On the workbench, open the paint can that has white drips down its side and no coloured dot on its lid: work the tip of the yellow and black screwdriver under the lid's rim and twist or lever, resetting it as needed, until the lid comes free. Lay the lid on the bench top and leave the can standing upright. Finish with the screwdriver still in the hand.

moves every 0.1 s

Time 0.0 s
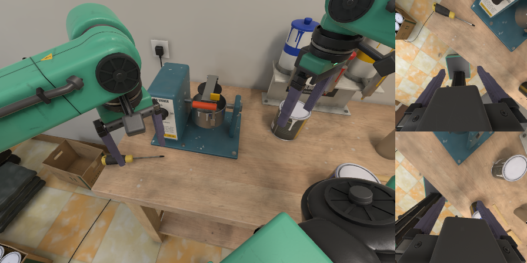C549 R555575326500600500583500555080e598531268 L471585308500600500583500555080e421539254

R500499498 L500499498
R500502498 L500502498
R500509498e500509501 L499509499e500510500
R499517499e500518501 L499517499e500518500
R499521499e500522501 L499521499e500522500
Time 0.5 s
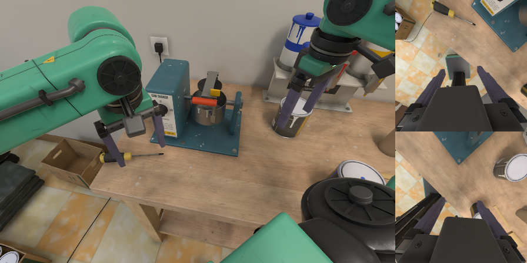C549 R555576326500600500583500555080e598530268 L471586308500600500583500555080e421538254

R500520499e500521500 L500520499e500521500
R500515498e500520501 L500516498e501518500
R500507498e500512502 L500508498e501510500
hold
hold
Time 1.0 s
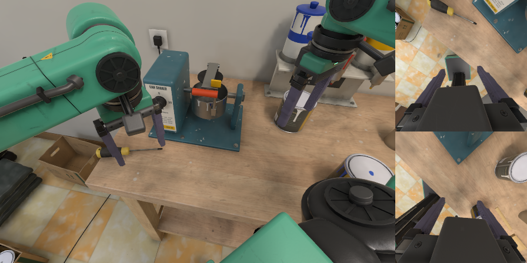C549 R555575326500600500583500555080e599532268 L471585308500600500583500555080e421539254

hold
hold
R507503505503507503460 L490500494
R515506513507515506460 L479501489
R520508518510521508460 L472502486
R524509521511524509460 L467502484
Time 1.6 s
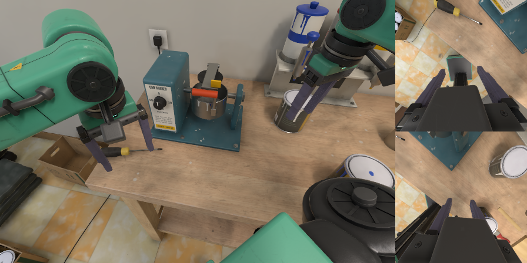C549 R561578332493599509593503538040e599531261 L463586304500600500583500555080e414541249

R527510523511526510460 L465502483
R527510524511526511500 L465503484
R527510525511526513500 L465503485
R528510524510525514500 L465503484
R528509524509524515500 L465503484
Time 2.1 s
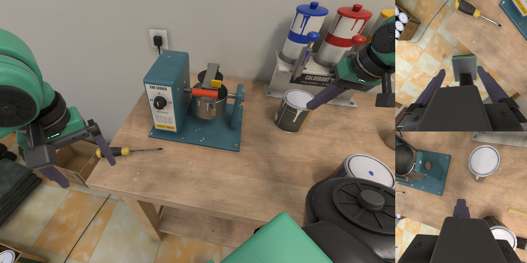C549 R576585346480592534597524493000e599534252 L444588296500600500583500555080e403544235

R527508523509524516500 L465502484
R527508523508524518500 L465502484
R528509524508523519500 L465503483e490500473
R528509524507521520500 L465503484e491501472
R527508524506520521500 L465503484
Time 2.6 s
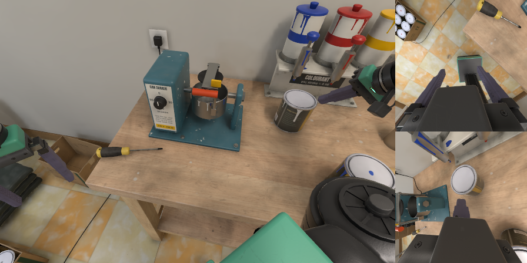C549 R591590360470577556572557460000e601540252 L425590288500600500583499555080e397546220

R527509524506520522500 L465503484
R527512524506519522500 L465503484
R526521525505517521500 L465503484
R524529525504514518500 L466502484
R516532520502508510500 L471502487
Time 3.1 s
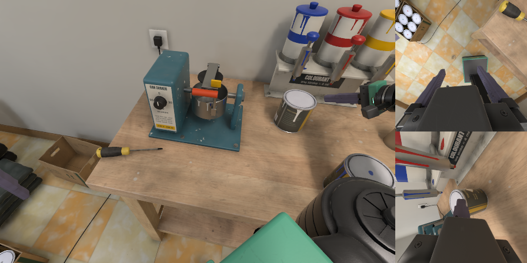C549 R605599373464559572532581450000e603553261 L407592280500600500583500555080e394549207

R508530513501503503500 L477502490
R503523507 L483501492
R501515504 L488500493
R501507501
hold
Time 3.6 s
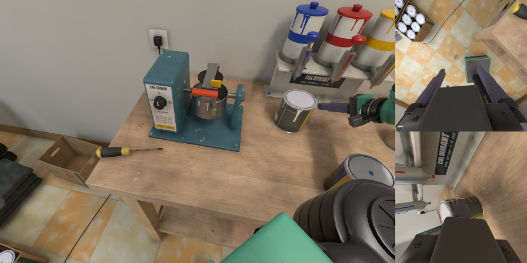C549 R608612378464556575524583450000e602558268 L397592276500600500583500555080e394549203

hold
L500500499
hold
hold
R499498498 L499499498
L499499497
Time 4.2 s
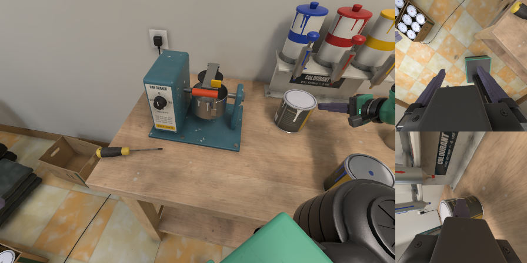C549 R608612378464556575524583450000e602558268 L397592276500600500583500555080e394549203

R500498498
hold
hold
R498505504
R495512511
R494516516
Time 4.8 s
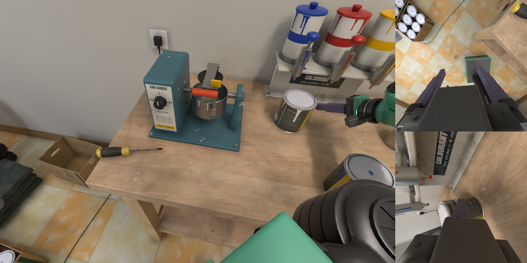C549 R607615381464556575524583450000e601559271 L397592276500600500583500555080e394549203

R493519519
R490519520
R489517518
R491512513
R493506508
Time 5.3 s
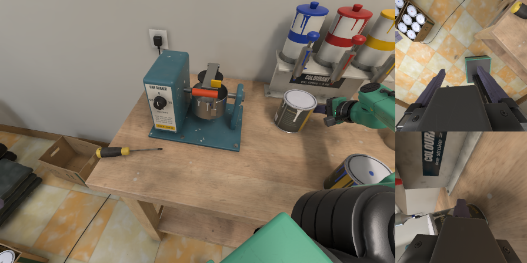C549 R602625391464556575524583450000e597562283 L397592275500600500583500555080e394549202

R492502502
R489500496500499500500
R486499493500497500500
R482498493500495500500
R479498492500494500500
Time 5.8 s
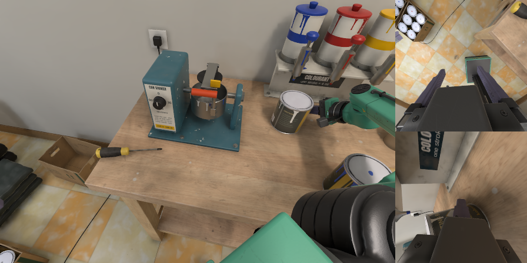C549 R596626391461556573526583451000e597562282 L397592275500600500583500555080e394549203

R476498490500493500500
R475498488500492500500
R476498488500492500500
R477498488500493500500
R477498487500493500500
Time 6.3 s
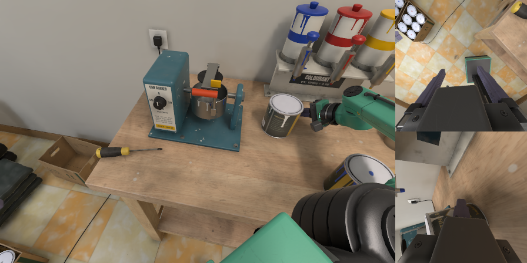C549 R584626386452556568532583454000e598561279 L397592275500600500583500555080e394549202

R477498486501493500500
R477499486501493500500
R478498485500492500500
R481497485500493500500
R496489486500496500500
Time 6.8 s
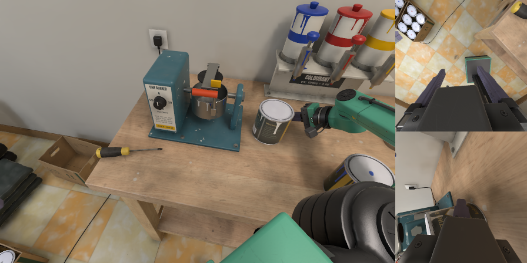C549 R574626380444556562538583459000e600561275 L397592275500600500583500555080e394549202

R513478485
R521468479
R521462474
R516456475
R510454479
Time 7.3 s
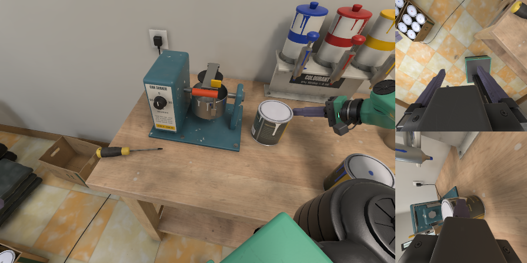C549 R582608368444556561539583460000e602556261 L397592276500600500583500555080e394549203

R504459486e500494482
R500466491
R499475495
R499483496
R500490497
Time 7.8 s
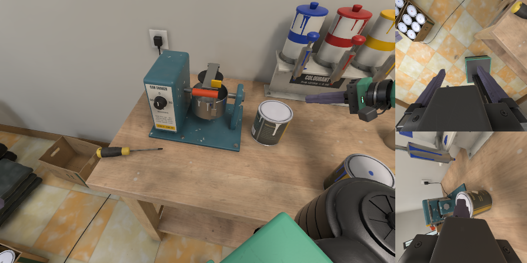C549 R583592363443556560539583459000e602553254 L397593276500600500583500555080e394549203

hold
hold
hold
hold
hold
R490495496503493497540
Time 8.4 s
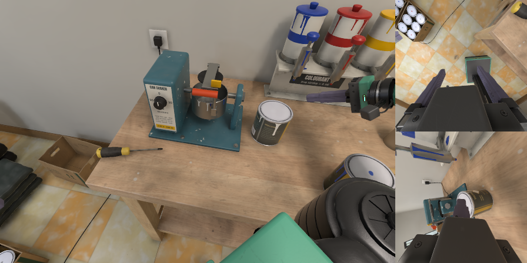C549 R583591363443556560539583460000e602553254 L397592276500600500583500555080e394549203

R479491494507485494540
R471489493510479491540
R466488491511476490537
R464487490512475490500
R464487489512474489500
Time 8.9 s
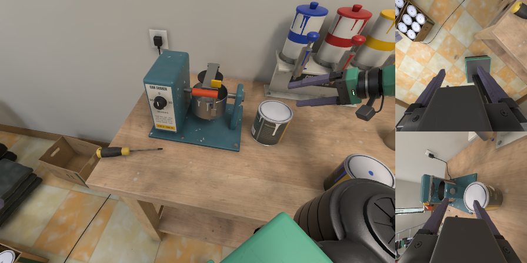C549 R567586360432556546561579495062e603555258 L397593276500600500583500555080e394549203

R463488487512474489500
R462488485512475490500
R460488482511475490500
R458489480511474489500
R456490479512474489500
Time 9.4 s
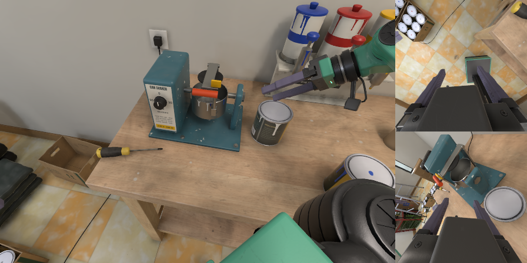C549 R546580351427564524567560544062e602555265 L397592276500600500583500555080e394549203

R455490477512475490500e498502517
R455489476512475490500
R454490476511474490500
R452493477511475490500
R450495479511476490500
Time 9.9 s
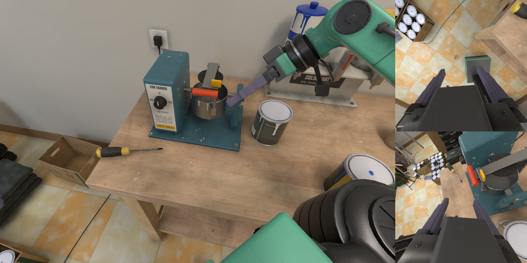C549 R520575339435575505545533583062e600553278 L397592276500600500583500555080e394549203

R449499482510478491500
R448504485509481493500
R447510490507484494500
R448514494506487495500
R448517497505489497500
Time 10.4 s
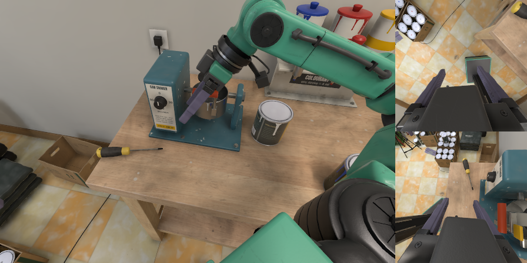C549 R494578332446584497518515597062e587549301 L397592276500600500583500555080e395549203

R448519498505491497500
R449520499505492497500e458499531
R449520499505492497500e455497527
R450520500505492497500e450502524
R450522501504492497500e448505519
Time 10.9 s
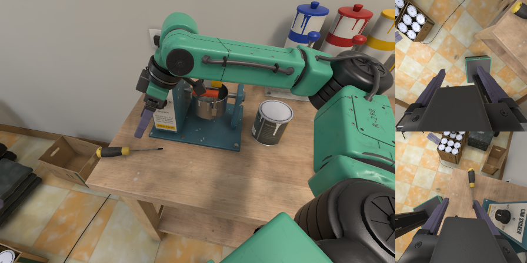C549 R462590331454589494498505600062e562549318 L397592275500600500583500555080e395549202

R451525504504493498500e450505513
R454529507504494498500
R460534512503496499500
R467537516503498500500
R476535517
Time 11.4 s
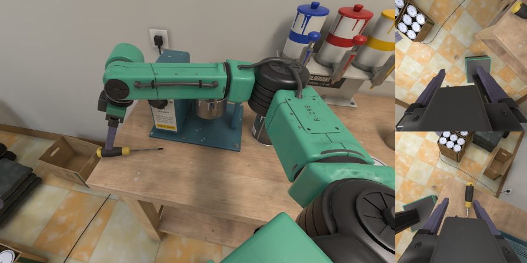C549 R438607335458591494487501599062e536554322 L398592275500600500583500555080e395549202

R485529516501501500500
R492522513
R495515509
R498507505
hold
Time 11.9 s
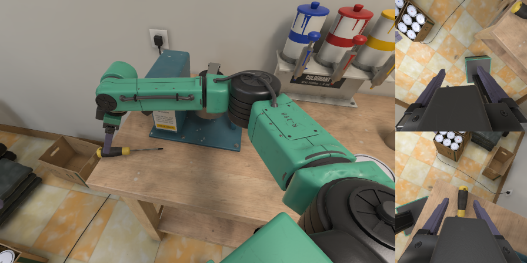C549 R431618340459591494487500599062e528559320 L398592275500600500583500555080e395549202

hold
hold
hold
hold
R503500501
R504500501
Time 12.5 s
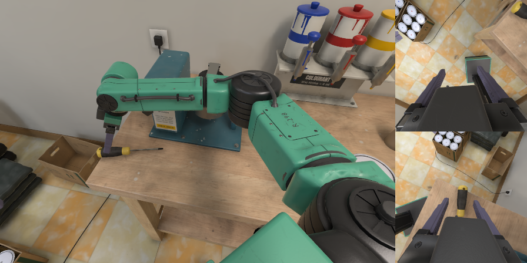C549 R432618341459591495487500599062e528559320 L398592275500600500583500555080e395549202

hold
hold
hold
R499507500
R498515500
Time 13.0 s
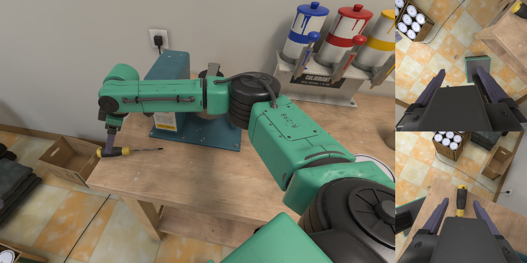C549 R432621341459591495487500599062e528559320 L397592275500600500583500555080e395549202

R497521500500499501500
R497523501e491508497
R497521500
R498516499
R499512498
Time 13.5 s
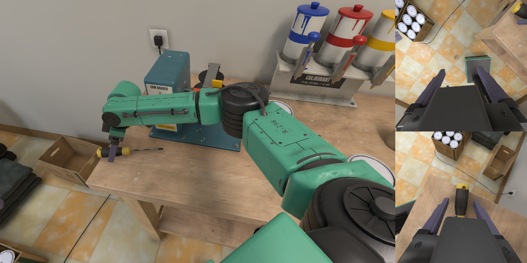C549 R430632341458591494486500599062e524564319 L398592275500600500583500555080e395549202

R500507499
R501503499
hold
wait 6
R501499499500500500460
R501499499500500500460
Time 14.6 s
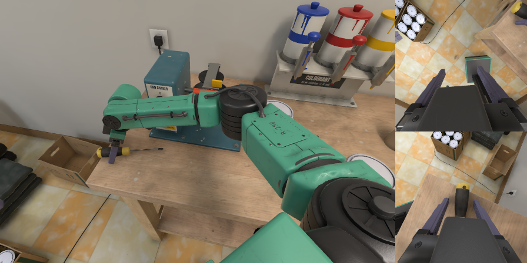C549 R429633341458591494487500599062e524565318 L398592275500600500583500555080e395549202

R501499499500500500460
R501499499500500500467
hold
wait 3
R501484496 L512496504502500496478
R502468493 L523493509505501492500
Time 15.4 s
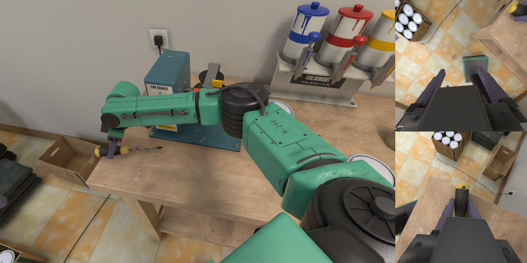C549 R429629340458591495487500599033e525564318 L401591277504600502583495555065e395549202

R507457490 L532491512507501489500
R511452486499498501500e516480506 L537489514508501486500e500497503
R517450484498496503500e522480506 L539487516508501485500
R522452483498495503500e528483504 L538487517508501485500
R525455483498495504500e529485503 L539488517509501485500
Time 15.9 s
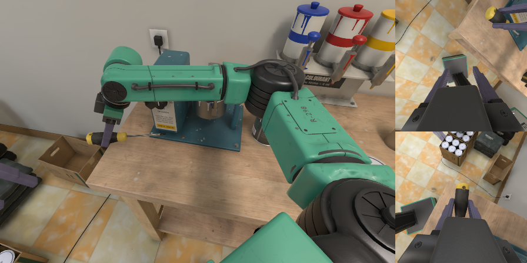C549 R437603333454588491482500598033e536554322 L420585286530594516579466551058e395548204

R527456482498494504500 L538488516509501485500
R529456481498494504500 L538487515509501485500
R530457481498493504500 L538486515509501486500
R534460483498493504500 L537486515509501486500
R538465485498493504500 L537487516508501485500
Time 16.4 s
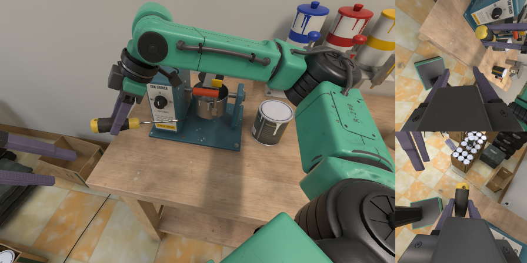C549 R454580324448584484471500596033e555548320 L441578295554579530567438541058e395550206

R544475488497492505500 L537487516509501485500
R550484491497491505500 L537486515509501486500e499504506
R553491493497491506500 L537486515509501486500e500504507
R552496495498491506500 L537486515509501485500
R545498496498493504500 L536486514509501485500
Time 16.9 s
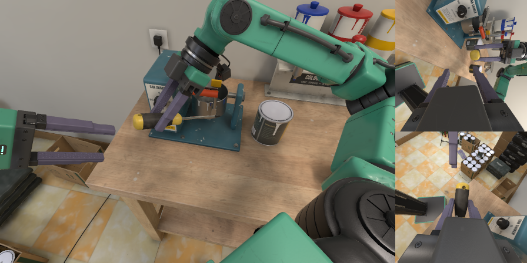C549 R480574320442577473457500590033e578549309 L461571304574555540547416528058e395553210

R535499497498494503500 L533486514509500486500
R524499498499495502500 L527488512508500488500
R516499499499497501500 L521490509507500491500
R509499498 L516493506505500493500
L511495503503500495500
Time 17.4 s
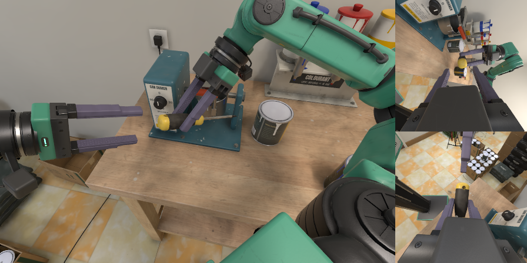C549 R491574319442575468452500588033e587549301 L474566310582535545531406517058e396558215

L506497500
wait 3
R500499499
hold
R499500499
hold
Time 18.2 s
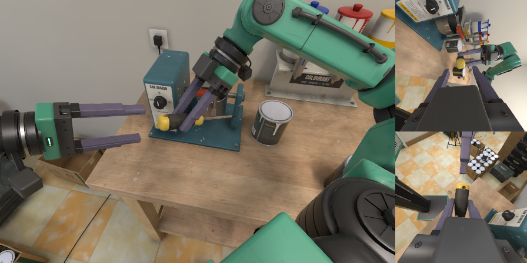C549 R490575320442575468452500588033e586549301 L475566310582534545530406517058e396559216

hold
hold
L508503504
L518507510e504500517
L525509513500501499500e507499524
R501499499 L528511515
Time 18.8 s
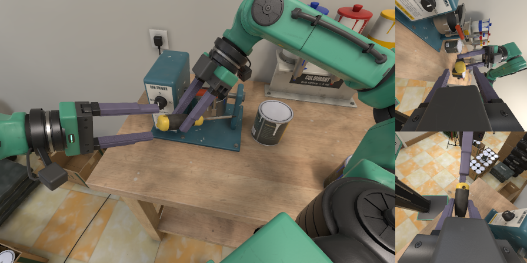C549 R490575320442575468452500588033e587549302 L480568314583534545530406516058e398559223

L530511515
L530511514
L525509511
L519507508
L513505506
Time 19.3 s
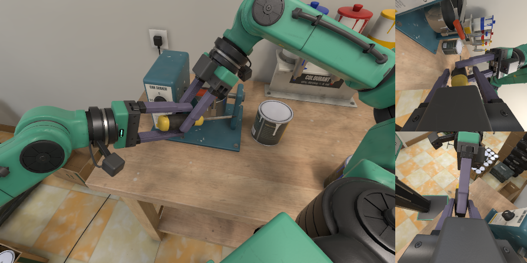C549 R490575319442575468452500588033e586549301 L496575322583534544530406516058e403560235

L509503504
L504501501
L501499499
hold
hold
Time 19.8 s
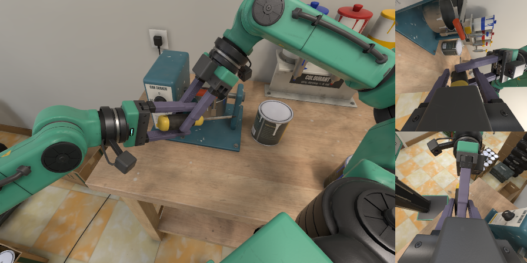C549 R490575319442575468452500588033e587549301 L498576324583534544530406516058e404560237

hold
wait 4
L500498498500500500460
L500498498500500500460
L500499498500500500460
L500499498500500500468
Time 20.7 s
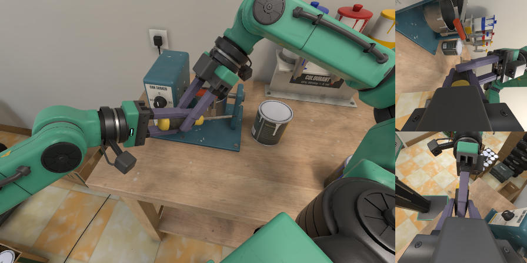C549 R490574320442575468452500588033e587549301 L498576324583534544530406517029e404560237

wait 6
L501497498
hold
hold
hold
R500499498
hold
hold
hold
R500499498
hold
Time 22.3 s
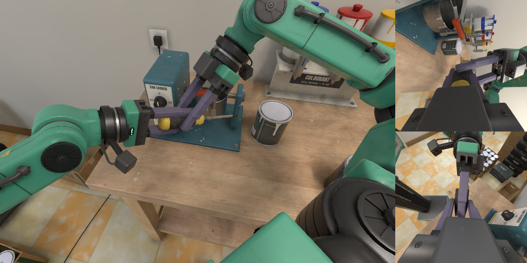C549 R491574319442575468452500588033e587549301 L498575324583534544530406517029e404559237

hold
hold
R499499498500500500523
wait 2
R500500499
R502497500
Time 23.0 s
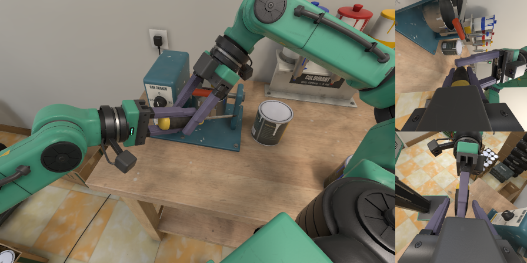C549 R491574319442575468452500588056e587549301 L498575324583534544530406517029e404559237

R509488504
R519479509500501500500
R529476515498507499500
R536480518495513498500
R536494518493520498500 L500499498
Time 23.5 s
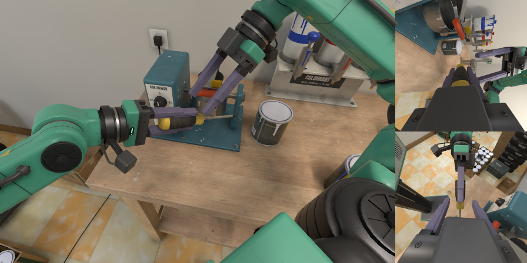C549 R503565326439574471462504592056e590548297 L498575324583534544530406517029e404559237

R533508517491526497500 L501499498500499500500
R531513516490528496500 L506499499499498501500
R531514516490529496500 L511499499499496502500
R531515516490528497500 L516498499498494503500
R532514516490528498500e509501477 L519498499498494503500
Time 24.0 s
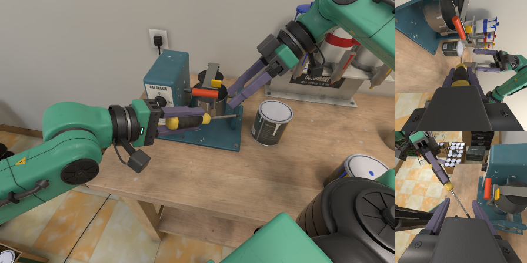C549 R519570336434574490509521597056e599548281 L502575324580537547531407520029e405555240

R532513517489528499500 L520498499498494503500
R532513517489528501500 L520498499497493502500e512503515
R532513516489528502500 L519499499497493502500
R531511516490528503500 L519499499498493503500
R531511516490528505500 L520499500498493503500
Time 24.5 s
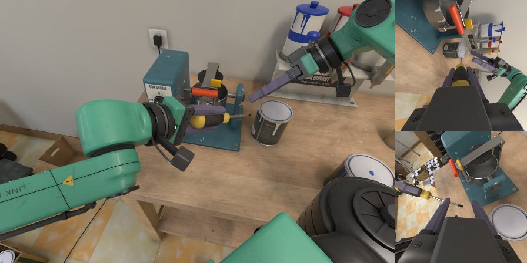C549 R539579347432573512559543568056e601547269 L514575324570545555534411530029e412556248

R532511517489527506500 L520500500498493503500
R533512517489527506500 L519502499498493503500
R533513517490527507500 L519503499498494503500
R532513516490527509500 L518505499498494503500
R532513516490526511500 L518506499497494503500
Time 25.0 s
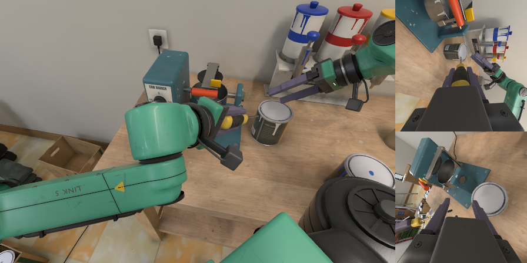C549 R557586357434568533575563520056e602545263 L525577325559552561535415539029e423558257

R532514516490526512500 L518507499497494503500
R533515516490525513500 L517508498498494503500
R533514516491525513500 L514506498499495502500
R531513515491524513500 L511505498499496501500e516497507
R526512512492520511500 L507503498499497501500
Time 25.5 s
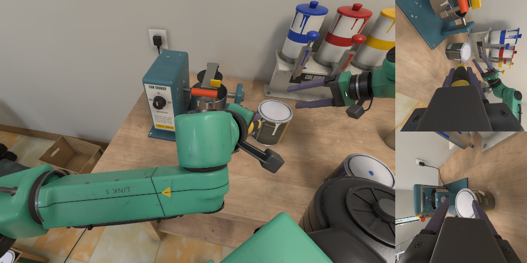C549 R575595367438559551555580474056e602546263 L533581325550558565535418546029e434557262

R520509509494516508500 L504501499
R514506507496512505500 L502500498
R509503504498508504500 L500500498500500500500
R504501500499504502500
R501499499
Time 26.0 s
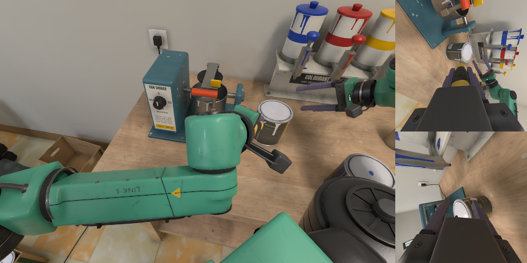C549 R582599371443557559539582458056e602547264 L535582326549559565535419547029e436557263

L500498498
hold
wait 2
R499498498 L499500499
R498498498
hold
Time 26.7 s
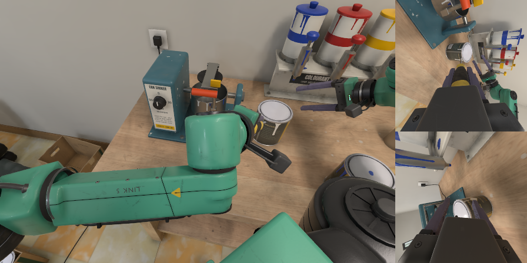C549 R582598371443557559539582458056e602546264 L535582326549559565535419547029e436557263

hold
R499500499500500500460
R494506503500500500460 L501501500
R489512508500500500460 L502503502
R484518513501500500474 L502504503500499500500
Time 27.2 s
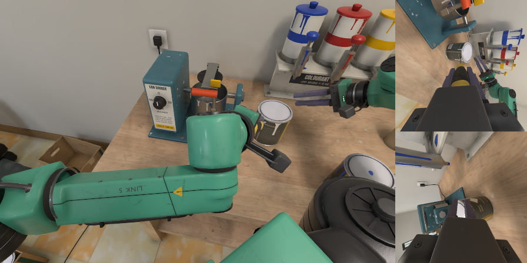C549 R580601373443557559539582458016e601547267 L535583327549559565535419547029e436558264

R481521516 L502504504
R484519514 L502504504
R488515509500501499500 L502503502
R490509503 L501501500
R492504499 L501500499
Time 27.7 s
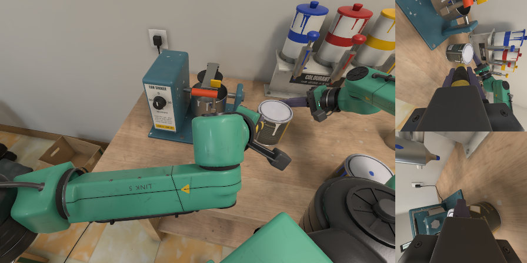C549 R572611380443557559540582458000e600549274 L536585328548559565535419548029e438559264

hold
R499499498
hold
hold
L499500499
L500501500
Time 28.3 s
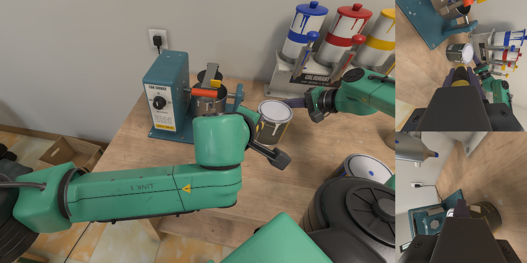C549 R571612380444557559540582458000e600549275 L537586329548559565535419547029e438559264

L501501500
L502501500
L502501501501499501500
L501501501
L501501501
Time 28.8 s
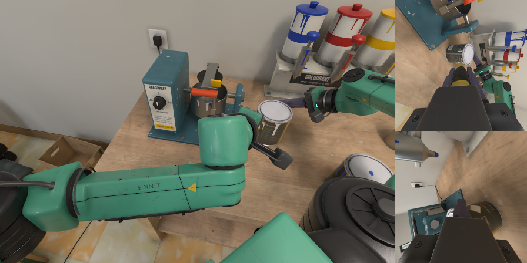C549 R571612380444557559540582458000e600549275 L538587330547559566535419547029e440559264

L501501501
L501501500
L501501500
L501501501
L501501501
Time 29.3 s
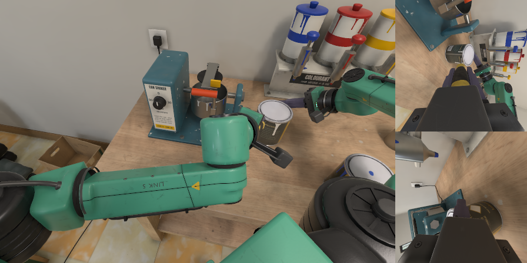C549 R571612380444557560540582458000e600549275 L539588332547559566535419547029e442560265

L499499498
hold
hold
hold
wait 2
L500492498
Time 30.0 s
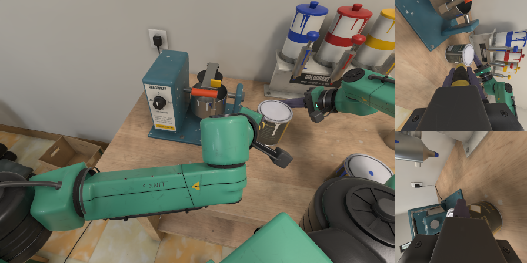C549 R571612380444557559540582458000e600549275 L539588332547559566535419547029e441560265

L499487497500501499500
L500487498
L500492499
L501495499
L501498500
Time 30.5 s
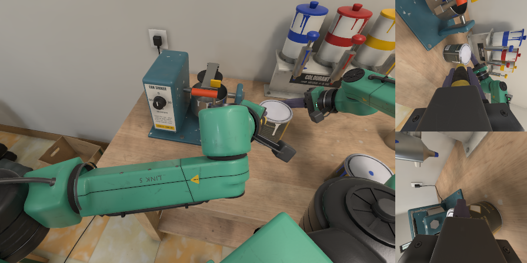C549 R571612380444557559540582458000e600549275 L539584332548559565535419547029e441558265

L500501500
L499503499
L499504498
L499504498
L500502499
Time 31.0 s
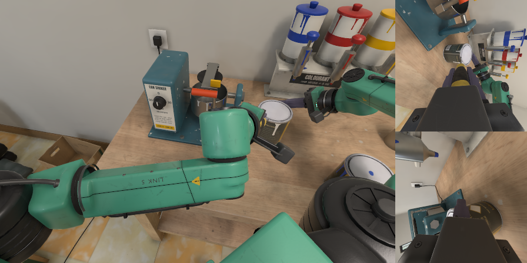C549 R571612380444557559540582458000e600549275 L539586332548558565535419547029e442560265

L501501501
L502502502
L503503503
L504504504
L504505504
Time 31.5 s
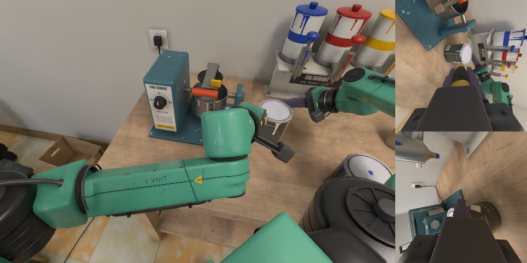C549 R572611381444557560540582459000e600549276 L540586333548558566535419547029e443560266

L503506504
hold
hold
hold
L503505504505507508500
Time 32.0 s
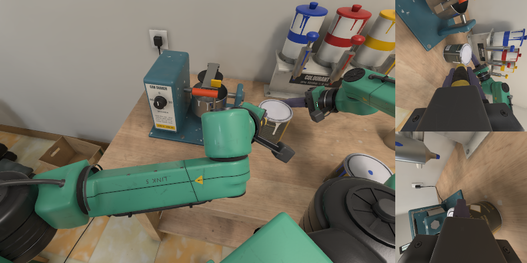C549 R572611381445557560540582459000e600549276 L540586334548558566536418545029e443560266

L503506504510513516500e503484502
L503506504512515518500e503480502
L501504501511515518500
L498502498508513516500
R499499498 L498502497505508511500
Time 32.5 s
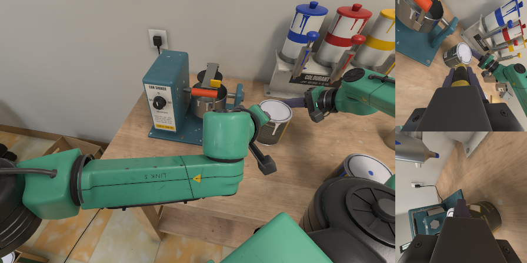C549 R571612380444557560540582458000e600549275 L541587334549557566566426514029e442553266

L499502497497498500500
L499502498489489490500
L499502498485484484500
L498502498483482481500e504514500
L498502498482481480500
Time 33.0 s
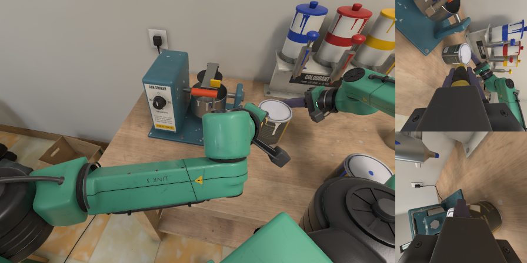C549 R571611380444557560540582458000e600549275 L540587334549557566543418538029e443558265

L499502498482481481500
L499503498483482482500
L499503497483483483500e511525496
L498503498485486485500
L498504498489490490500e512518496
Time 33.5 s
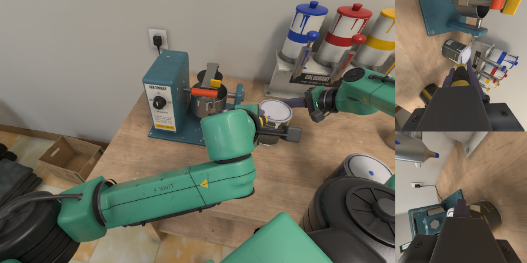C549 R571611380444557559540582458000e600549275 L540587334549556567494425566029e446571263

L499504498497500502500e510510498
L499503498505510514500
L499503498509515519500
L499503498510515519500
L500503498508513516500
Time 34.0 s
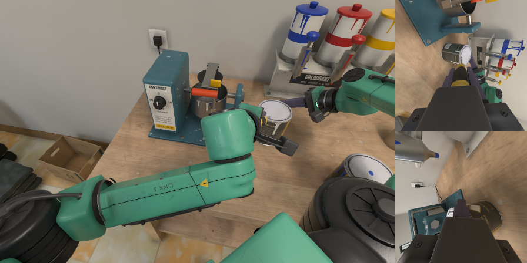C549 R571612380444557560540582458000e600549275 L540587334548557567524418552029e446570264

L500503498506510513500
hold
L500502498499502503500
hold
hold
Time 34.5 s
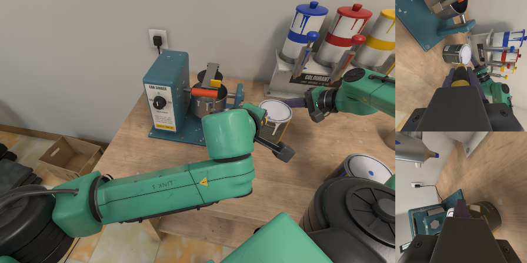C549 R571612380444557560540582458000e600549275 L540587334548557567534418546029e445568264

L500504499505509510500
L501505500512517520500e499480504
L500504501514518523500e500474505
L500504500513518522500
L499504500511515519500
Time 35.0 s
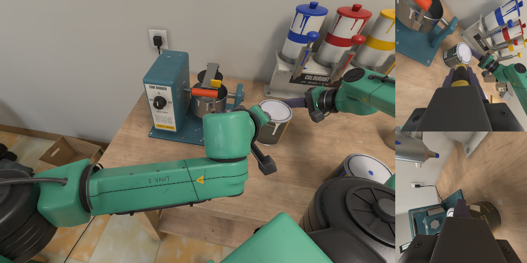C549 R571611380444557560540582458000e600549276 L541587335549556566568427511029e443559266

L499504500506509513500
L500504500496498500500
L500504499487487488500
L500504499482480481500
L499504500479478477500e509518499
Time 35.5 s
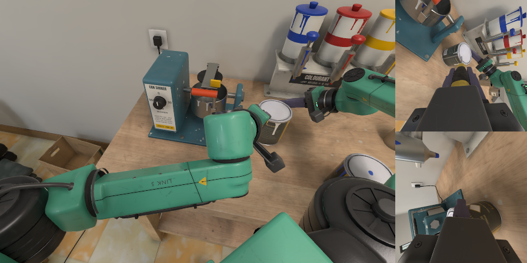C549 R571611380444557560540582458000e600549275 L541587334549557566551420531029e444563265

L498504500479478476500e509518498
L499504500479477477500e510520496
L499504500479477478500e514518497
L499504499480479479500e513517496
L499505499483483483500e512514496
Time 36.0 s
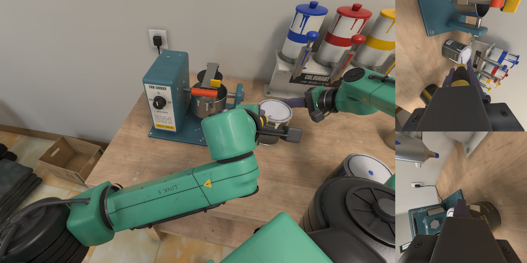C549 R571611380444557560540582458000e600549275 L541587335549556567493426567029e448574263

L499505499487488489500e510507498
L499505499497500502500
L499504499507512516500
L499504499511518522500
L499504499512518522500
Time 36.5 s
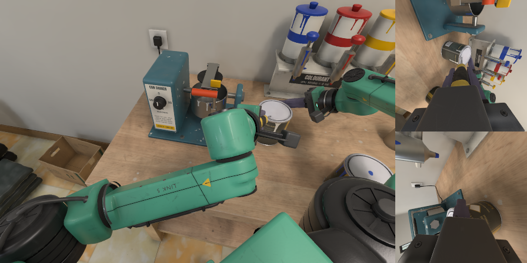C549 R571612380444557560540582458000e600549275 L541587335549556567513420559029e447573263

L500504498510515519500
L500504498507511515500e499482505
L500504499503507510500e501487504
hold
hold
hold
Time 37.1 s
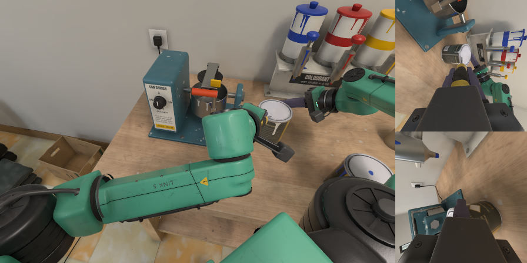C549 R571611380444557560540582458000e600549275 L541587335549556567534417545029e445567264

L500499499
L500495498
L494493491
L489494484
L490496487
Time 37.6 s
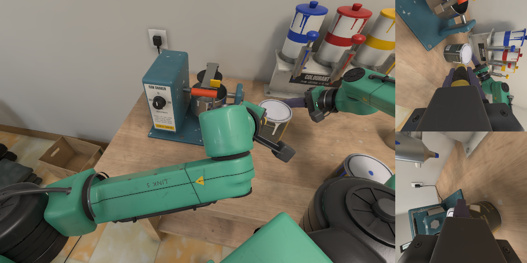C549 R571611380444557559540582458000e600549275 L539585332548559565535419547029e443566264

L495499493
L498501496
L499502496
hold
L499499498
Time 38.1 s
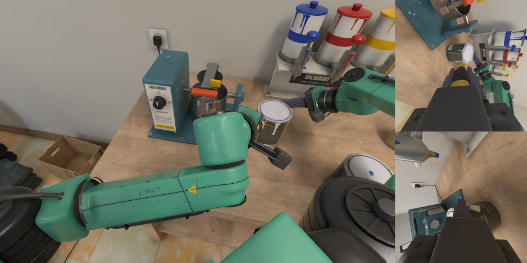C549 R571611380444557559540582458000e600549275 L537586330548559565535419547029e441567263

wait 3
L500500499
L501501500
L502501501
L502501501
L501501500
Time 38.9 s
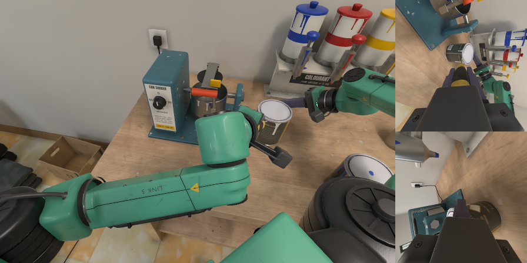C549 R571611380444557559540582458000e600549275 L538587330548559565535419547029e442568263

L501501500
L501501501
L501501501
L501501500
L499499498
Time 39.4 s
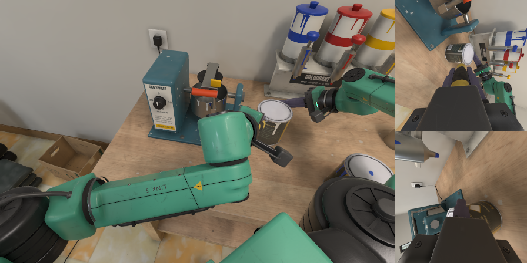C549 R571611380444557560540582458000e600549275 L539588332548559565535419547029e443568264

hold
hold
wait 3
L499495498
L499491497
L499490498
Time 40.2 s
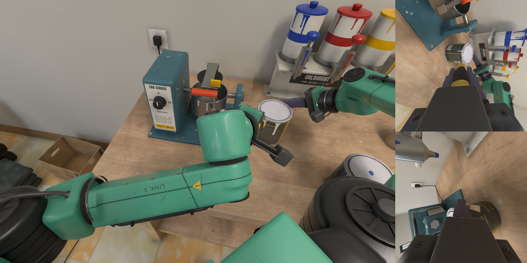C549 R571611380444557559540582458000e600549275 L538586331548559565535419547029e443567264

L500491499
L501495500
L501498500
L501501499
L500503499
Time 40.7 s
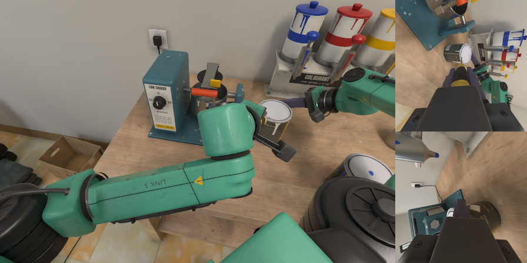C549 R571611380444557559540582458000e600549275 L539584332548559565535419547029e444567264

L499504499
L499504498
L501502499
L502500501
L502501501
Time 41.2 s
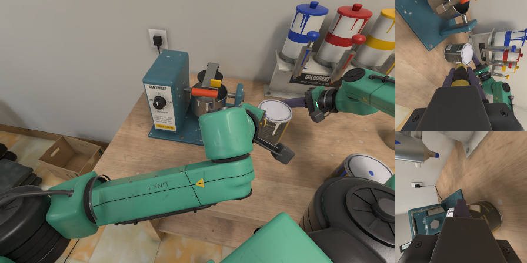C549 R571611380444557560540582458000e600549275 L539586332547559565535419547029e444567264

L503503503
L504505504
L504506505
hold
hold
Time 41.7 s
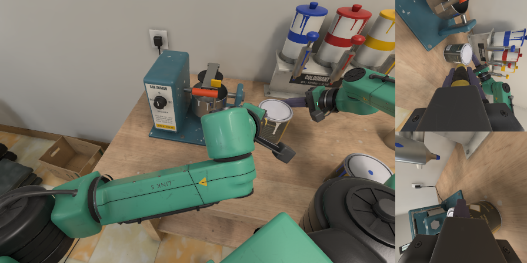C549 R572611381445557560540582459000e600549276 L540586333548558566535419547029e445568265

L503507504505506507500
L503508504511513515500
L503508505512516518500e499481504
L502508505511516518500
L502508505509513515500
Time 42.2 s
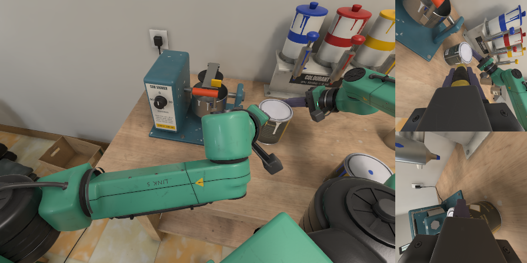C549 R572611381445557561540582459000e601550277 L540586334548557566558422525029e443561266

L503508505505508510500
L503508505497498500500
L503508505490489490500
L503508505485484483500
L502508505483482480500
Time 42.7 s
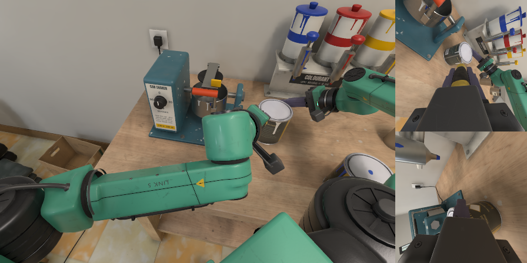C549 R572611381445557560540582459000e600549277 L540586333548557567552420530029e444564266

L502508505483481480500e510519497
L502508505483481480500e511517497
L502507505483482480500e511516497
L502508505484483481500
L503508505487485485500
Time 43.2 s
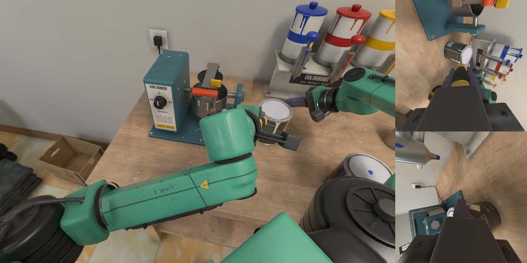C549 R572611381445557560540582459000e600549276 L540587333548557566505423563029e447574263

L503508505490490490500
L502508505498500501500
L502508505506510512500
L502508505510515517500
L502508505511515518500e496483505
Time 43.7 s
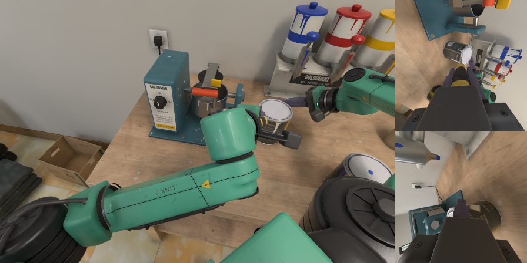C549 R572611381445557561540582459000e600549277 L540586333548557566508422562029e447573264

L502508504510513516500e497484505
L502508505507510512500
L502508505503505507500
hold
hold
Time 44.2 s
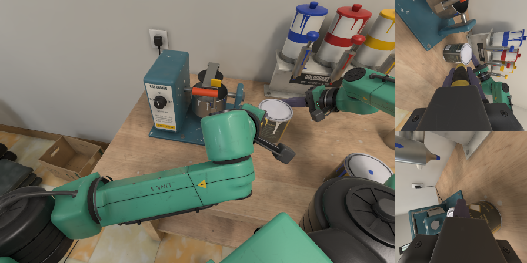C549 R572611381445557561540582459000e600549276 L540586333548557567533418546029e445568265

hold
L500502502
L499497500
L495496495
L492497490
L492498490
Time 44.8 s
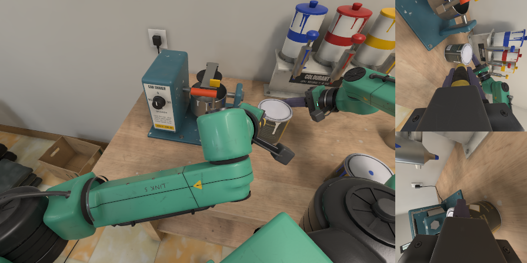C549 R571611380444557560539582458000e600549275 L538585331548558566534419547029e442568263

L495500493
L498501496
hold
hold
hold
L500500499
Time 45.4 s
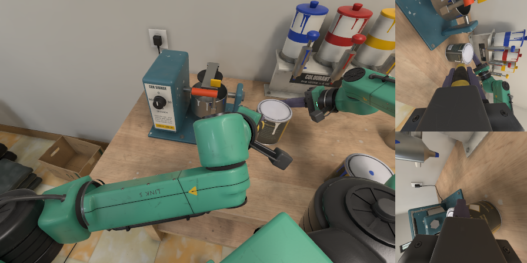C549 R571611380444557559540582458000e600549275 L537586330548558566534419547029e442569263

L501501500
L501501501
L501501501
L502501501
L502501501
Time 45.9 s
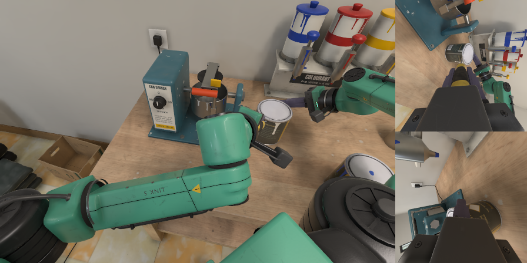C549 R571611380444557559540582458000e600549275 L538587331548558566534419547029e443569263

L501501501
L501502501
L501502501500501501500
L502501500
L502501501500500500500
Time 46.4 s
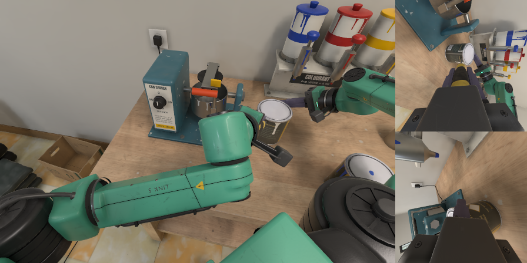C549 R571611380444557560540582458000e600549275 L539588332547559565535419547029e444569264

L500499499
L499499498
hold
hold
hold
hold
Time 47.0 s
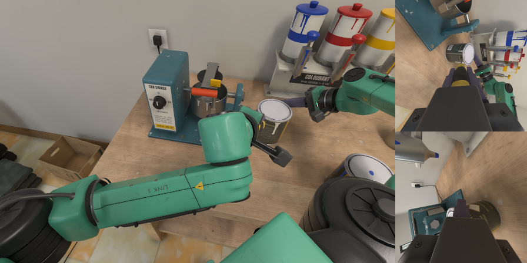C549 R571611380444557559540582458000e600549275 L539588332548559565535419547029e444569263

L500493498
L499488497
L499488497
L500491499
L501495500
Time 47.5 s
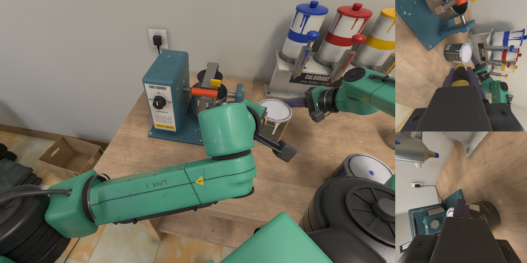C549 R571611380444557559540582458000e600549275 L539584332548559565535419547029e444567264

L501498500
L500501500
L499503499
L499504498
L499504498
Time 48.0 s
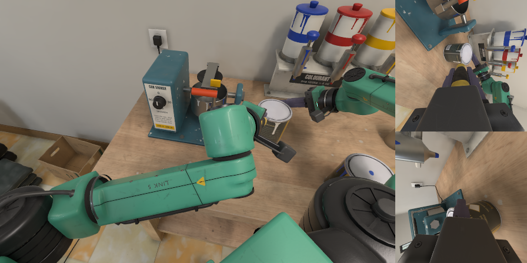C549 R571611380444557559540582458000e600549275 L539585332548559565535419547029e444568264

L500502500
L501501501
L502502503
L504504504
L505506506
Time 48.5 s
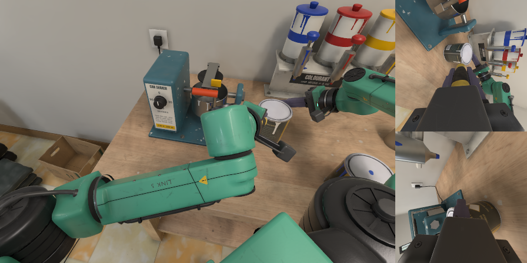C549 R572611381445557560540582459000e600549276 L540586333548559565535419547029e446568265

L505508507
hold
L504508506
hold
hold
L506513510504506507500
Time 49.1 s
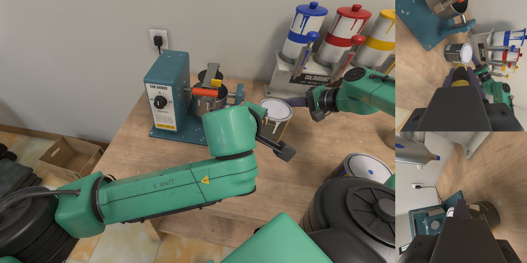C549 R573611381445557561540582459000e601549277 L541586334548558566535419546029e447569265

L508517513510513515500e506488504
L507517513512516518500e506485505
R500502502499500500500 L501501503498498498500
L501500502
hold
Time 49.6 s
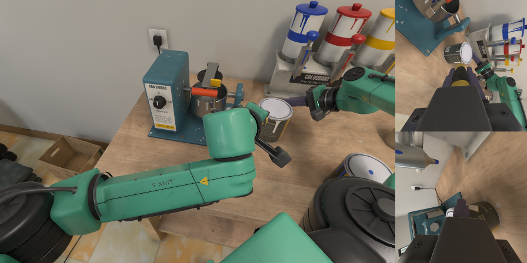C549 R573611382446558561540582458000e600549276 L541586334548557566546419537029e445566265

hold
hold
R496498498500495501500
R493498499500491501500 L500501499499500500500
R492499500500491501500 L500502500497498498500
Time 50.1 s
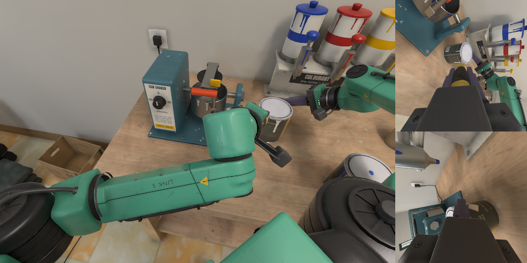C549 R572611382442557558542582460000e599551278 L541586334548557566545419538029e445566264

R493499499500492501500 L501503502496496496500
R494499498 L502505503495496496500
L503506504495496497500
L503507504496496498500
L503507504497497498500
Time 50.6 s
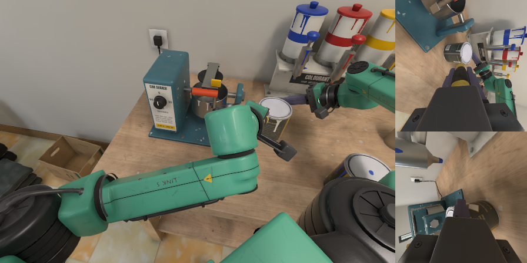C549 R572611383439557555544582463000e599552281 L541586335548558566536419545029e447568265

L503508505497498499500
hold
hold
L503507504502504505500
L502507504505508510500
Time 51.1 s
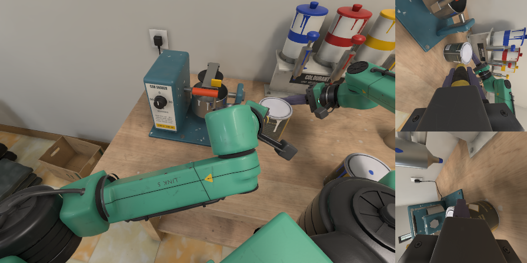C549 R572611383439557555544582463000e599552282 L542586335548558566538418544029e448568265

L502507504506510512500
L502507504507510512500
L503507504508510513500
L503507504508511514500e502485503
L503507504508511513500
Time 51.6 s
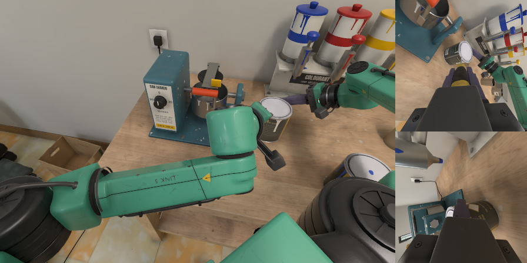C549 R572611383439557555544582463000e599552281 L542586335548558566561424522029e446562266

L502507504508511513500
L502506504507511513500
L502506504506510511500
L503507504503506507500
L503507504
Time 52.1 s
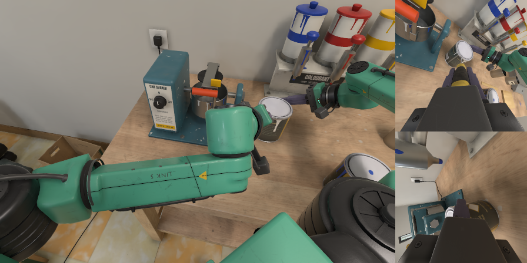C549 R572611383439557555544582463000e599552281 L541586335548558566576435501029e445557266

hold
hold
L503507504495495496500
L503507504491490490500
L502507504488487486500
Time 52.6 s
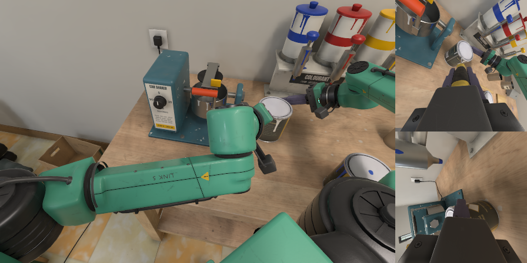C549 R572611383439557555543582463000e599552281 L541586335548558566568428514029e445560266

L502507504487486485500e507513499
L502507503487486485500
L502507503486485484500
L502507503486485484500
L501504502486485485500
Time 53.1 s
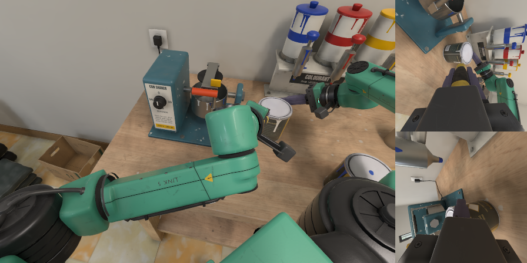C549 R572611383438557554543582463000e599552281 L542587335548558566536419546029e447568265

L501504501487485484500
L501505501486485484500e509512497
L501505502487486486500e509508498
L501506502488488488500
L501506502491491491500
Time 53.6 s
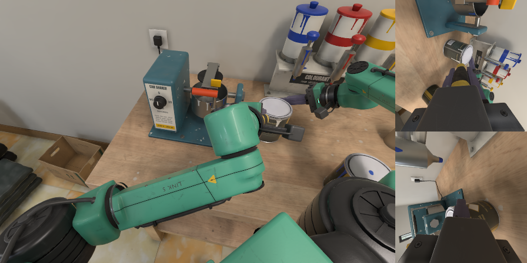C549 R572611383438557554543582463000e599552281 L542587335548557566500425566029e450575263

L501506502494495496500
L501506502499502504500
L501506502505508511500
L501506502508511515500
L500506502509513516500
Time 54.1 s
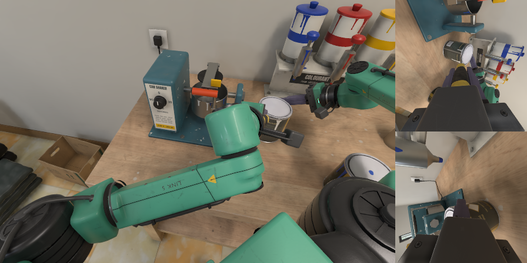C549 R572611383438557554543582463000e599552281 L542587335548558566513421560029e450573264

L500506502509512515500
L500505502507510513500e499486504
L501504502503506509500
hold
hold
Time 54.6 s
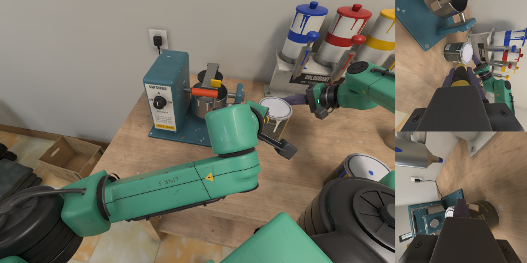C549 R572611383438557554543582463000e599552281 L542587335548558566535419547029e448569265

hold
L497510498505499497500
L494516495510499493500
L493518494511500491500
L495517494510500492500
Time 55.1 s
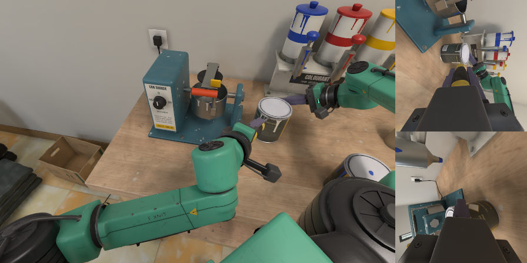C549 R572611382438557554543582463000e599552281 L539593333554540574523408532029e442580259

L496516493510500492500e500541474
L497515493510500493500e506542470
L499507496506500496500e507525480
L500497498e506506496
L501491500
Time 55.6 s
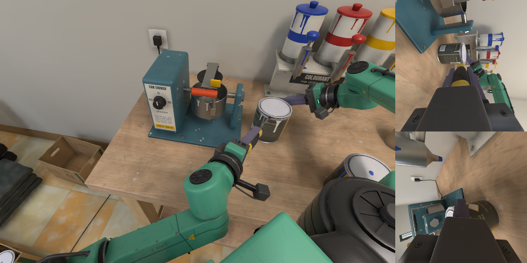C549 R571611382438557554543582463000e598552280 L538596331557527578516404522029e442595247

L501488500
L501485501
L501486501
L501487502
L501489502
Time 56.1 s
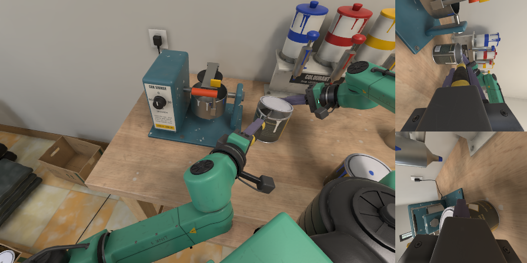C549 R571611382438557554543582463000e598552280 L539590332557527578516404522029e443593250

L501491501
L501494500
L501496500
hold
hold
hold
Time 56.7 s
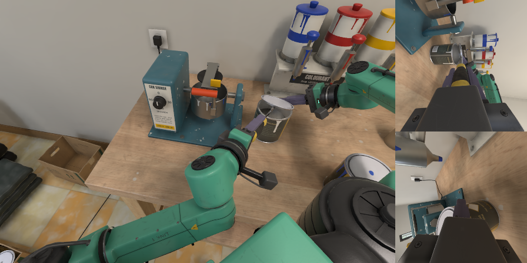C549 R571611382438557554543582463000e598552280 L539588333557526578515404521029e444592251

R507495496500500502528
R515490492500501504500
R520485482500503508500e505507483 Le503500501
R520482472500504511500e507513471
R517481467500504514500e506517465
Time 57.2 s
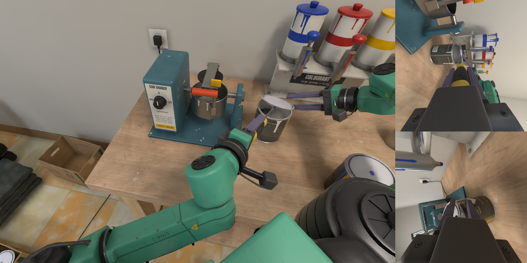C549 R579605375434550556532586462028e601555272 L540588333557526578515404521029e444592251

R511481466499505516500e503520463
R498482467499507519500e499525458
R485483468499507521500e496522459
R481486474500506519500
R482490482500505514500
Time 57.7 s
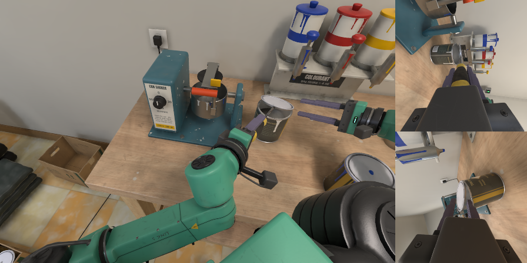C549 R577596359428527565496591459028e600565250 L540588333557526578516404521029e444592252

R484495489500502508500
R488499494
R493500497
hold
hold
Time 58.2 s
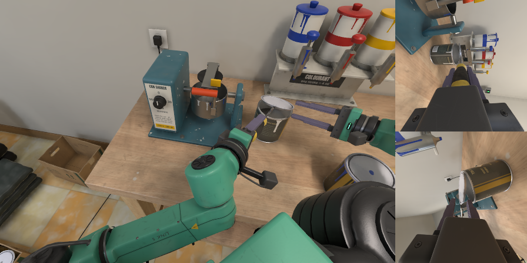C549 R572596355428522566489590459028e599565245 L540588333557526578515404521029e444592251

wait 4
R500499499
hold
hold
R496501503
R492502507501501500500
R488503510502501499500
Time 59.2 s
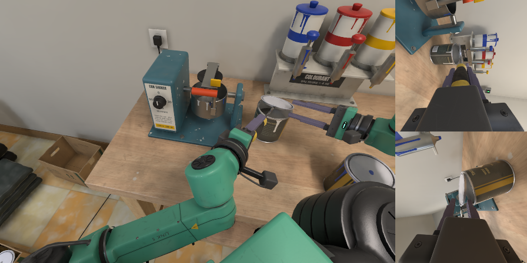C549 R570596358428521567489591460028e599566247 L540588333557526578515404521029e444592251

R487504511
R489503509501500499500
R493502505501501499500
R496500502
hold
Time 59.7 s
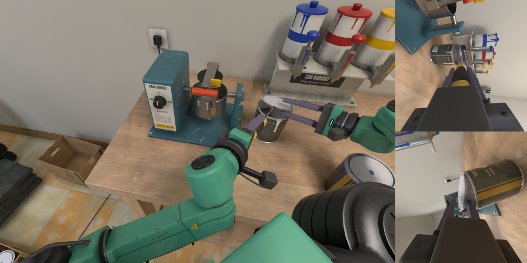C549 R566598362429521567490592461028e600567250 L540588333557526578515404521029e444592251

R500499499
hold
R500499499501500500472
hold
R500499498500500500500
hold
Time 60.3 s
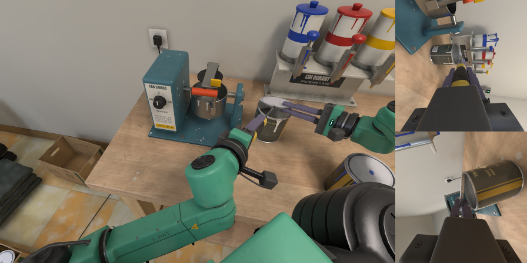C549 R566598362429521568490592462006e600567250 L540588333557526578515403521029e444592251

hold
hold
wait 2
L490494487e488498498
R499499499 L479489475500500501500e475497494
R499495499 L465485474498502502500e463490492
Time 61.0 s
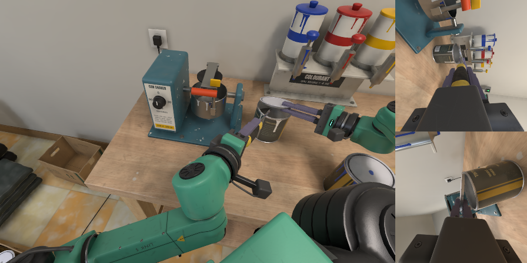C549 R566598362429520568490592462006e599567250 L533585326557527578517404522029e438591250

R499489498 L454484479495504504500e453479491
R501484496 L448484486494505506500e449468490
R502482491500498499500 L446485491493505507500e449460487
R490484480502490496500 L446485492493506507500e452454481
R475488469504482492500 L446485492493506507500e458452475
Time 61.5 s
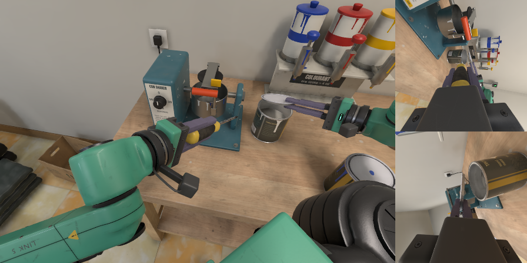C549 R563590356424523560498593462006e600564247 L505578320560543567530410531029e411574242

R466495464505477489500 L445485492493506507500e465450471
R462501462505475487500 L444485493493506507500e473455469
R462504462505474487500 L444484493493506507500e481464470
R463506462504474487500 L446484493493506507500e488474476
R464508463504474487500 L454486493494505506500
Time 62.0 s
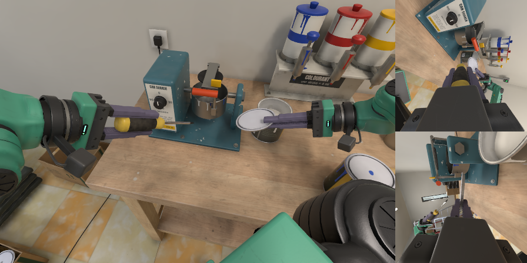C549 R543592336411540523536591479006e601560248 L475571317560559554545419538029e398554226

R466512464505473487500 L464488494495504505500
R471521467505473487500 L474491495496503504500
R477529472504474487500 L483494497497502503500
R483538478504476488500e502498529 L491496498499501501500
R489542484504479490500
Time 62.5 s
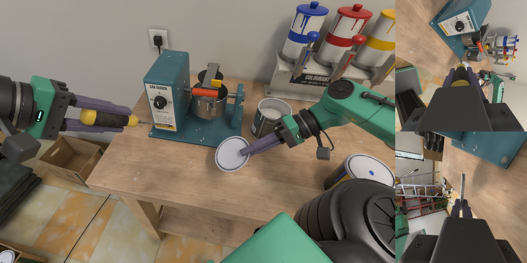C549 R530608321421560485559580510006e603556260 L465567315559565548550424541029e397550223

R494536490503487493500
R498528494502495496500
R500519496
R500512498500500499500
R500506499
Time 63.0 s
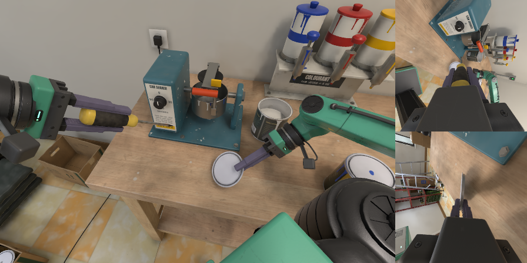C549 R529621319426564480562577517006e602556267 L465567315559565548550424540029e397551223

hold
hold
hold
R500499498500500500540
R500499498500500500540
R500499499501500500540
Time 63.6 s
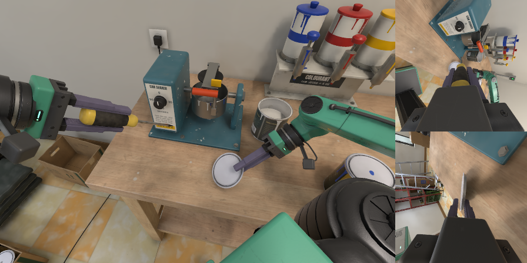C549 R529621319426564480562577517030e602556268 L465567315559565548550424541029e397551223

R500499499501500500540
R499499499500500500534
hold
R500499499
hold
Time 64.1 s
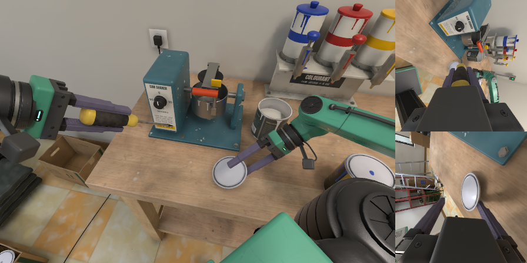C549 R529621319426564480562576517080e602556268 L465567315559565548550424541029e397551223

hold
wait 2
R501502499
R502505499
R505506500
R509506501
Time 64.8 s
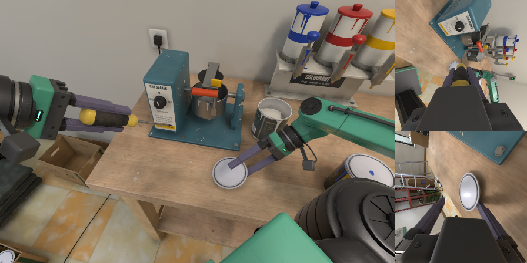C549 R530623319426564480562577517080e602556268 L465567315559565548550424541029e397551223

R514504503
R517500503
R520493504
R522485505e501502493
R516471503e501502490
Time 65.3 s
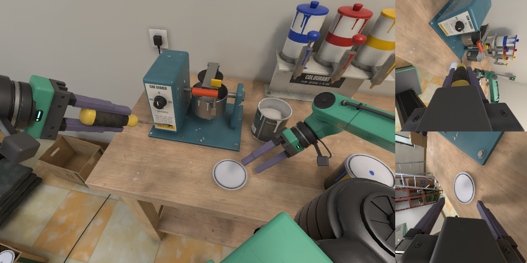C549 R540621322426564480562577517080e602556266 L465567315559565548550424541029e397551222

R509459501e501499490
R504453499e501497491
R501453498e500499495
R500460499
R500469499
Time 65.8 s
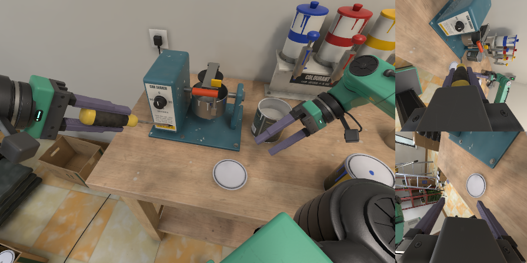C549 R543598323426565480563576517080e603555262 L465567315559565548550424541029e397551223

R500477499
R500484498
R500491498
hold
hold
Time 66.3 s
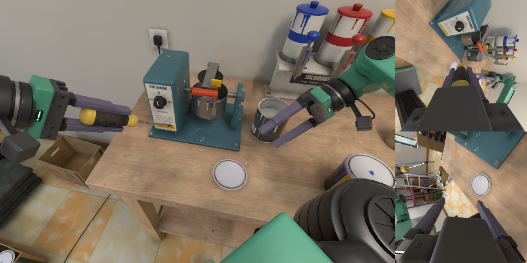C549 R543591323426565480562576517080e603555262 L465567315559565548550424541029e397551223

hold
hold
hold
hold
hold
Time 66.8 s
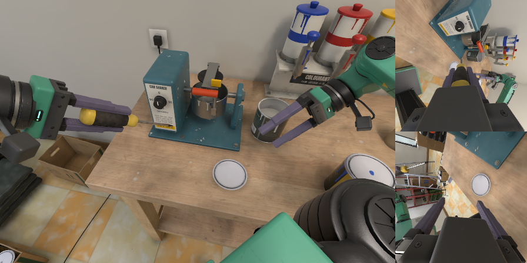C549 R543591323426564480562577517080e603555262 L465567315559565548550424541029e397551223

hold
hold
hold
hold
hold
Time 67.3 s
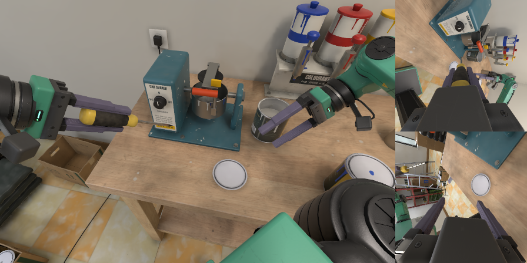C549 R543591323426564480562577517080e603555262 L465567315559565548550424541029e397551223

done
